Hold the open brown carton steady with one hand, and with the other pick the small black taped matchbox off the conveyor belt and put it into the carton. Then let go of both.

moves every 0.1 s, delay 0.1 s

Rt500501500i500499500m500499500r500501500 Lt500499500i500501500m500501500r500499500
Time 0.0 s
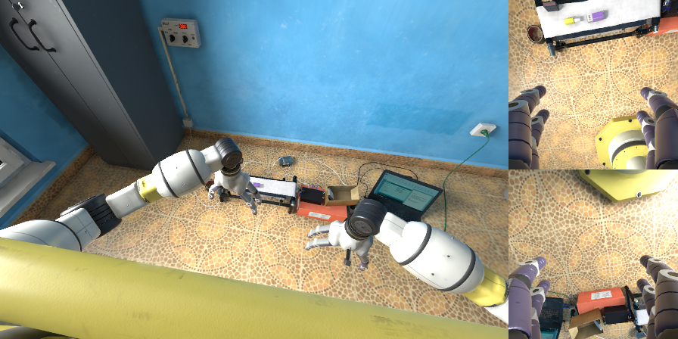C551 R594729323500600500407500536201t529383735i529616735m471616735r471384735e680639243 L480717383500600500593500464202t529617735i529383735m471383735r471617735e379643322

R500496503t500512500i500488500m500488500r500512500 L505498501t500488500i500512500m500512500r500488500
R501489508501499500500 L512495504501502499500r500488500
R503480515501497501500t500510499i500490499m500490499r500510499 L522490507502504497500t500490500i500511500m500511500r500489500
R504470522502495501500t500506499i500490499m500490499r500510499 L532486510504505495500t500494500i500511500m500511500r500489500
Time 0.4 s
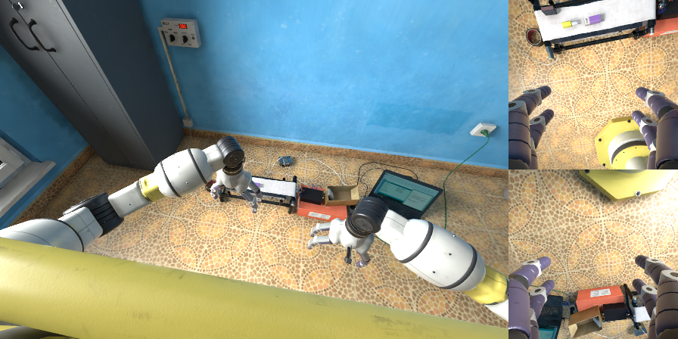C551 R595725325500600501406500535183t529395735i529604735m471604735r471396735e680639244 L484716384501600501593499462184t529605735i529395735m471395735r471605735e381643323

R504462529502493501500t500505500i500489500m500489500r500511500 L540483513505507493500t500495500i500511500m500511500r500489500
R504459530502491502500t500506500i500488500m500488500r500512500 L544481515506508491500t500494500i500511500m500511500r500489500e515496508
R504457532503490502500t500508500i500488500m500488500r500512500 L546480516508510489500t500493500i500504500m500504500r500496500e512496507
R505456533504490502500t500508500i500488500m500488500r500512500 L547480515509511488500t500492500i500504500m500504500r500496500e509498504
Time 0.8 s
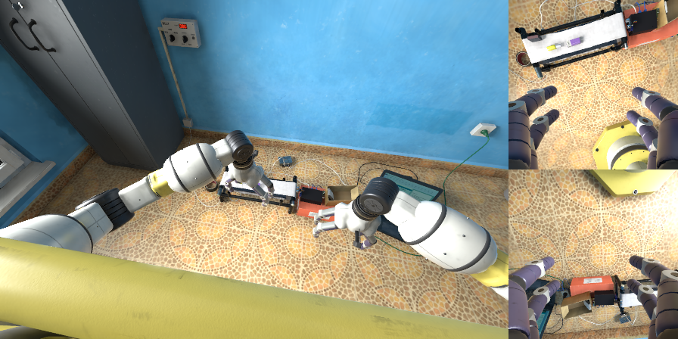C551 R596709338497600505403496524161t529404734i529590735m471590735r471410735e682633250 L502709390512599507587493452163t529597735i529409735m471409735r471591735e389642327

R504456533505489502500t500508500i500488500m500488500r500512500 L546481515509511487500i500499500m500499500r500501500e507500502
R505457532505489503500t500508500i500488500m500488500r500512500 L543481515509511487500t500496501i500513501m500513501r500487501
R505455533505488503500t500509500i500488500m500488500r500512500 L542481514510512486500t500498500i500503500m500503500r500497500
R505456533505488503500t500510500i500488500m500488500r500512500 L540483514510512486500t500496500i500506500m500506500r500494500
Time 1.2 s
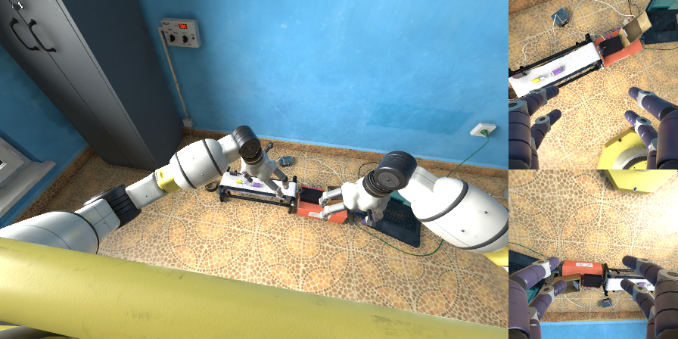C551 R598690352493599511400492506134t529415734i529575734m471575734r471425734e685625258 L523700397530594515575486436148t529589736i529415735m471415735r471585735e394640329

R505457532505488503500t500510500i500488500m500488500r500512500 L538484514509511486500t500483500i500521500m500521500r500479500
R506457532506487503500t500510500i500488500m500488500r500512500 L539484513509511486500t500500499i500497499m500497499r500503499e503503498
R506458532506487503500t500510500i500488500m500488500r500512500 L538484513509511487500r500510499
R505457532506487503500t500511500i500488500m500488500r500512500 L538484513509511486500i500486499m500486499
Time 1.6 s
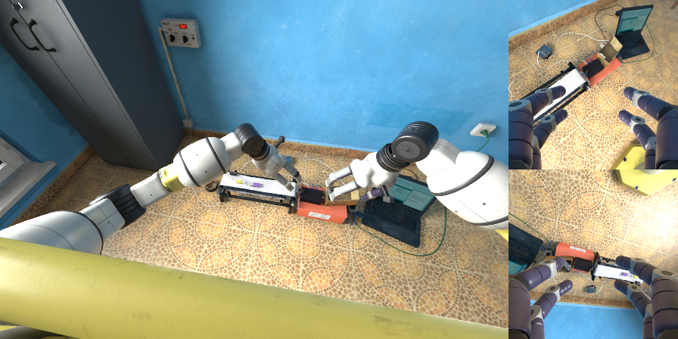C551 R600670367486598516402488484106t529428734i529560734m471560734r471440734e686617265 L541693403549585518560483422136t529583735i529421735m471421735r471579735e398641330

R505458532506487503500t500512500i500488500m500488500r500512500 L537484514510511486500
R505457532506487503500t500512500i500488500m500488500r500512500 L538485514510511486500
R505456533507487503500t500512500i500495500m500495500r500505500 L541484515509511486500
R504457532506488503500t500512500i500495500m500495500r500505500 L540483516509511487500
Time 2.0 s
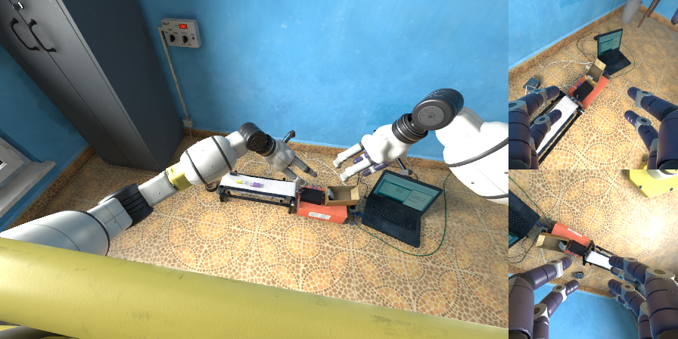C551 R602651381477595520408486463075t529444734i529545735m471545735r471455735e686609272 L559685409566573517541484410149t529588734i529413735m471413735r471588734e404641330

R505456533506488502500t500512500 L542482516510511487500e522498504
R506458532506489502500t500502500i500493499m500493499r500507499 L543483516509510487500e527497504
R505458532506489502500t500510497i500480495m500480495r500520495 L544483517509510487500e535496502
R505457533506490502500t500505499i500494499m500494499r500506499 L546481518508509488500e542493502
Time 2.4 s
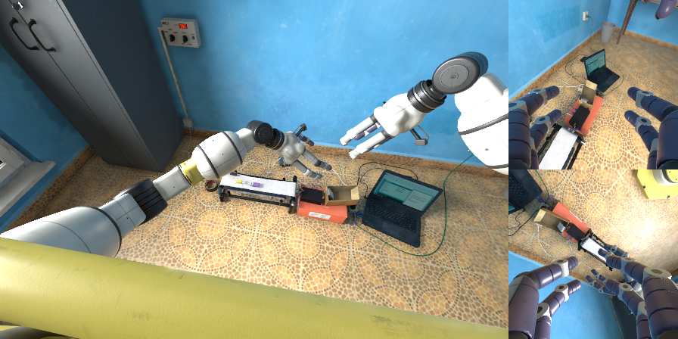C551 R604632395469593522418486445059t529455734i529539734m471539734r471461734e684601281 L578677415581558511521489403149t529588734i529413735m471413735r471588734e415638333

R504457532506491502500t500514498i500488497m500488497r500512497 L546481518507507489500
R505457532506492502500t500498502i500512503m500512503r500488503 L548482517507507491500
R505460531505493501500t500495502 L545483517507504493500
R504463528504495500500 L541484515505501496500
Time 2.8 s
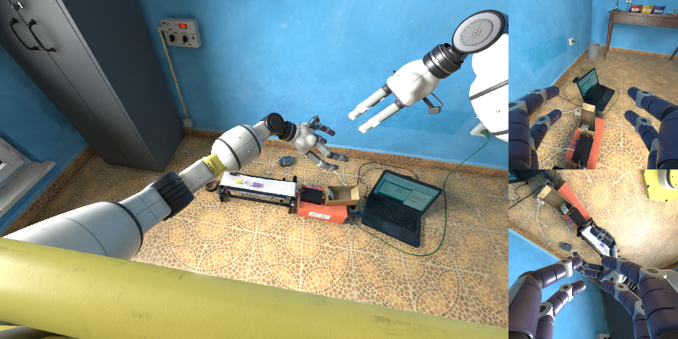C551 R606613409462590522428487432046t529462734i529534733m471534733r471466733e678592292 L599668422590543502504497400149t529588734i529413735m471413735r471588734e438632335

R502471522504497500500 L532488513503499498500
R502479516503499500500 L523490510
R501489509 L513496506
R500497503502501499500
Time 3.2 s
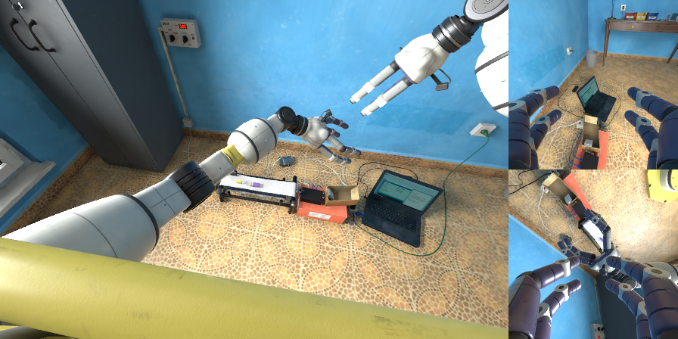C551 R607602418460589522432487427057t529459735i529541735m471541735r471459735e673583300 L612662426592540501502499400149t529588734i529413735m471413735r471588734e457622336

hold
hold
L500500500
L500501500
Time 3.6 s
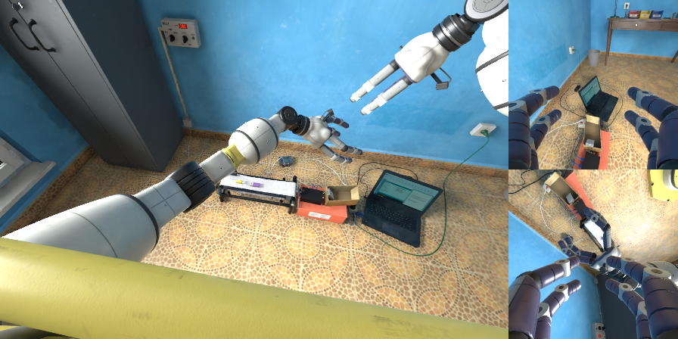C551 R607601418461589524432489428057t529459735i529541735m471541735r471459735e673583300 L612663427591541503504500400149t529588734i529413735m471413735r471588734e457621336

R501503501e499504501 L500503500e501504500
R501507501e498509501 L500507500e503509498
R500512500e498514502 L500512500e504514497
R499514500e499517502 L500514500e503518497
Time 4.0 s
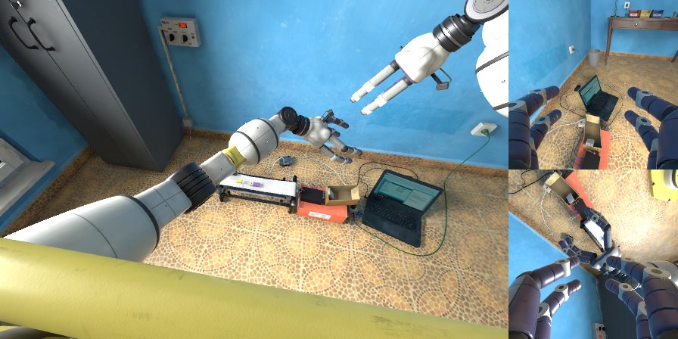C551 R607602418461589524432489428057t529459735i529541735m471541735r471459735e672583300 L612663427591541503504500400149t529588734i529413735m471413735r471588734e457622336

R499517500e499520502 L500517500e502522498
R500520500e499523502 L500520501e502525498
R500523500e499525502 L501522500e503526497
R500525500e499526501 L501524500e504526497
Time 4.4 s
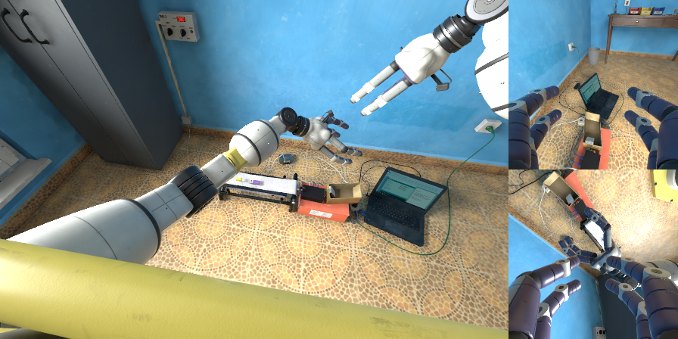C551 R607602417461589524432489428057t529459735i529541735m471541735r471459735e672584300 L612663426591541503504500400149t529588734i529413735m471413735r471588734e458622334

R500526500e499525501 L500525500e503525498
R500523500e500523502 L500522500e501524498
R500519500e500521502 L500519499e501524499
R500519500e500520503 L501520499e501523499
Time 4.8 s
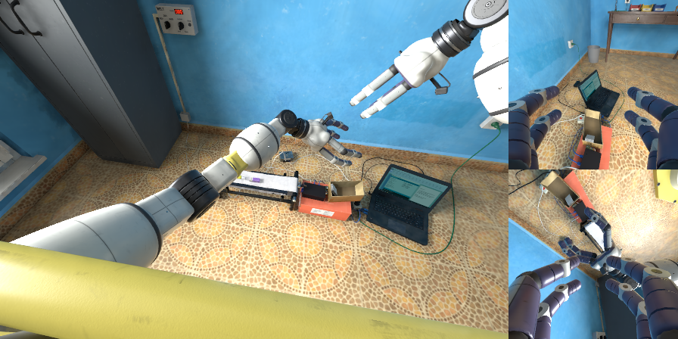C551 R606604416461589524432489428057t529459735i529541735m471541735r471459735e672586298 L612665424591540503504500400149t529588734i529413735m471413735r471588734e459624331

R500518500e500520503 L500519500499500500500e500523500
R500519500e500522503 L500519500e500525500
R500521500e500523503 L500521500e500527500
R500524500e500524503 L501523500e500527499
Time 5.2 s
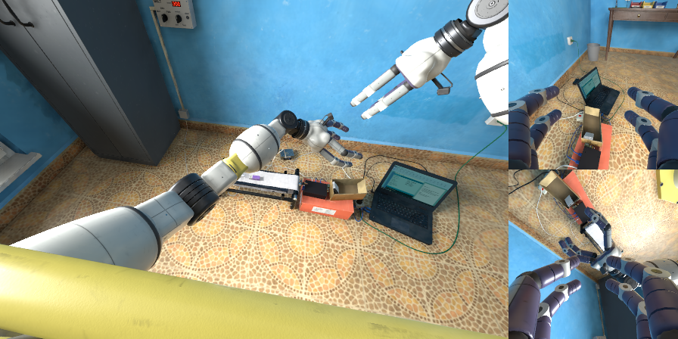C551 R606603414461589524432489428057t529459735i529541735m471541735r471459735e671587297 L611664422591541503504499400149t529588734i529413735m471413735r471588734e459626329

R500523500e500524503 L500522500e500527499
R500521500499500501500e500523503 L500521500e499527500
R500522500e500523504 L500523500e499527500
R500521500e500523504 L500522500e499527500
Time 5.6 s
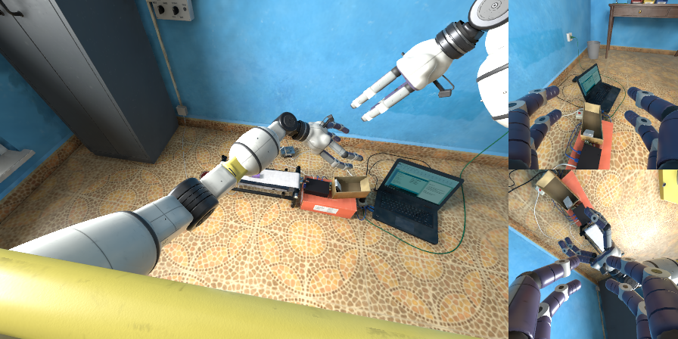C551 R606603411460589523431488428057t529459735i529541735m471541735r471459735e671588295 L611664419591541503504499400149t529588734i529413735m471413735r471588734e459627326

R499522500e501524503 L500522500e500527500
R500521500e501523503 L500521500e500527500
R500522500e501524503 L501521499e499527500
R500521500e501523504 L500520500e499527500
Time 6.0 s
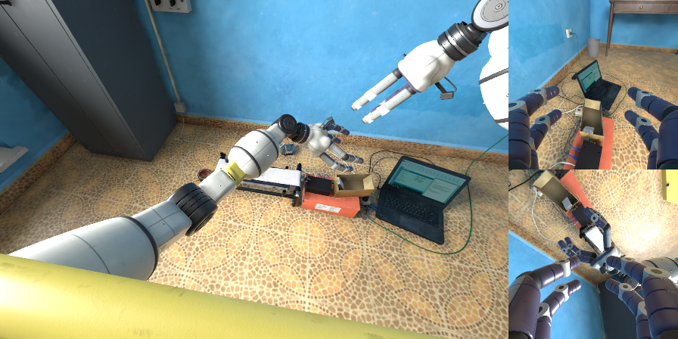C551 R605603408460589523431488428057t529459735i529541735m471541735r471459735e671588293 L610664416591541503503499400149t529588734i529413735m471413735r471588734e458629323

R500521500e501523504 L500521500e499527500
R500521501e501523504 L500521500e499527501
R500522500500499500500e501524504 L500521500e500527500
R500522500e501524504 L500522500e500527500
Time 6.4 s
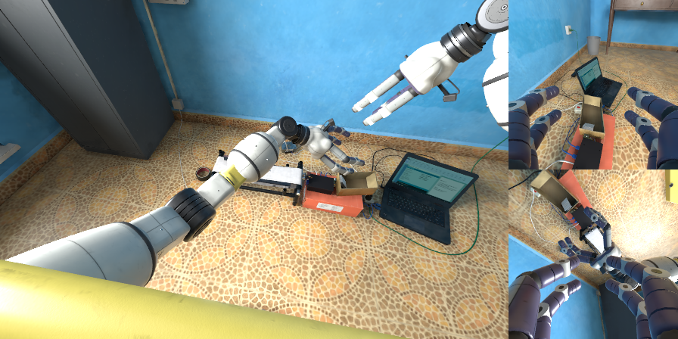C551 R604602404460589523432488428057t529459735i529541735m471541735r471459735e672589291 L610664412591541503504499400149t529588734i529413735m471413735r471588734e457631319

R500521501e502523504 L501521500e500527500
R500519500e502523504 L500520500e499527501
R500520500e502523504 L500520499e499528501
R500522500e502525504 L500522499e499529500
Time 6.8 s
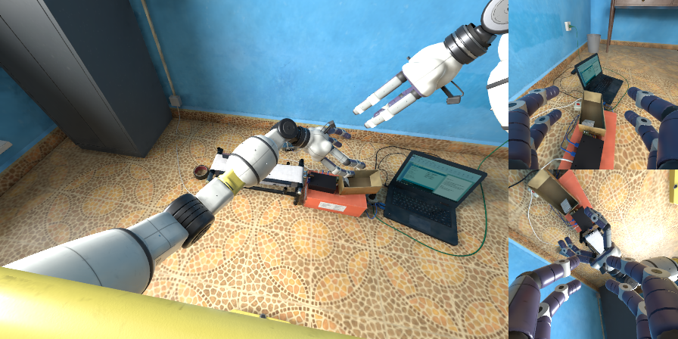C551 R604601400460589523432489428057t529459735i529541735m471541735r471459735e672590288 L609663408591541503504499400149t529588734i529413735m471413735r471588734e456633316

R500520500e502524505 L500521500e500528501
R500520500e502524505 L500520500e500528501
R500521500e502524505 L500520500e500528501
R501522500e502525505 L500521500e500528501
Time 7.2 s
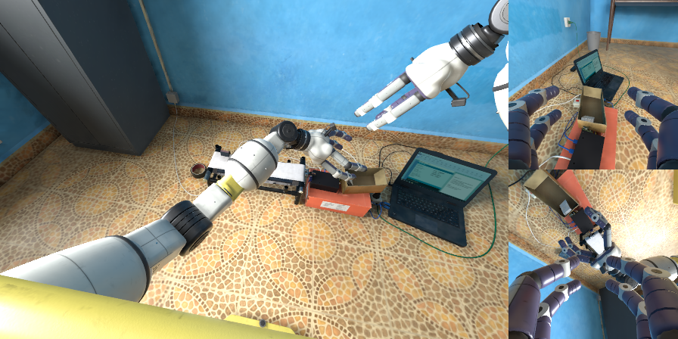C551 R603600395461589523432489428057t529459735i529541735m471541735r471459735e672590284 L608661402591541503504499400149t529588734i529413735m471413735r471588734e455635311

R500520500e502524505 L500520500e500527501
R500519500e502523505 L500520500e500527501
R500520500e502523505 L500519500e500527501
R500522500e502524505 L500521500e501528501
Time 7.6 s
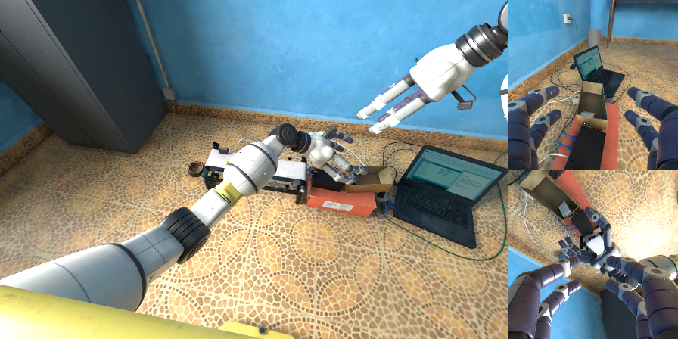C551 R602598389461589523432489428057t529459735i529541735m471541735r471459735e672590281 L607660397591541503504499400149t529588734i529413735m471413735r471588734e454637306

R499520500e502523506 L501519500e501527501
R500518500e502523506 L501518501e501527502
R500519500e502524506 L500519501e501528501
R500519500e503524506 L500519500e501529501
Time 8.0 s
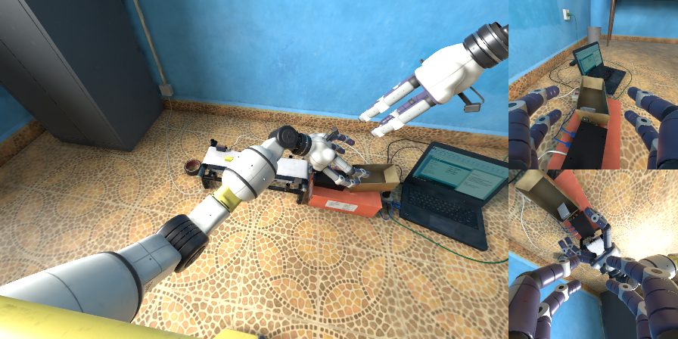C551 R601596384461589523432489428057t529459735i529541735m471541735r471459735e673590277 L607657392591541503504500400149t529588734i529413735m471413735r471588734e453638301

R500517500e503523507 L500517500e501529501
R500512500500500500500e502520508 L501512500e501527502
R499508500e501515506 L501509500e501519502
R500506500e501509503 L501505501e502511500
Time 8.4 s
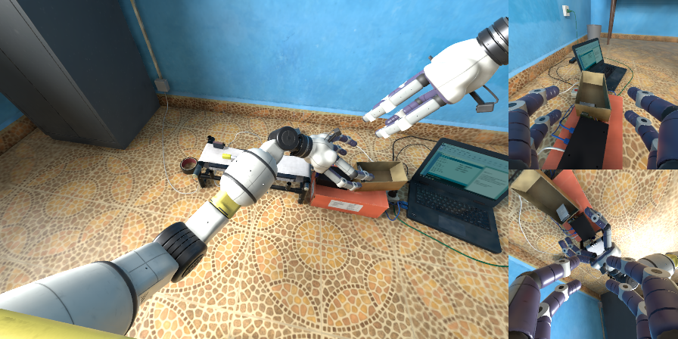C551 R600591377461589524432489428057t529459735i529541735m471541735r471459735e673589274 L606653386591541503504499400149t529588734i529413735m471413735r471588734e452639296

Re501504501 L500501501e502505499
R500501500 L500500500501500500500
R500503500500500500500
R500502500
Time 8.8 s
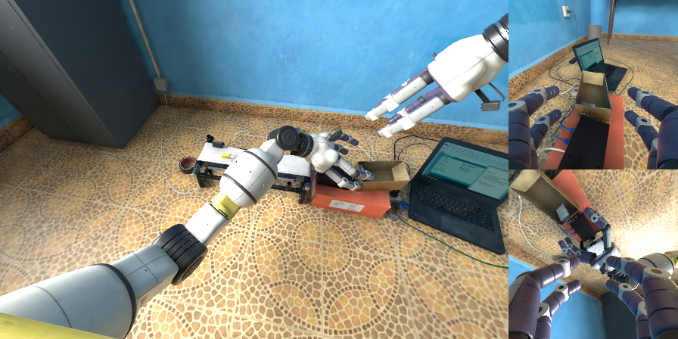C551 R600590376461589524432489428057t529459735i529541735m471541735r471459735e673589274 L606651385591541504504500400149t529588734i529413735m471413735r471588734e453640295

hold
hold
R492501503e502493501 L505505500
R483501506500499500500e504485503 L511509500
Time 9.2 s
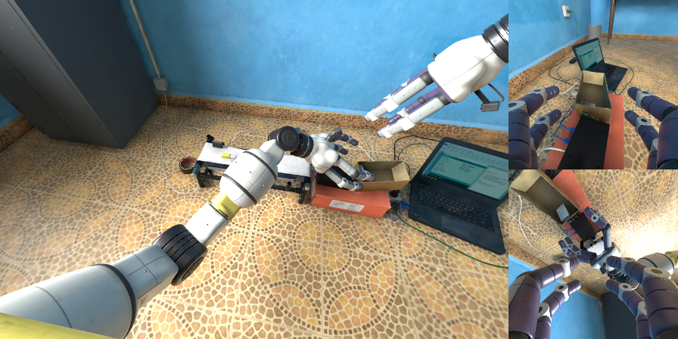C551 R600590376461589524432489428057t529459735i529541735m471541735r471459735e673589273 L606651385591541504504500400150t529588734i529413735m471413735r471588734e453640295

R471500511501498500500e503477507 L518513500
R463500514501497501500e493484514 L521516501
R455499517502497502500e480494521 L525516500e516489503
R450500519502496502500 L524515501e510487509
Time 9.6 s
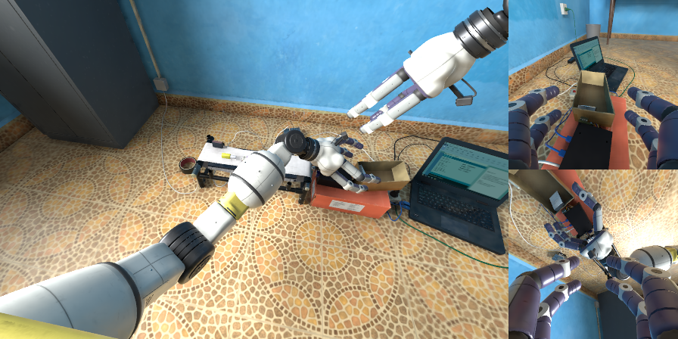C551 R586590382460589523434489425057t529459735i529541735m471541735r471459735e672581278 L614657385592540502503500400149t529588734i529413735m471413735r471588734e458637295

R448499519503496502500 L519511501e507489508
R449499519504496502500 L512507500
R449500519504495502500 L506504499
R448500519504495502500
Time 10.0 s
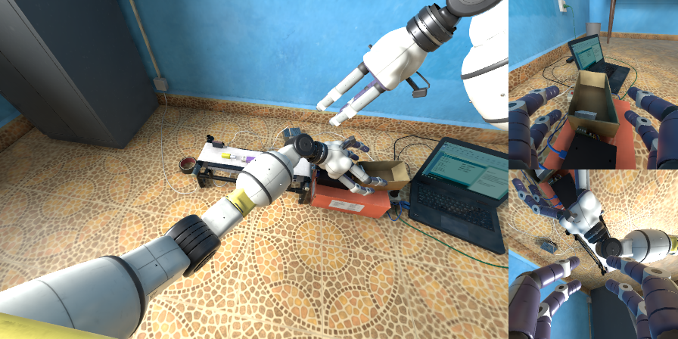C551 R564590390456587522440490421057t529459735i529541735m471541735r471459735e659580289 L622661385591540503503500400149t529588734i529413735m471413735r471588734e463632298

R449499520504495502500 L499501501
R449499519504495502500 L500500501500500500500
R449501519504495502500
R448503519505495502500
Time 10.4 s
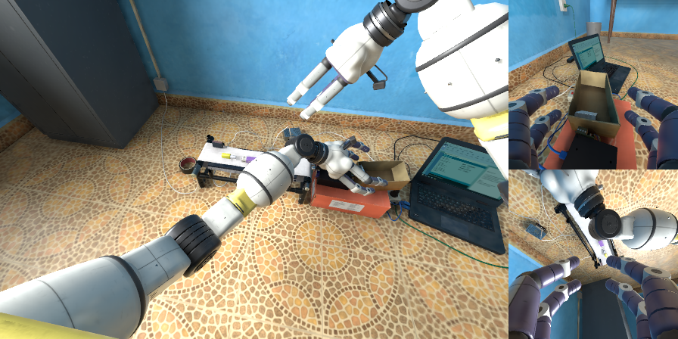C551 R542589398453586520447491415057t529459735i529541735m471541735r471459735e644579299 L622661385591540503503500400149t529588734i529413735m471413735r471588734e463632298

R448505519505495502500
R450506518505495502500
R450510518504495502500
R450513518504495502500
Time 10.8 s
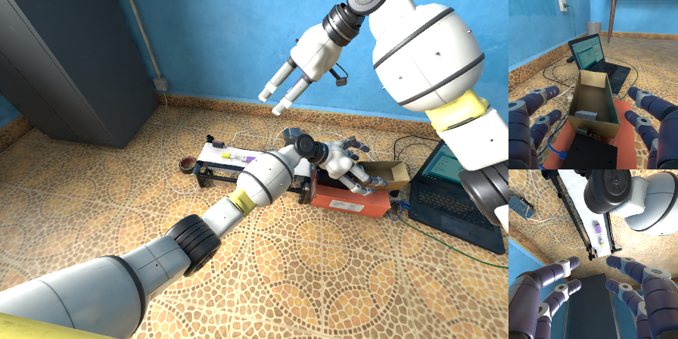C551 R520592406449584519456493411057t529459735i529541735m471541735r471459735e627577306 L622661385591541503503500400149t529588734i529413735m471413735r471588734e463632298

R450517518505496502500
R451520517505496502500e468503507
R454523516505496502500
R454527516504497502500
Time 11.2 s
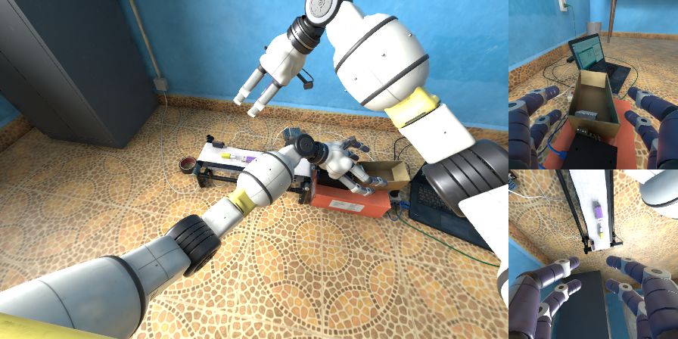C551 R499599414445582517464495407057t529458735i529541735m471541735r471459735e610576311 L622661385591541503503500400149t529588734i529413735m471413735r471588734e463632298

R457531514504498501500
R459533513504498501500
R460536513504498501500
R460538512504498501500
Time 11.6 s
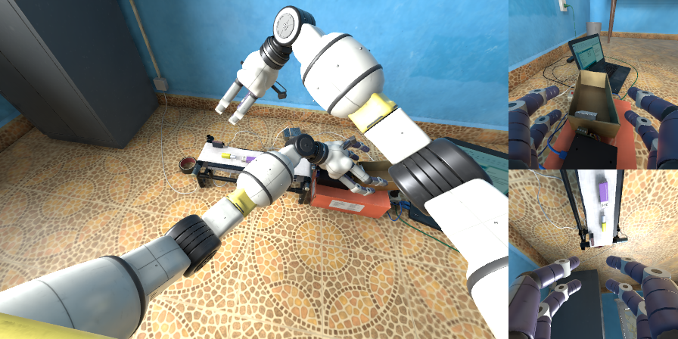C551 R481613420443581516470497405057t529458735i529541735m471541735r471459735e594578313 L622661385591541503503500400149t529588734i529413735m471413735r471588734e463632298

R463538511
R465539510
R470540509
R477536507
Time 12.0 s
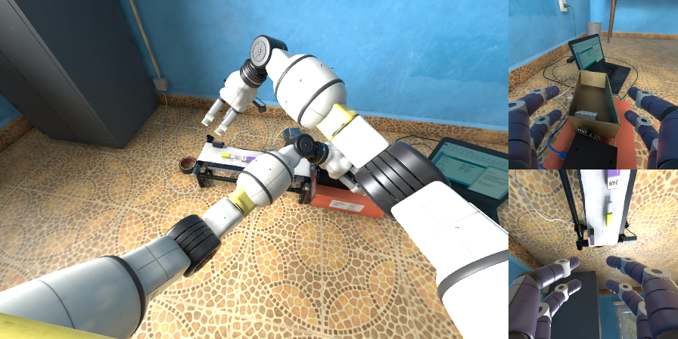C551 R465630424442580515473498404057t529458735i529541735m471541735r471459735e576579312 L622661385591541503503500400149t529588734i529413735m471413735r471588734e463632298

R485528505
R492518502
R497510501
hold
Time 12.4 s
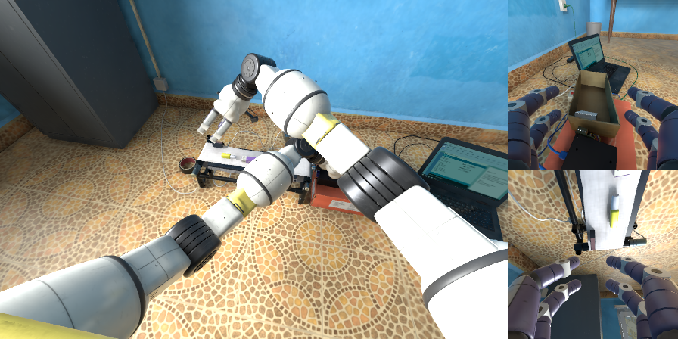C551 R459640426442580517471499404057t529458735i529541735m471541735r471459735e567581311 L622661385591541503503500400149t529588734i529413735m471413735r471588734e463632298

hold
L500500500
Lm500505500r500495500
hold
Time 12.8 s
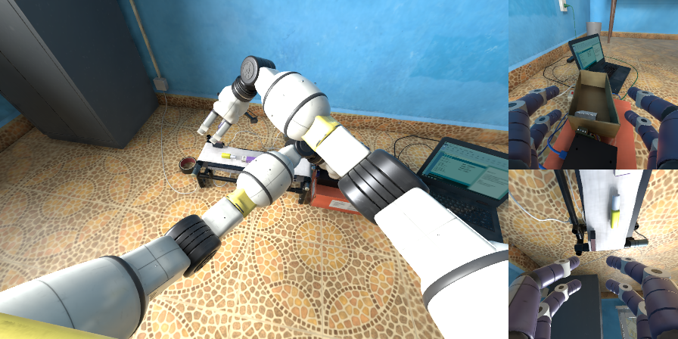C551 R459641426443580518471500404057t529458735i529541735m471541735r471459735e568582310 L622661385591541503503500400149t529588734i529413735m471413735r471588734e463632298

Lm500505500r500495500
Lm500505500r500495500
Lm500505500r500495500
Lm500505500r500495500
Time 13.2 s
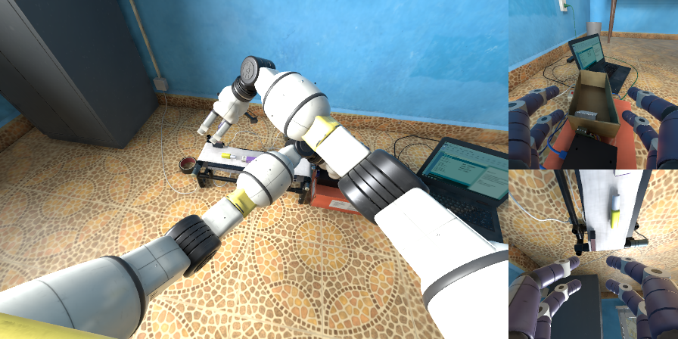C551 R459641426443580518471500404057t529458735i529541735m471541735r471459735e568582310 L622661385591541503503500400150t529588734i529413735m471420734r471581734e463632298

Lm500505500r500495500
Lm500505500r500495500
Lm500505500r500495500
Lm500505500r500495500
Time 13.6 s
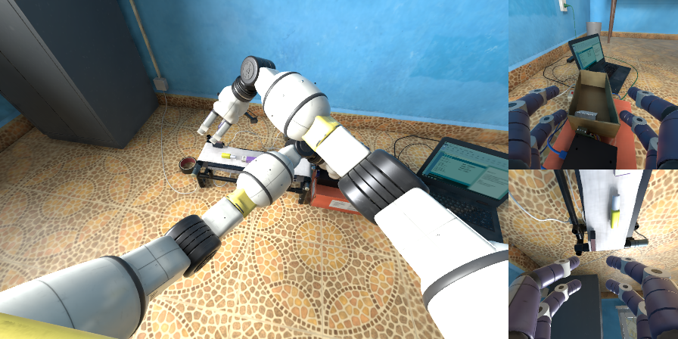C551 R459641426443580518471500404057t529458735i529541735m471541735r471459735e568582310 L622661385591541503503500400150t529588734i529413735m471426734r471575734e463632298

Lm500505500r500495500
Lm500505500r500495500
Lm500505500r500495500
R500501500t500506500i500494500m500494500r500506500 Lm500505500r500495500
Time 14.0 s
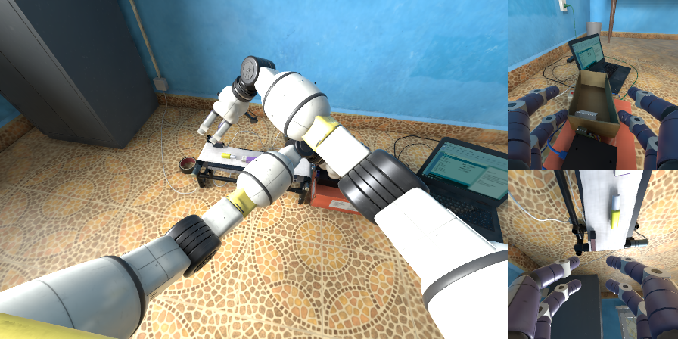C551 R459641426443580518471500404057t529458735i529541735m471541735r471459735e568582310 L622661385591541503503500400150t529588734i529413735m471431734r471569734e463632298

R499504500t500512500i500488500m500488500r500512500 Lm500505500r500495500
R499509500t500507500i500494500m500494500r500506500 Lm500505500r500495500
R499515500t500503499i500495499m500495499r500505499
R500519500500499500500t500503500i500496500m500496500r500504500 Lr500495500
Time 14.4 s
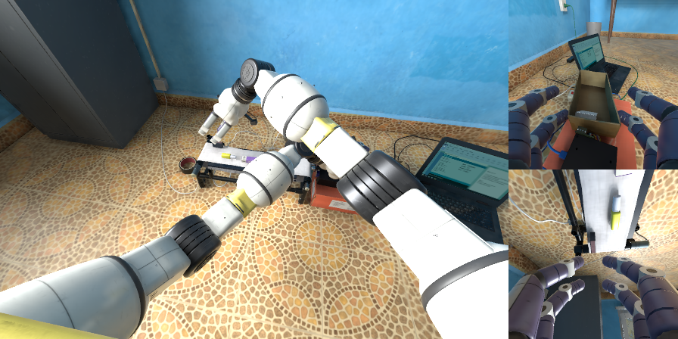C551 R459643426443580517471500404039t529468735i529533735m471533735r471467735e567583310 L622661385591541503503500400150t529588734i529413735m471433734r471567734e463632298

R500522500t500503499i500496499m500496499r500504499
R499521500t500505499i500494498m500494498r500506498
R500517500t500501500i500499500m500499500r500501500
R500512500t500502500i500496500m500496500r500504500
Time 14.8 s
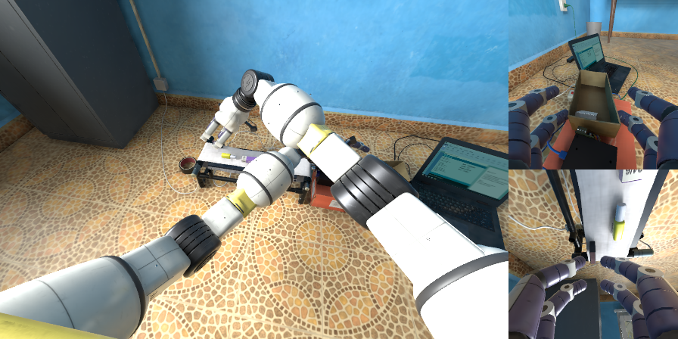C551 R459652426442580516472499404029t529472734i529527733m471527733r471473733e564585309 L622661385591541503503500400150t529588734i529413735m471433734r471567734e463632298

R500509501t500499501i500501501m500501501r500499501
R500508500i500502501m500502501
hold
Rr500498501
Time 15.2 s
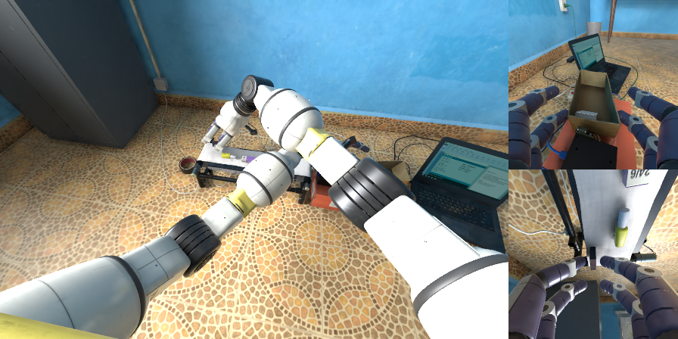C551 R459656426442580517472500404031t529472734i529528734m471528734r471473734e563586308 L622661385591541503503500400150t529588734i529413735m471433734r471566734e463632298

hold
hold
Rt500506500i500494500m500494500r500506500
Rt500512500i500488500m500488500r500512500
Rt500511500i500488500m500488500r500512500
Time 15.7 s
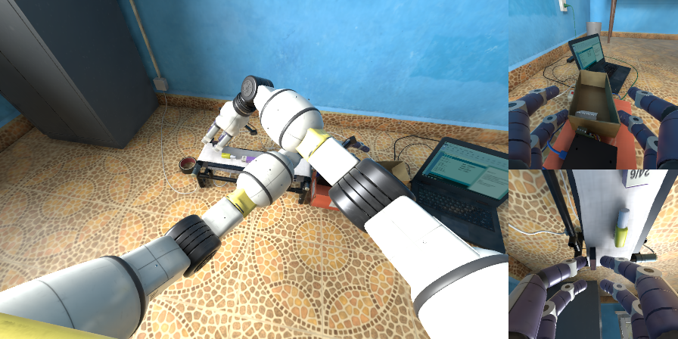C551 R459656426442580517472500404024t529475735i529526735m471526735r471474735e563587308 L622661385591541503503500400150t529588734i529413735m471433734r471566734e463632298

Rt500503499i500495498m500495498r500506498
Rt500508496i500488495m500489495r500512495
Rt500513494i500482492m500483492r500517492
Rt500514495i500482493m500484494r500516494
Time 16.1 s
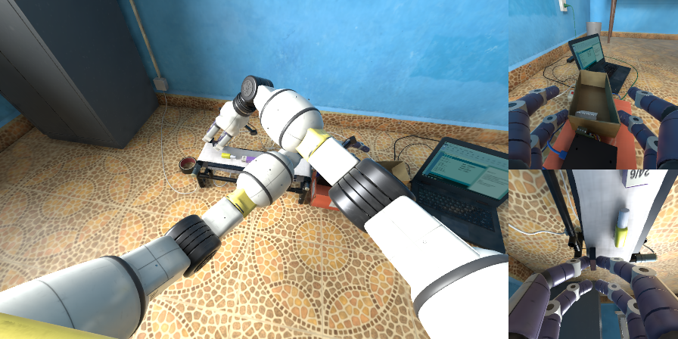C551 R459656426442580517472500404008t529483733i529517733m471512731r471489731e563587308 L622661385591541503503500400150t529588734i529413735m471433734r471566734e463632298

hold
Rt500512495i500482493
Rr500511495
hold
R500499500
R500492500e504495502
R501483500e507493504
R505470500e512491505
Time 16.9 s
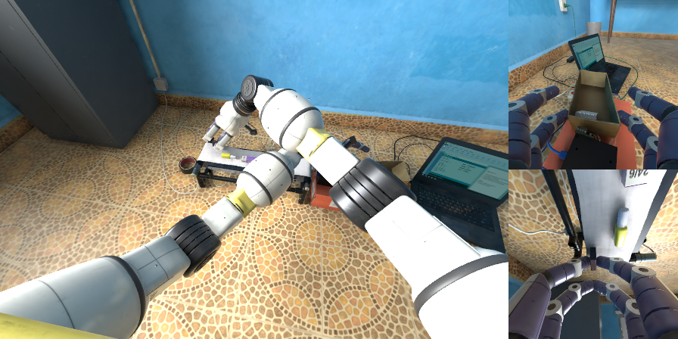C551 R459655426442580517472500404007t529484734i529517733m471511731r471490731e564586308 L622661385591541503503500400150t529588734i529413735m471433734r471566734e463632298

R510462499
R518455499499500500500
R525456497498501500500
R531457497497503499500
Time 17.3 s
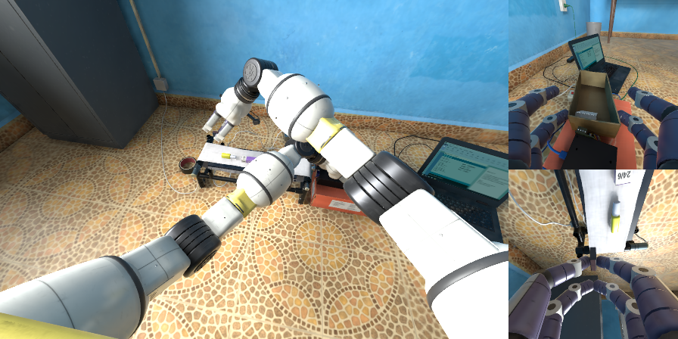C551 R463639426443580518470501404007t529484734i529517733m471511731r471490731e573583311 L622661385591541503503500400150t529588734i529413735m471433734r471566734e463632298

R534459496496504498500
R538460496495505497500
R541463496494506497500e527480505
R543465496494507497500e527479505
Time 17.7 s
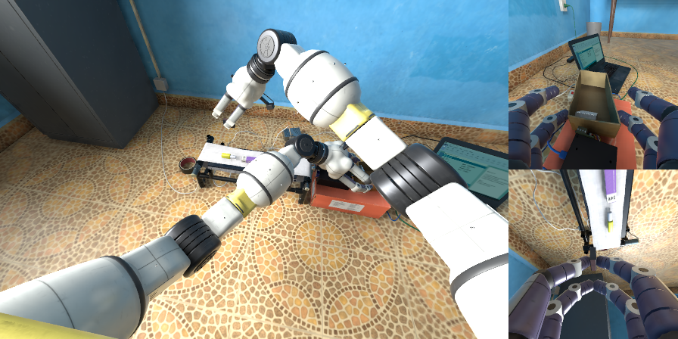C551 R477621424447583520463499407007t529484734i529517733m471511731r471490731e586580312 L622661385591541503503500400150t529588734i529413735m471433734r471566734e463632298

R543468494493507496500e525480503
R545472493493508496500e524482502
R548475494493509495500
R550478494493509495500
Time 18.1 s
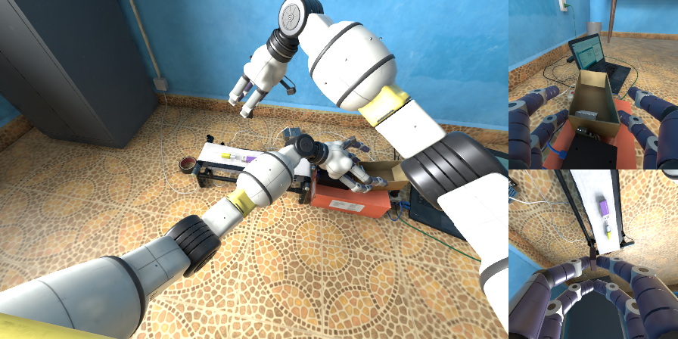C551 R497608421454587521451495413007t529484734i529517733m471511731r471490731e600573313 L622661385591541503503500400150t529588734i529413735m471433734r471566734e463632298

R550482492492509495500
R552485492492510494500
R550487492492510494500
R551491491492511494500
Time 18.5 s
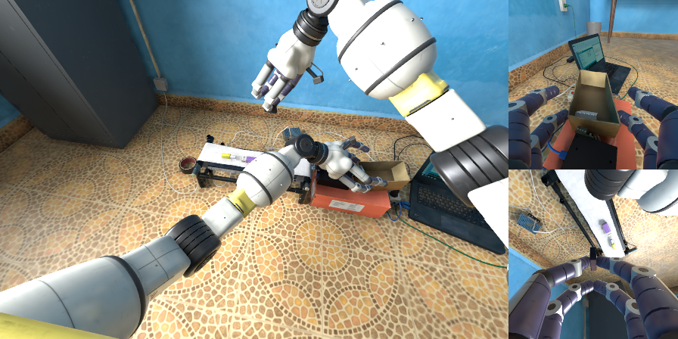C551 R519600418464591519437491423007t529484734i529517733m471511731r471490731e612569312 L622662385591541503503500400150t529588734i529413735m471433734r471566734e463632298

R553493491492511494500e523487497
R554494491492511494500e523486496
R552495491492511494500
R553494491492512493500
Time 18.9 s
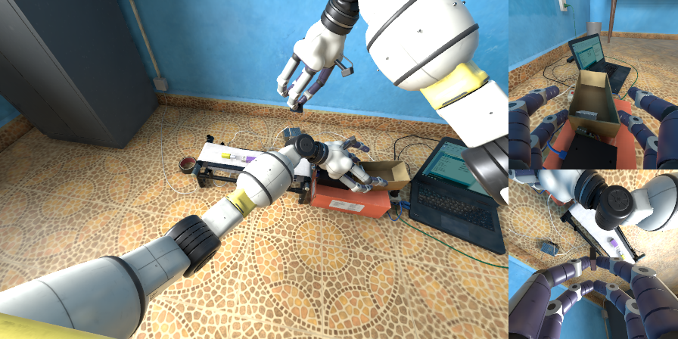C551 R542596413474595516424490435007t529484734i529517733m471511731r471490731e623565310 L622661385591541503503500400150t529588734i529413735m471433734r471566734e463632298

R553495491492512493500e521481495
R554496491492512494500e528469493
R554495491492511494500e529464491
R553494491493511494500e525465491
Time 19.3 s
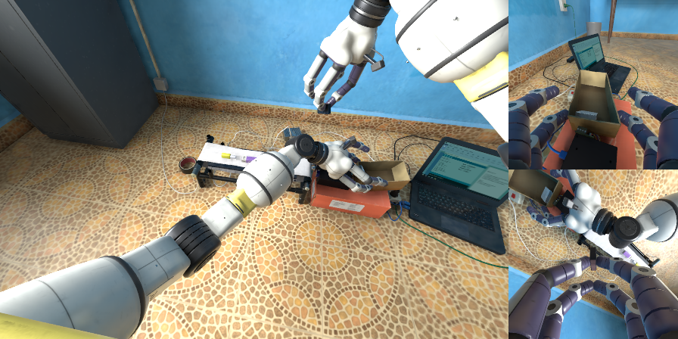C551 R565595409484598510413491452007t529484734i529517733m471511731r471490731e634557307 L622661385591541503503500400150t529588734i529413735m471433734r471566734e463632298

R553496491493511494500e522474490
R553497491493511495500e521476489
R554500490493511495500e521479488
R554503489494510495500e521479488
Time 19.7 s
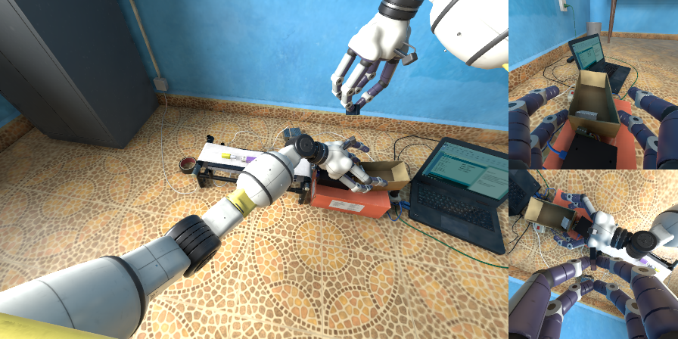C551 R588593405493600503406495468007t529484734i529517733m471511731r471490731e645545303 L622661385591541503503500400150t529588734i529413735m471433734r471566734e463632298

R551508489494509495500e519487488
R550515488495509495500e518498490
R547521486495508496500e520499488
R543526486495508496500e519498487
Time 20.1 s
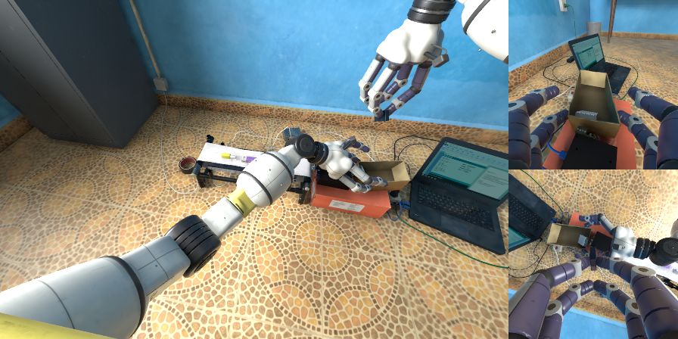C551 R611597399500600495402499482007t529484734i529517733m471511731r471490731e655540297 L622661385591541503503500400150t529588734i529413735m471433734r471566734e463632298

R541530486496508496500e518504488
R536537485496506496500e517514488
R532542485497505497500e517518488
R528544487498504498500e517520487
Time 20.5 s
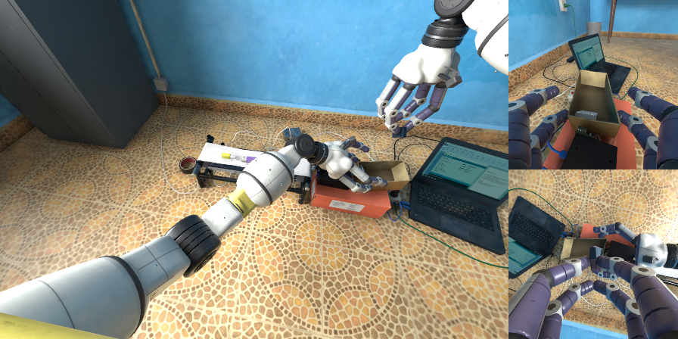C551 R629610392504599489400504493007t529484734i529517733m471511731r471490731e663543291 L622661385591541503503500400150t529588734i529413735m471433734r471566734e463632298

R526546489e517521486
R521549490e515522487
R516549492e511522489
R510547495e506521493
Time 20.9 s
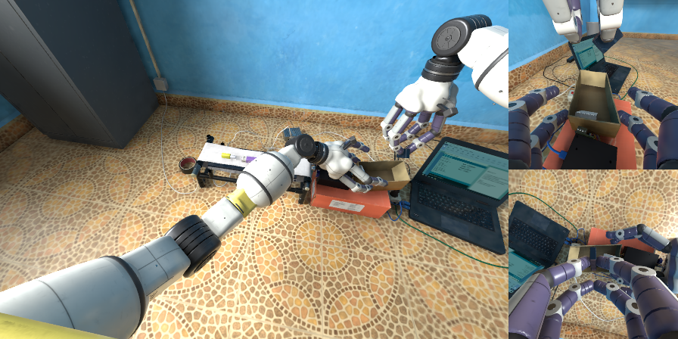C551 R640630387505599486400505497007t529484734i529517733m471511731r471490731e670552286 L622661385591541503503500400150t529588734i529413735m471433734r471566734e463632298

R505542497e503519496
R502532499e501514498
R501521500
R500508500
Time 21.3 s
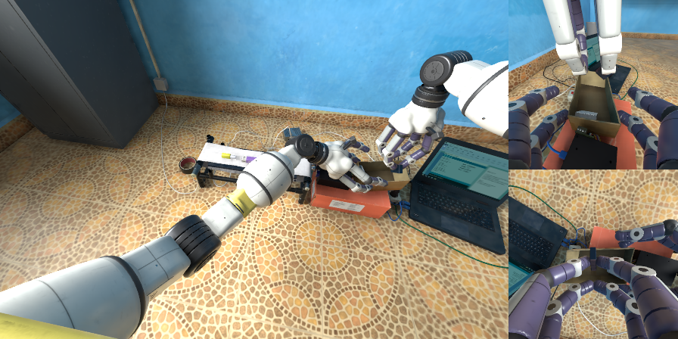C551 R643649385505599486400505497007t529484734i529517733m471511731r471490731e671560284 L622661385591541503503500400150t529588734i529413735m471433734r471566734e463632298

R500503500
hold
hold
R500506500
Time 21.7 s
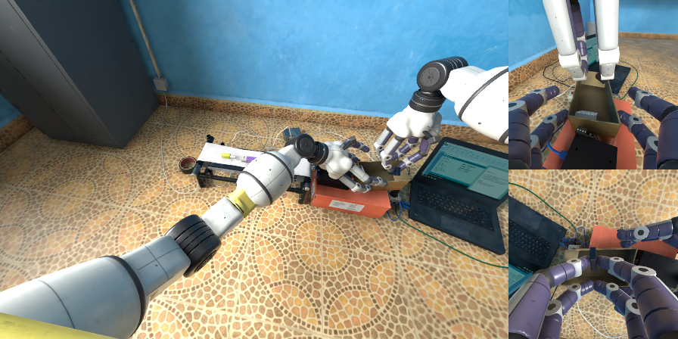C551 R643651386506599487400505497007t529484734i529517733m471511731r471490731e671561284 L622661385591541503503500400150t529588734i529413735m471433734r471566734e463632298

R500514500
R500521500
R501524501500501500500
R500525501
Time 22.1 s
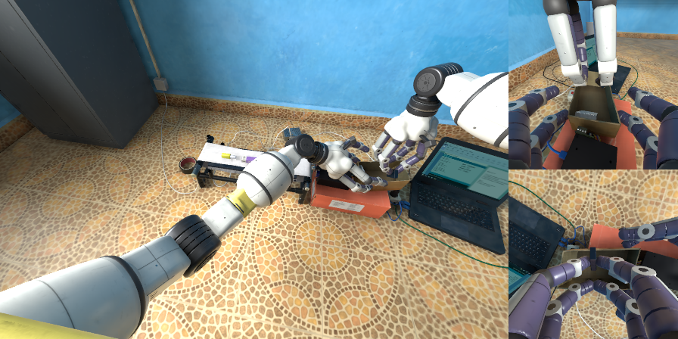C551 R643656386505599486400505497007t529484734i529517733m471511731r471490731e670564284 L622661385591541503503500400150t529588734i529413735m471433734r471566734e463632298

R499525500
R500521499
R501520498e501505498
R501515499
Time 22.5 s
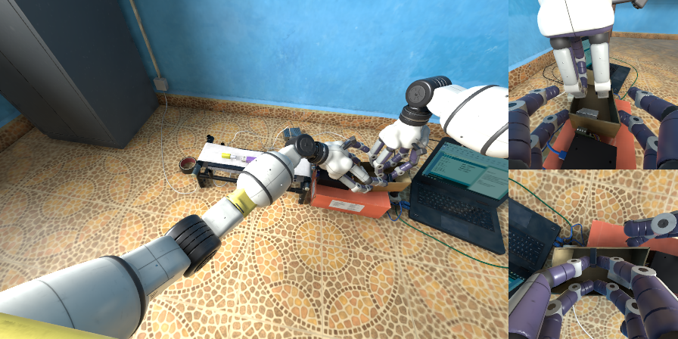C551 R643666386505599486400505498007t529484734i529517733m471511731r471490731e668569285 L622661385591541503503500400150t529588734i529413735m471434735r471567734e463632298

R500509500
hold
hold
hold
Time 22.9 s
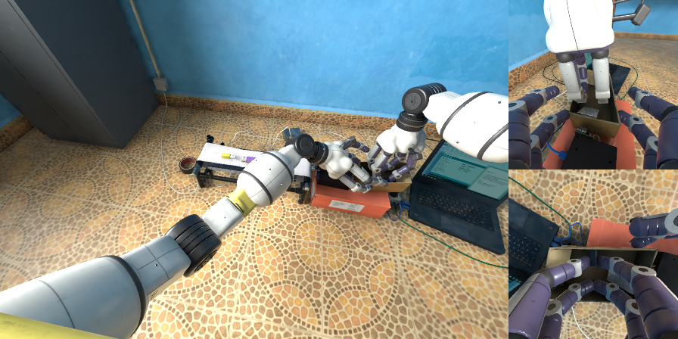C551 R643671386506599487400505498007t529484734i529517733m471511731r471490731e668570285 L622661385591541503503500400150t529588734i529413735m471433735r471567735e463632298

hold
R501501500502500501500
R501500499504500501500
R501500499505501502500
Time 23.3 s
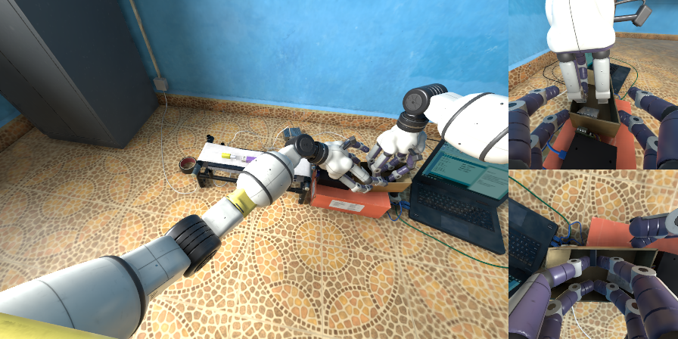C551 R644671386505599489400505499007t529484734i529517733m471511731r471490731e669570284 L622661385591541503503500400150t529588734i529413735m471433735r471567735e463632298

R501499499506501502500
R502499499506501502500
R501499499506501502500
R501501499504501502500
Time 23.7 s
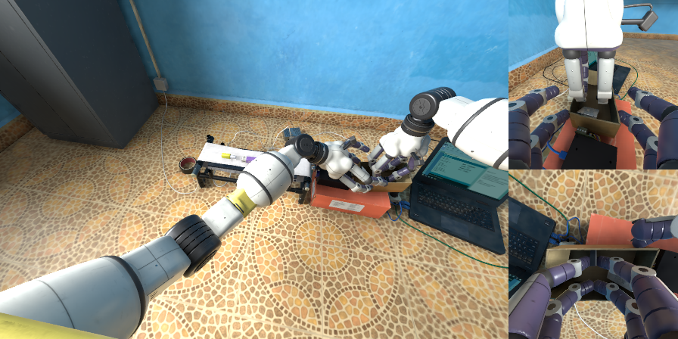C551 R644670386504600498400504501007t529484734i529517733m471511731r471490731e676570278 L622661385591541503503500400150t529588734i529413735m471433735r471567735e463632298

R500502499502501502500i500483494
R500502499501500501500
hold
R500501500
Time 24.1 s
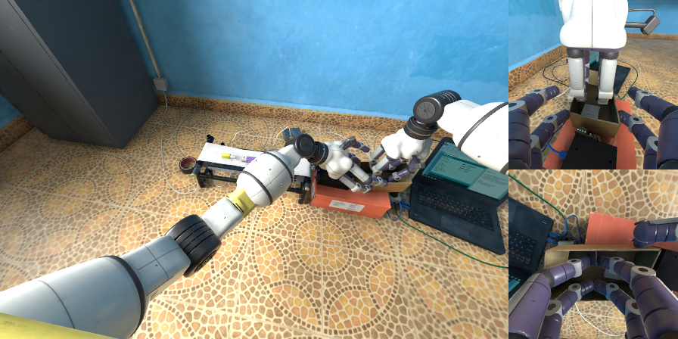C551 R644671386502600501400502501007t529484734i529517734m471511731r471490731e679571275 L622661385591541503503500400150t529588734i529413735m471433735r471567735e463632298

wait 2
Rt500506498i500491497m500494498r500506498
Rt500501500i500499500m500499500r500501500
Rt500498500i500502500m500502500r500498500
Rt500496500i500504500m500504500r500496500
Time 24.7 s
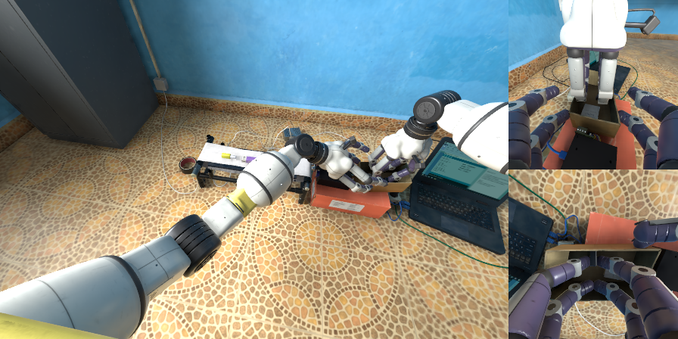C551 R644671386502600501400502501009t529483734i529518734m471511732r471489732e679571275 L622661385591541503503500400150t529588734i529413735m471433735r471567735e463632298

Rt500494500i500506500m500507501r500492501
Rt500494500m500508502r500491502
Rt500497500m500508502r500492502
Rr500495501
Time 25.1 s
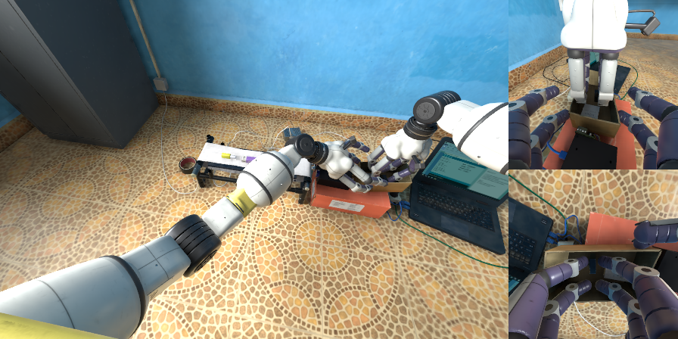C551 R644671386502600501400502501021t529477734i529524734m471518733r471482733e679571274 L622661385591541503503500400150t529588734i529413735m471433735r471567735e463632298

R500497500r500497501
R500491500m500502501r500498501
R500483500
R500477500
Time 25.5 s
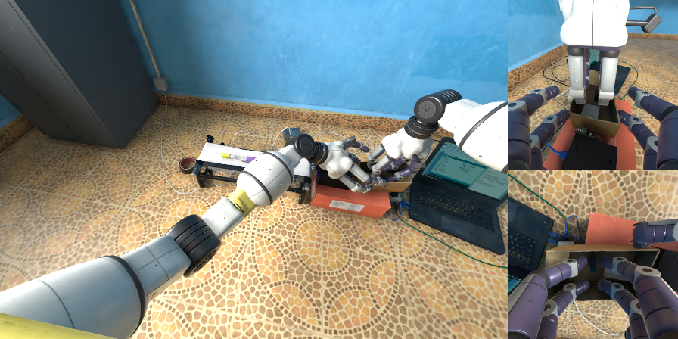C551 R644670386502600501400502501023t529476734i529525734m471523734r471477734e679571274 L622661385591541503503500400150t529588734i529413735m471433735r471567735e463632298

R500469500e503485500
R500460499e504480500
R503454493e508479495
R506455482e514481487
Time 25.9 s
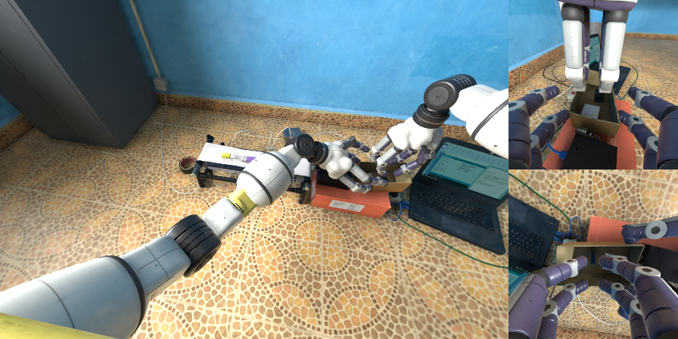C551 R644656386502600502400502501023t529476734i529525734m471524735r471476735e681565274 L622661385591540503503500400150t529588734i529413735m471433735r471567735e463632298

R510462473e519486480
R512474468e521489475
R510485470
R508490477
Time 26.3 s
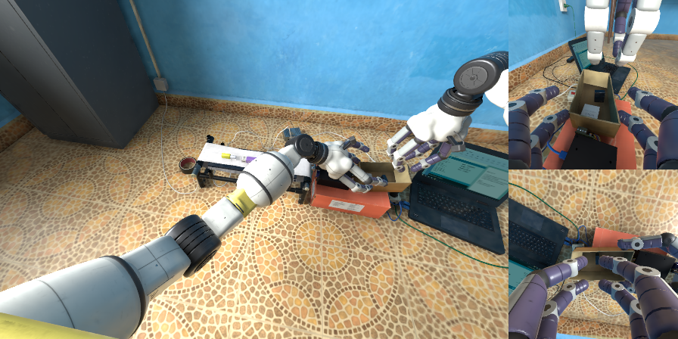C551 R647640376503600503400503502023t529476734i529525734m471524735r471476735e689558265 L622662385591541503503500400150t529588734i529413735m471433735r471567735e463632298

R505495487
hold
hold
R500500500
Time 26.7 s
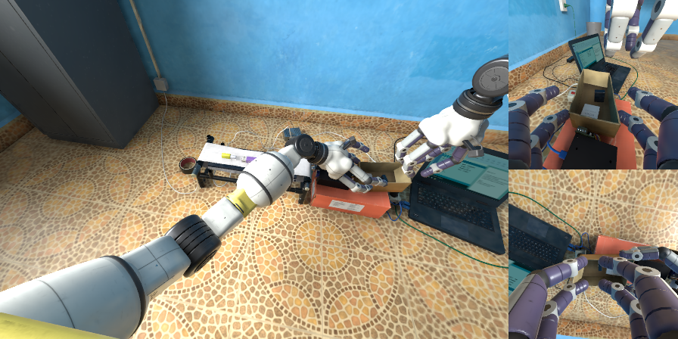C551 R650637369502600502400502501023t529476734i529525734m471524735r471476735e693557259 L622662385591541503503500400150t529588734i529413735m471433735r471567735e463632298

hold
R500500503499499500500t500488500i500512500m500513500r500487500
R500501508498495499500t500476500i500524500m500525500r500475500
R500502514498491499500t500467500i500533500m500533500r500466500
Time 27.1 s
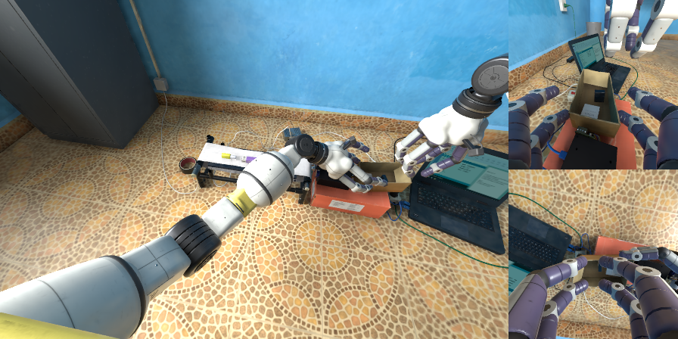C551 R650637370502600501400502501029t529472734i529527734m471527735r471473735e693557260 L622662385591541503503500400150t529588734i529413735m471433735r471567735e463632298

R499502517497488498500t500465500i500536500m500536500r500464500
R500502518497487497500t500465500i500537500m500537500r500463500
R499501518497487497500t500467500i500536500m500536500r500464500
R500501516497487497500t500478500m500524499
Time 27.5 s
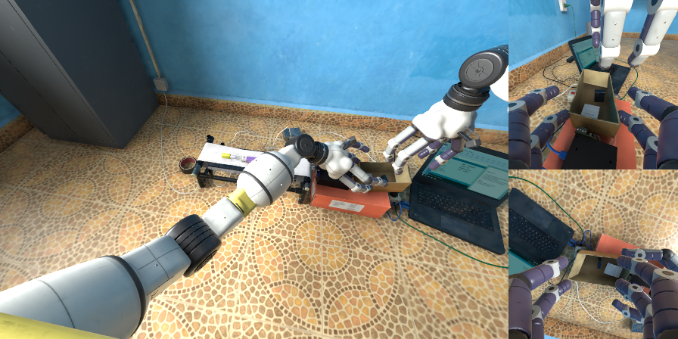C551 R650638376504600496401503484119t529427735i529571735m471571735r471429735e686557268 L622662385591541503503500400150t529588734i529413735m471433735r471567735e463632298

R500502514498486496500r500489499
R500502514498486496500e486494516
R499502513498487496500m500501500
R499501513498487497500
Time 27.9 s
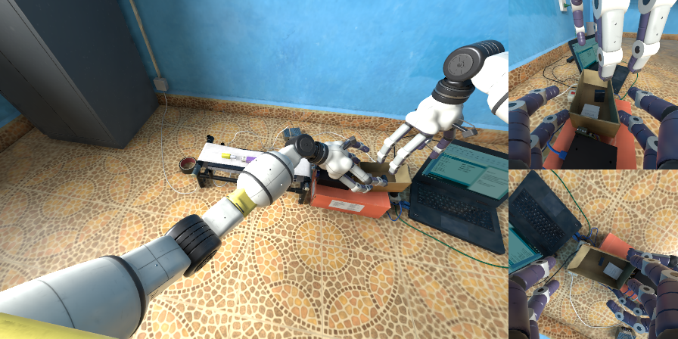C551 R650639382508599492407505463163t529405735i529594735m471594735r471406735e679556277 L622662385591541503503500400150t529588734i529413735m471433735r471567735e463632298

R500501513498487497500
R500501513497486497500
R499501512497487496500
R499502512498487496500
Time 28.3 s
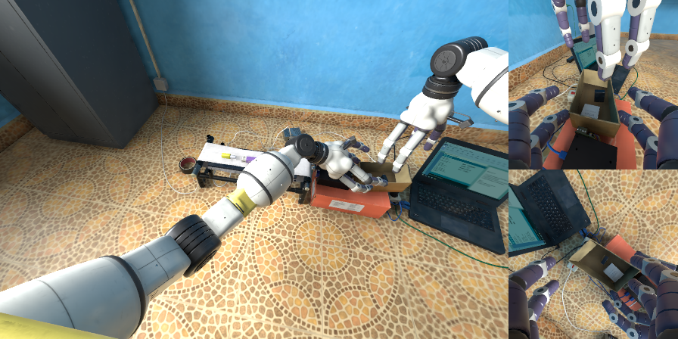C551 R650639388513599490417505444164t529405735i529595735m471595735r471406735e672554284 L622661385591541503503500400150t529588734i529413735m471433735r471567735e463632298

R499502512498486496500
R500502512498486497500
R499501512498487497500
R500501513498487497500
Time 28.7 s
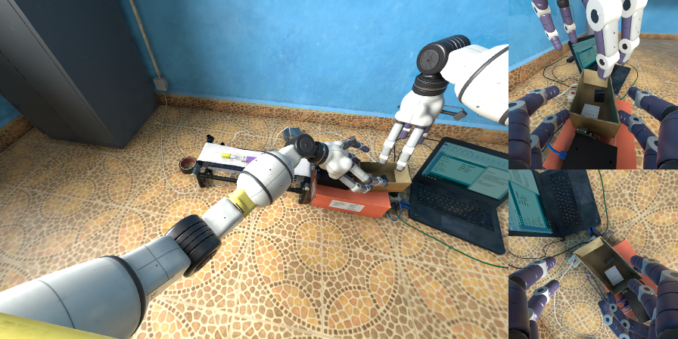C551 R650640393519598488431504427164t529405735i529595735m471595735r471406735e665554289 L622661385591541503503500400150t529588734i529413735m471433735r471567735e463632298

R499502513497486497500e484495512
R500502513497486496500
R499502513498487496500
R499503513498487497500
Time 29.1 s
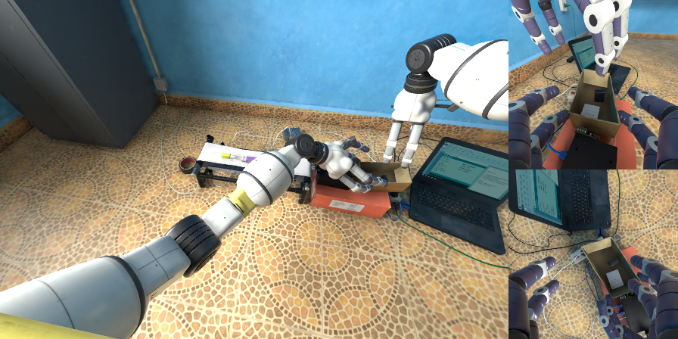C551 R650640399524596487448502414164t529405735i529595735m471595735r471406735e658552295 L622661385591541503503500400150t529588734i529413735m471433735r471567735e463632298

R499504514498486497500
R498506515498486497500
R498508515498486497500
R497512515498487497500
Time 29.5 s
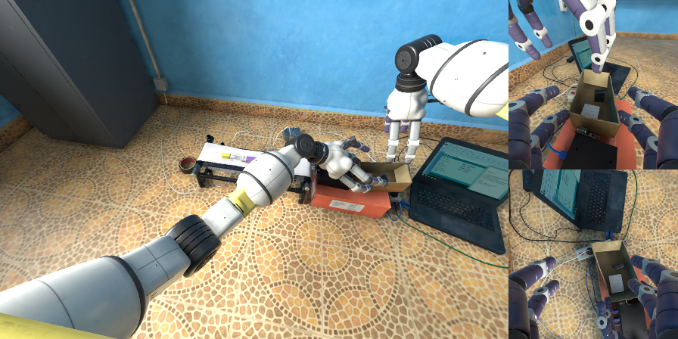C551 R650642405530595488467499406164t529405735i529595735m471595735r471406735e650553300 L622661385591541503503500400150t529588734i529413735m471433735r471567735e463632298

R496517515499489497500
R494522513500492497500
R494526509
R494524505
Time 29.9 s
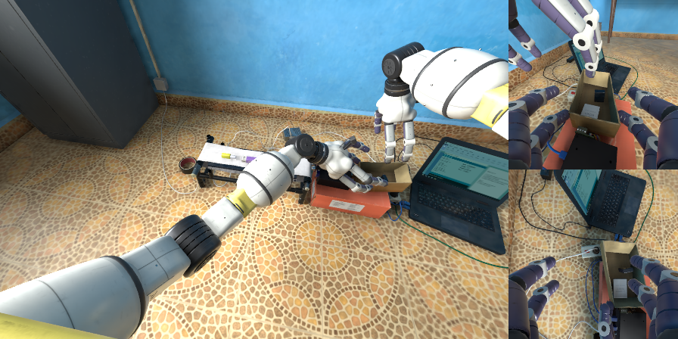C551 R649648411534594490484495401164t529405735i529595735m471595735r471406735e641556304 L622661385591541503503500400150t529588734i529413735m471433735r471567735e463632298

R495518503e496506501
R497509501
hold
hold
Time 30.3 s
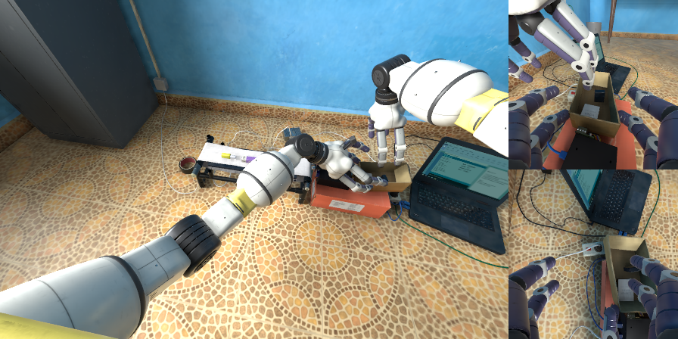C551 R647656412535593490484496401164t529405735i529595735m471595735r471406735e637560306 L622661385591541503503500400150t529588734i529413735m471433735r471567735e463632298

hold
hold
R501507500
R501515500
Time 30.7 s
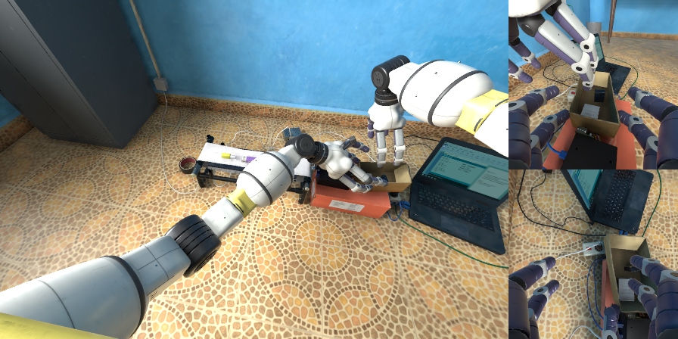C551 R647656412535593491484497401164t529405735i529595735m471595735r471406735e638560305 L622661385591541503503500400150t529588734i529413735m471433735r471567735e463632298

R500523499
R500524500
R500523501
R500521500
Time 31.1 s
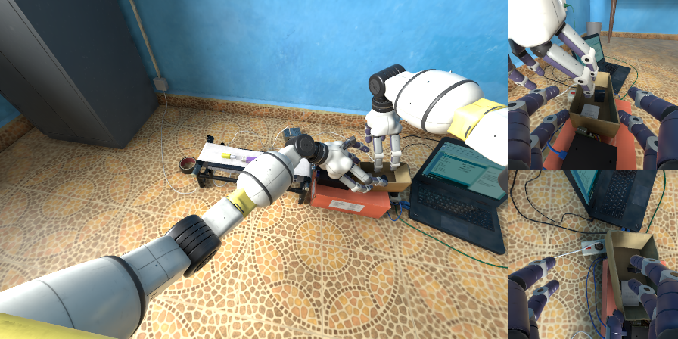C551 R647665412535593491484496401164t529405735i529595735m471595735r471406735e636565306 L622661385591541503503500400150t529588734i529413735m471433735r471567735e463632298

R500515499
R500508500
R500504501
R500504500
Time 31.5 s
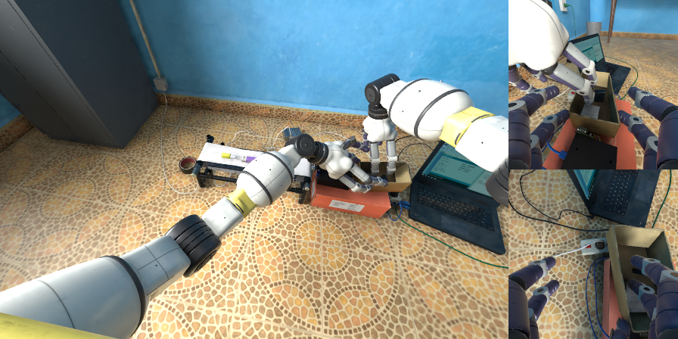C551 R647672412535593491484496401164t529405735i529595735m471595735r471406735e634569306 L622661385591541503503500400150t529588734i529413735m471433735r471567735e463632298

hold
hold
hold
hold
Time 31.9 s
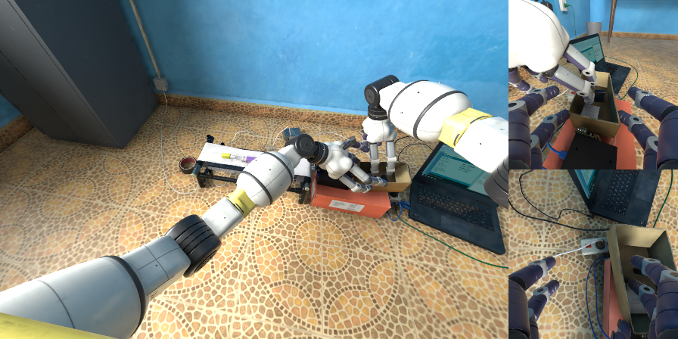C551 R647672412535593491484496401164t529405735i529595735m471595735r471406735e634569306 L622661385591541503503500400150t529588734i529413735m471433735r471567735e463632298

R500501500
R500502500
hold
R501502500
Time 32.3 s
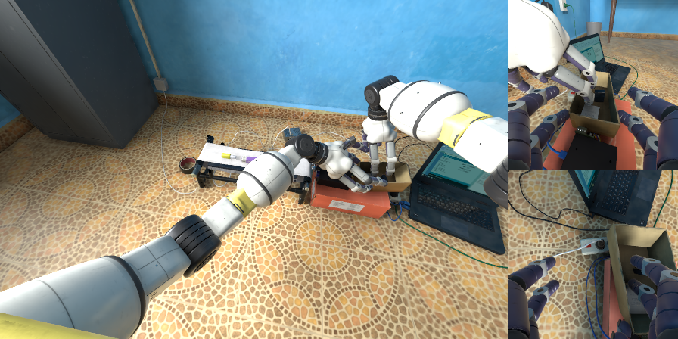C551 R647673412535593491484496401164t529405735i529595735m471595735r471406735e634569306 L622662385591541503503500400150t529588734i529413735m471433735r471567735e463632298

R502502500
R503502500501500502500
R504502500501500504500
R506503499502500507500m500499500
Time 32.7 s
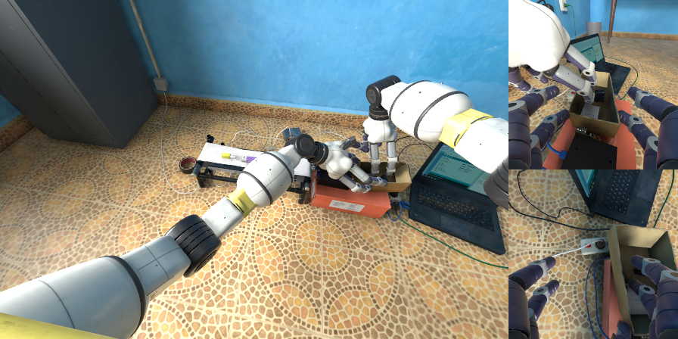C551 R648673412533594491484496401164t529405735i529595735m471595735r471406735e634570306 L622662385591541503503500400150t529588734i529413735m471433735r471567735e463632298

R507503498503500510500
R507503499504500511500e528498488
R506503500504500512500
R506503499503500512500
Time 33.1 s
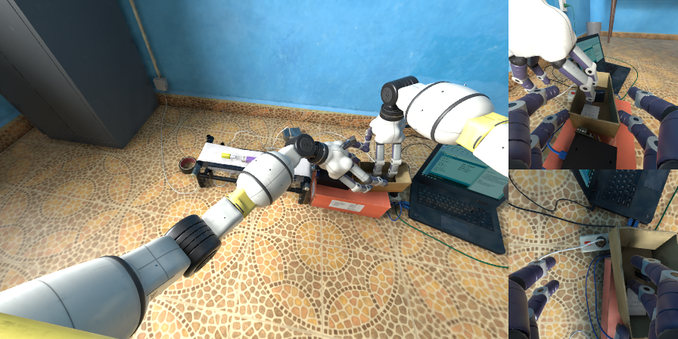C551 R650675412520598494485497401164t529405735i529595735m471594734r471406735e642570302 L622661385591541503503500400150t529588734i529413735m471433735r471567735e463632298

R507504498503501513500
R504504500503501511500
R502503500502500509500
R499502500501500505500
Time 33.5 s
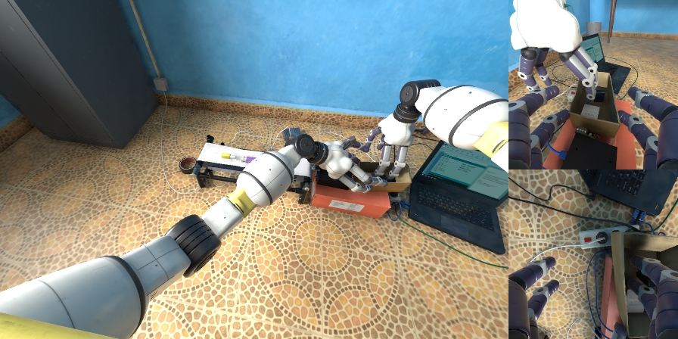C551 R651677411503600497485498401164t529405735i529595735m471594734r471406735e649572298 L622661385591541503503500400150t529588734i529413735m471433735r471567735e463632298

R498501501
R494500502
R494500501
R494500501
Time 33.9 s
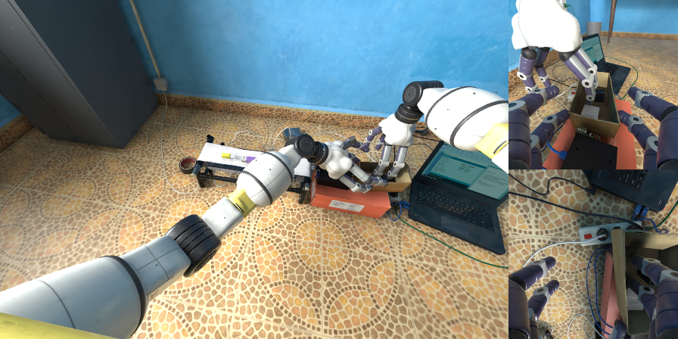C551 R650677412500600498485498401164t529405735i529595735m471595734r471406735e649572297 L622661385591541503503500400150t529588734i529413735m471433735r471567735e463632298

R493499502
R493499502m500501500
R493500501
R493500501
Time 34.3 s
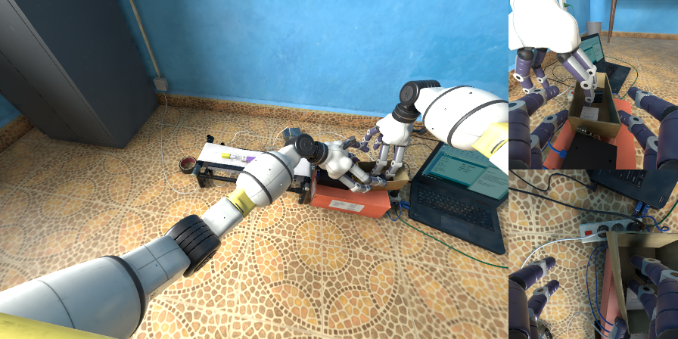C551 R647677412501600498486498401164t529405735i529595735m471593735r471406735e649572298 L621661385591541503503500400150t529588734i529413735m471433734r471567734e463632298

R493500501
R493500501m500503500
R493499501
R496498501
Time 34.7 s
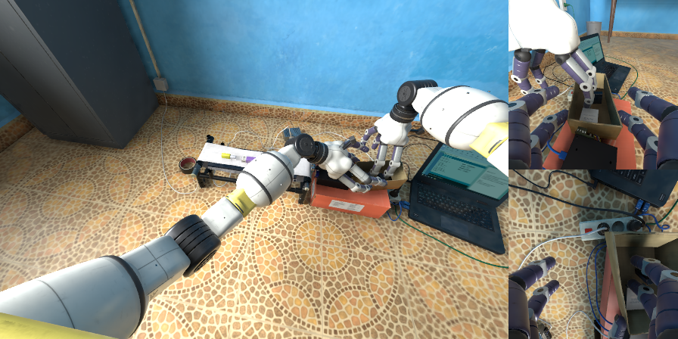C551 R645677413501600498486498401164t529405735i529595735m471594735r471406735e648573298 L621662385591541503503500400150t529588734i529413735m471433734r471567734e463632298

R500498500
hold
Rm500502499
R499500500
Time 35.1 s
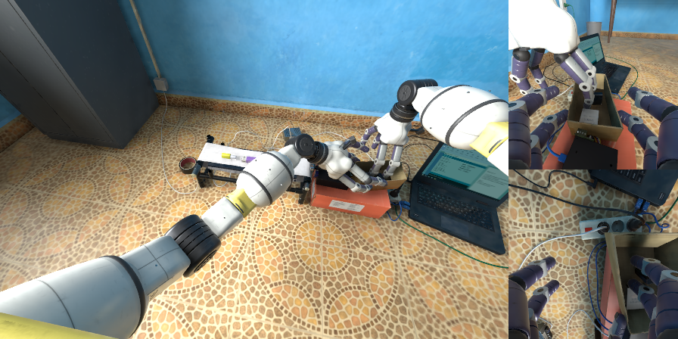C551 R645676413500600498486498401164t529405735i529595735m471595735r471406735e648572298 L622661385591541503503500400150t529588734i529413735m471433734r471567734e463632298

hold
R500500500
R503499499
R502496500500500498500
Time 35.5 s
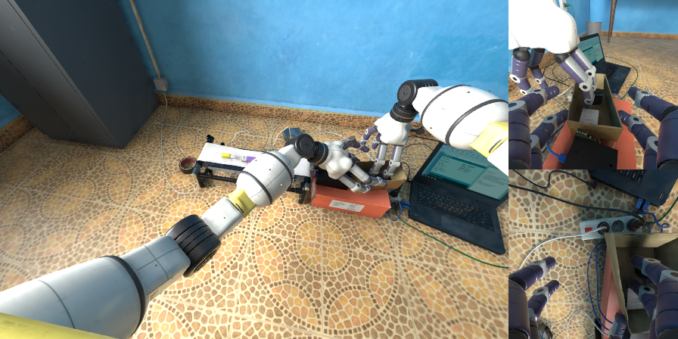C551 R645676413500600498486498401164t529405735i529595735m471595734r471406735e648572298 L622661385591541503503500400150t529588734i529413735m471433734r471567734e463632298

R499490501500498493500
R493486502499496488500m500499501
R487486503498495485500e485485511
R483491504498495485500
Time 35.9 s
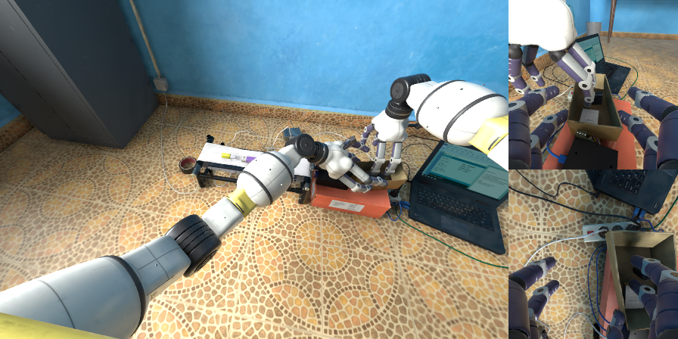C551 R645672413512599498489500401164t529405735i529595735m471596735r471406735e648570299 L622661385591541503503500400150t529588734i529413735m471433735r471567734e463632298

R481496504498494484500m500499500
R485498503498495487500
R490499502499497491500
R497500501499498494500
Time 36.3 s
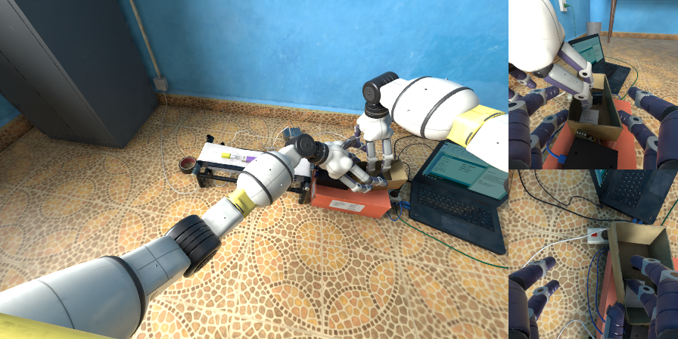C551 R639669414532595498497499400164t529405735i529595735m471594735r471406735e640566304 L622661385591541503503500400150t529588734i529413735m471433735r471567734e463632298

hold
hold
hold
hold
hold
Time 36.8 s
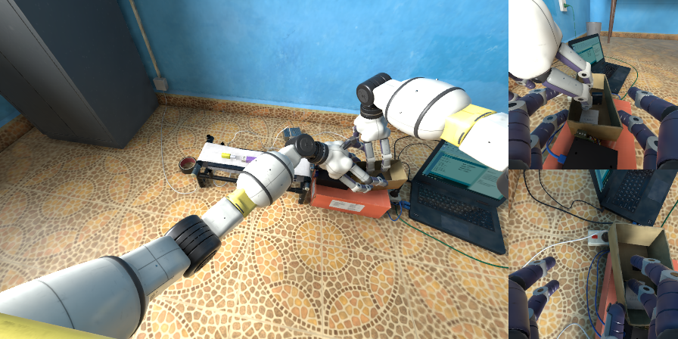C551 R638669415536593498498498400164t529405735i529595735m471594735r471406735e637566305 L622661385591541503503500400150t529588734i529413735m471433735r471567734e463632298

R500503499
R501505499501500500500
R502505499
R502504500
R501505500
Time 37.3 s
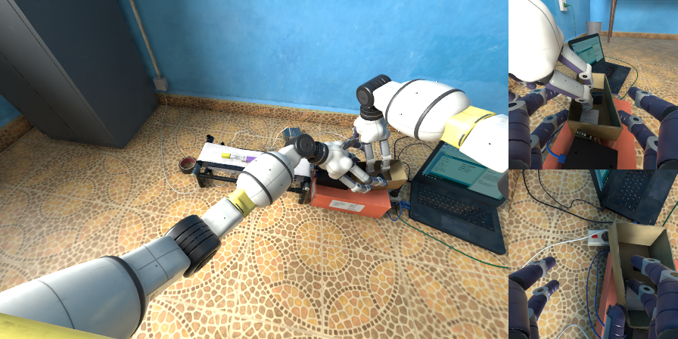C551 R639671414536593498498499400164t529405735i529595735m471595735r471406735e638567304 L622661385591541503503500400150t529588734i529413735m471433735r471567734e463632298

R500505500
R501505500
R502504500
R503504499
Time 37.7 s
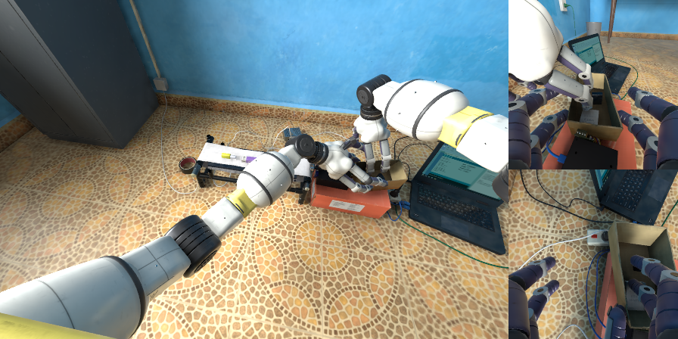C551 R639671414535594497498497400164t529405735i529595735m471595734r471406735e636567305 L622661385591541503503500400150t529588734i529413735m471433735r471567735e463632298

R503504499
R503504500
hold
hold
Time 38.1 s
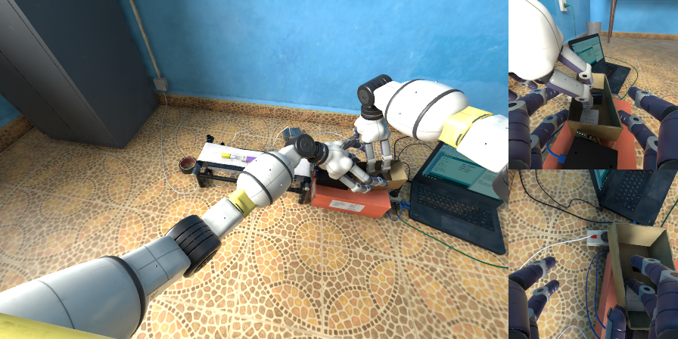C551 R640671414535594496497497400164t529405735i529595735m471595734r471406735e636567305 L622661385591541503503500400150t529588734i529413735m471433735r471567735e463632298

hold
R502504500
R503504500m500499501
R503504500
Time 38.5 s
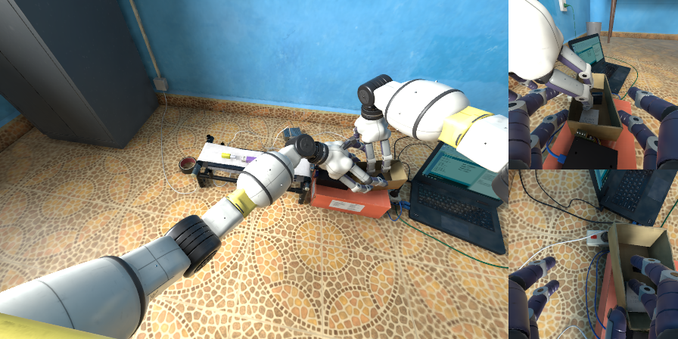C551 R640671414535594496497497400164t529405735i529595735m471595734r471406735e636568305 L622661385591541503503500400150t529588734i529413735m471433735r471567735e463632298

R503504499m500498501
hold
hold
hold
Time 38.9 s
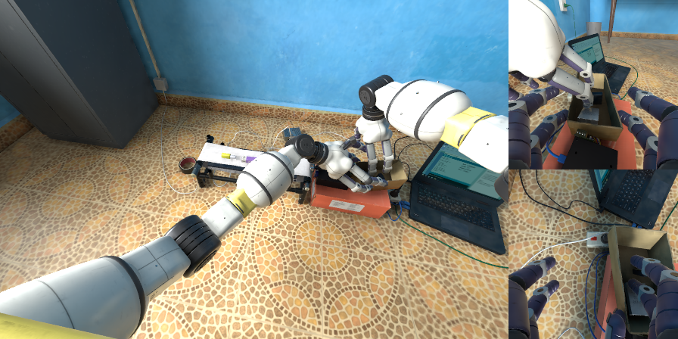C551 R641671414535594497498497400164t529405735i529595735m471595735r471406735e637567305 L622661385591541503503500400150t529588734i529413735m471433735r471567735e463632298

Rm500499500
R500504501
R498504501502501501500
R495503500502501502500
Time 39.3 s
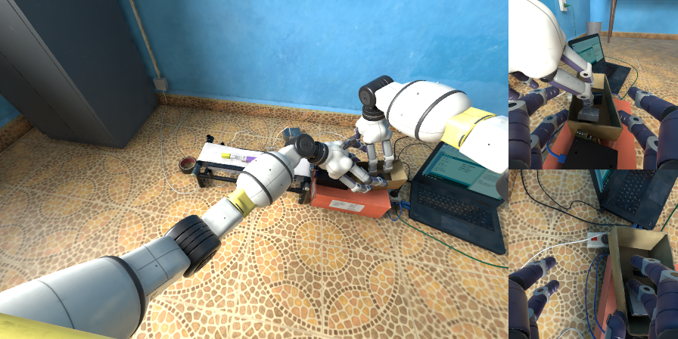C551 R641672414535593497499497400164t529405735i529595735m471595734r471406735e637568304 L622661385591541503503500400150t529588734i529413735m471433735r471567735e463632298

R495502500502501504500
R497502500502501505500
R499502500501500504500
R498501500501500502500
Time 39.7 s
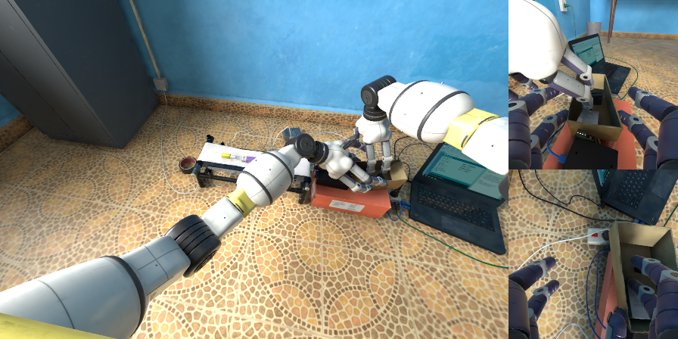C551 R640672414531595498498499400164t529405735i529595735m471594735r471406735e639568303 L622661385591541503503500400150t529588734i529413735m471433735r471567734e463632298

hold
hold
R499503501
R500505501501501501500
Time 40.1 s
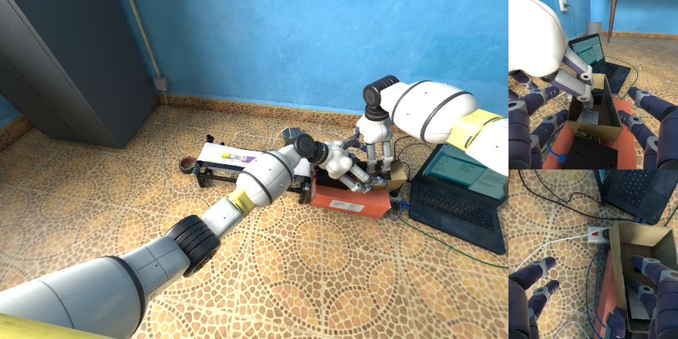C551 R639672414529596499499499400164t529405735i529595735m471594735r471406735e641568303 L622661385591541503503500400150t529588734i529413735m471433735r471567734e463632298

R502505500501501505500
R504505499502501510500m500500501
R506506499503501515500
R507506500503501516500
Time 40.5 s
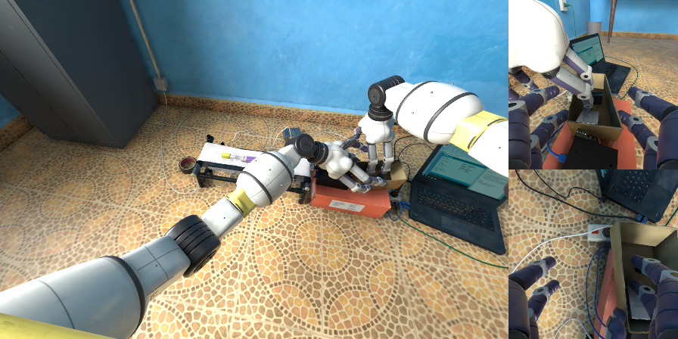C551 R640674414522598499499499400164t529405735i529595735m471595734r471406735e643569302 L622661385591541503503500400150t529588734i529413735m471433735r471567734e463632298

R505504500502501511500m500499500
Re508499495
hold
hold
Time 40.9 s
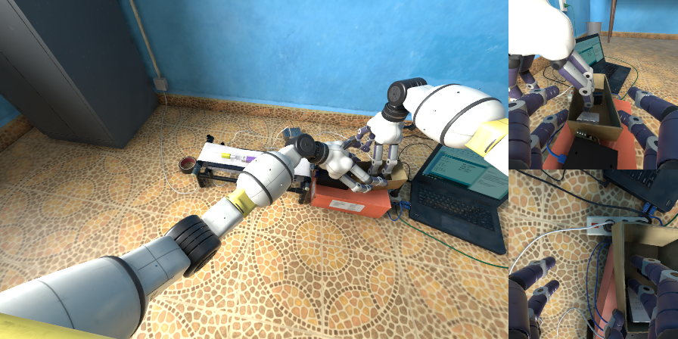C551 R641676414506600500498500400164t529405735i529595735m471594735r471406735e648571298 L622661385591541503503500400150t529588734i529413735m471433735r471567735e463632298

hold
hold
R501501500
hold
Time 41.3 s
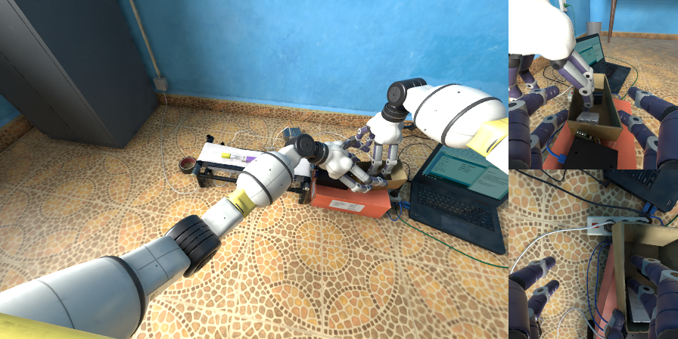C551 R641676414507600501498501400164t529405735i529595735m471594735r471406735e649571298 L622661385591541503503500400150t529588734i529413735m471433735r471567735e463632298

hold
hold
hold
R499499500
R497499500
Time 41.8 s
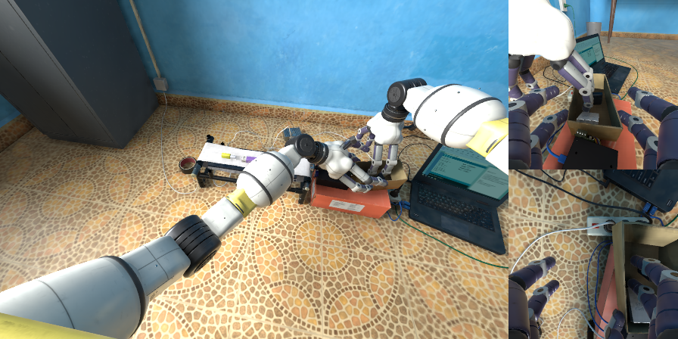C551 R641676414507600501498501400164t529405735i529595735m471594735r471406735e648571298 L622661385591541503503500400150t529588734i529413735m471433735r471567735e463632298

R496500500
R496502500
R496502500m500501500
R495501501
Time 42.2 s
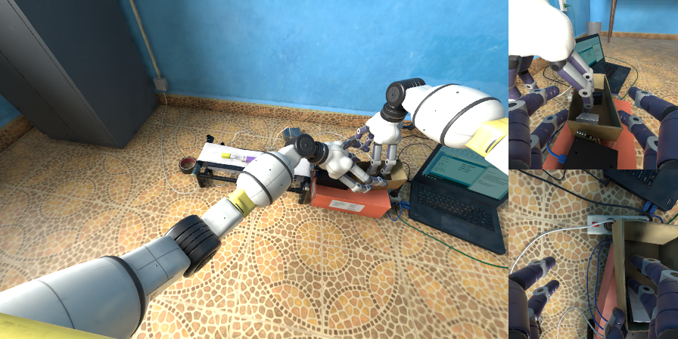C551 R640676414507600501498501400164t529405735i529595735m471594735r471406735e648571298 L622661385591541503503500400150t529588734i529413735m471433735r471567735e463632298

R495500501
R495500501
R496501500
R497500500
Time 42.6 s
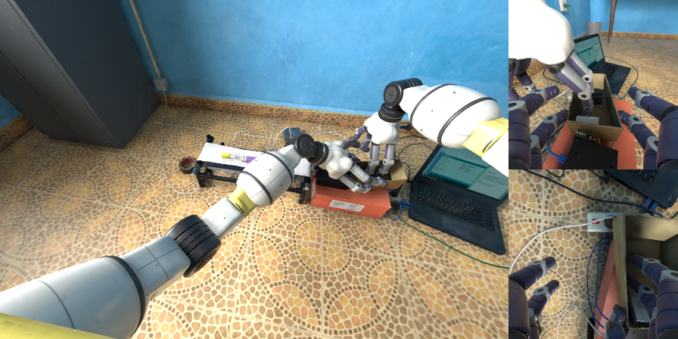C551 R638676414507600501498501400164t529405735i529595735m471595735r471406735e647571299 L622661385591541503503500400150t529588734i529413735m471433735r471567735e463632298

R500498500
R503495500
R504490500
R503484500
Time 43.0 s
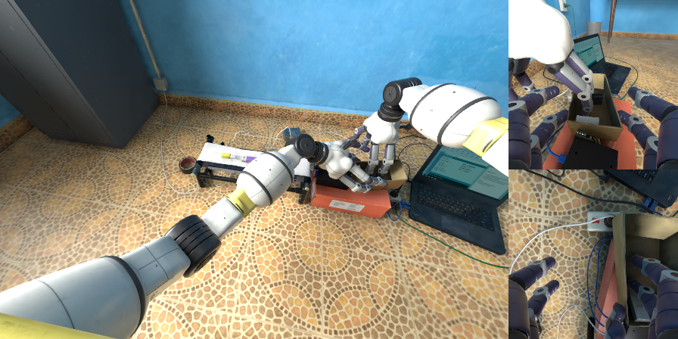C551 R637675414507600501498501400164t529405735i529595735m471595735r471406735e648571299 L622661385591541503503500400150t529588734i529413735m471433735r471567735e463632298

R502474499
R505464498e511480497
R510456495e516476494
R514452491e519476491
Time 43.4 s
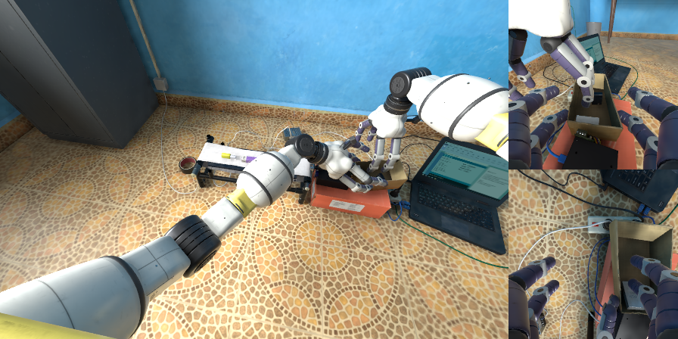C551 R639664414507600501498502400164t529405735i529595735m471595735r471406735e652565297 L622661385591540503503500400150t529588734i529413735m471433735r471567735e463632298

R518457488e520479488
R519464487
R516474488
R510484492
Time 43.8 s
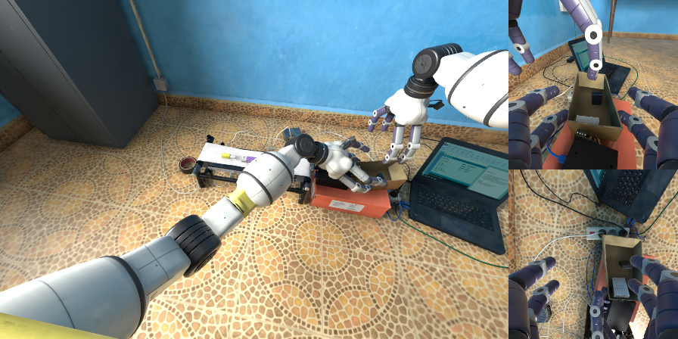C551 R646646409507600502498502400164t529405735i529595735m471595735r471406735e662556292 L622661385591541503503500400150t529588734i529413735m471433735r471567735e463632298

R504493496
R501498499
hold
hold
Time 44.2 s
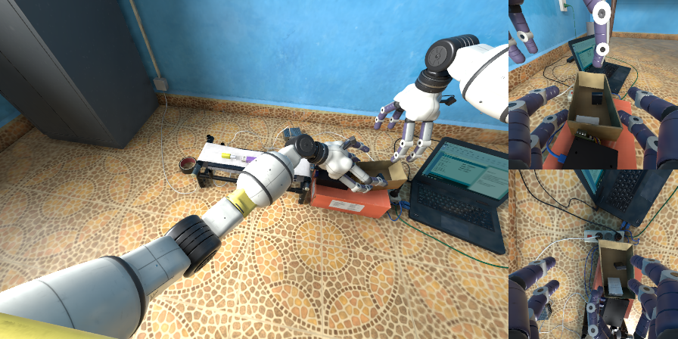C551 R648641407506600501498501400164t529405735i529595735m471595735r471406735e664555290 L622661385591541503503500400150t529588734i529413735m471433735r471567735e463632298

hold
hold
R500499500
hold
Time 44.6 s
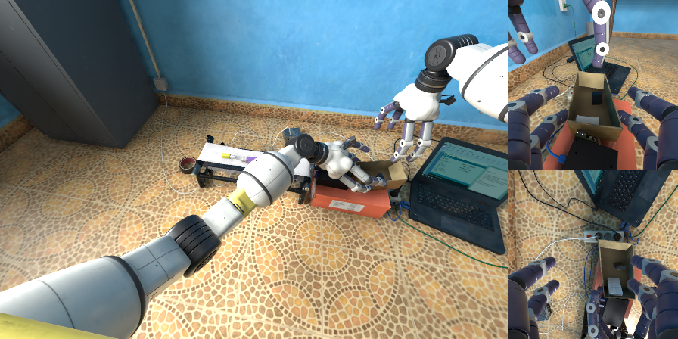C551 R648641407507600501498501400164t529405735i529595735m471595735r471406735e664555291 L622661385591541503503500400150t529588734i529413735m471433735r471567735e463632298

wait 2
Lm500503500r500496500
L499499500m500501500r500499500
R499500500 L495498500t500501500i500499500m500499500r500501500
L490496500t500504500i500496500m500497500r500503500
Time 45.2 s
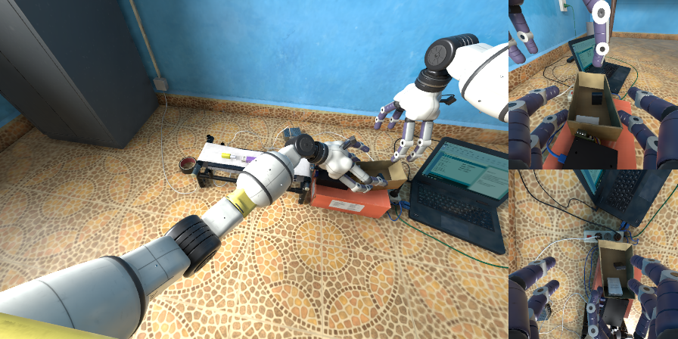C551 R648641407507600501498501400164t529405735i529595735m471595735r471406735e664554291 L621661385591541503503500400150t529588734i529413735m471433735r471567735e463632298

L485493500t500506500i500494500m500495500r500505500
L480490499i500492500m500480500r500522500
L472488498t500498500i500497500m500482500r500519500
L466486499t500496500i500502500r500512499
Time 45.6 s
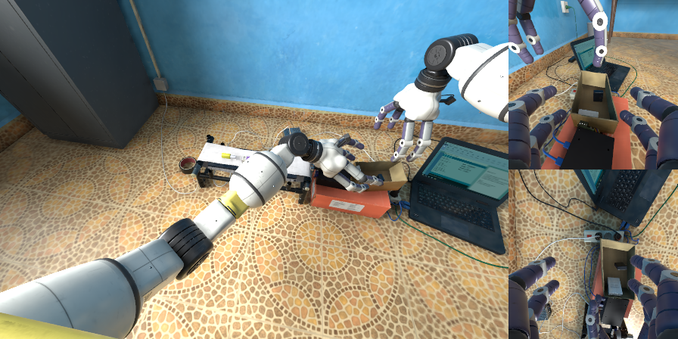C551 R648641407507600501498501400164t529405735i529595735m471595735r471406735e664555291 L614658385591541504504501400163t529594734i529406735m471419735r471582735e457636297

L465485499t500496501i500507500
L469486499t500497500
L477490499
L485493499
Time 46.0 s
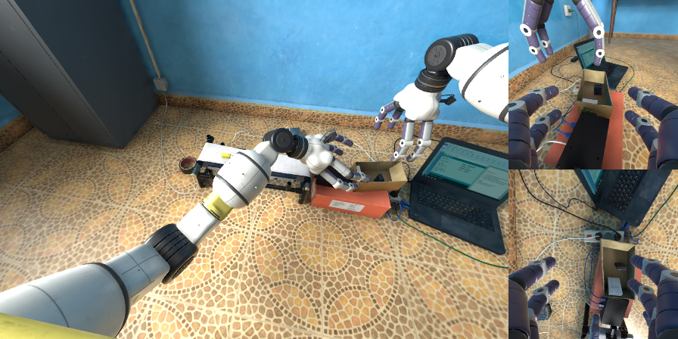C551 R648641407507600501498501400164t529405735i529595735m471595735r471406735e664554291 L599651385591541505505501400151t529588735i529411735m471413735r471588734e446642296

L493497499
hold
hold
hold
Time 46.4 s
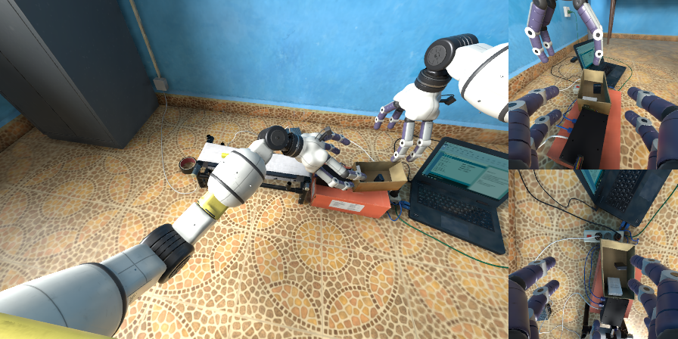C551 R648641407507600501498501400164t529405735i529595735m471595735r471406735e664554291 L597650385591541503504500400150t529588734i529412735m471413735r471588734e443643296

hold
hold
hold
hold
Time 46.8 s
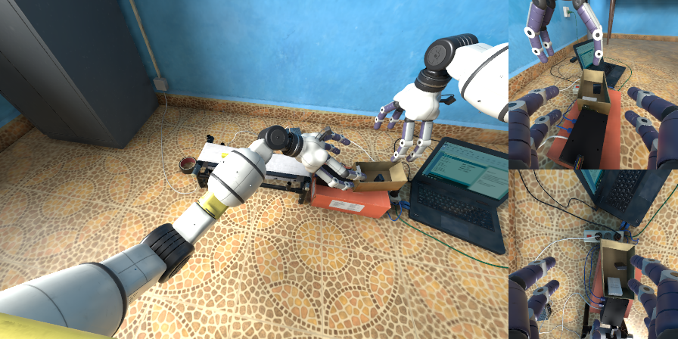C551 R648641407507600501498501400164t529405735i529595735m471595735r471406735e664554291 L597650385591541503503500400150t529588734i529412735m471413735r471588734e443642296

hold
hold
hold
hold
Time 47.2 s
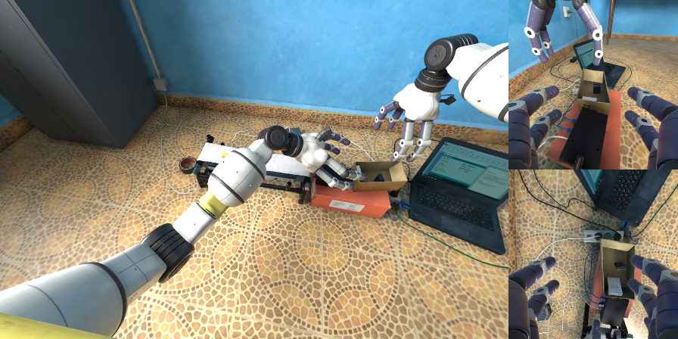C551 R648641407507600501498501400164t529405735i529595735m471595735r471406735e664554291 L597650384591541503503500400150t529588734i529412735m471413735r471588734e443642296

done
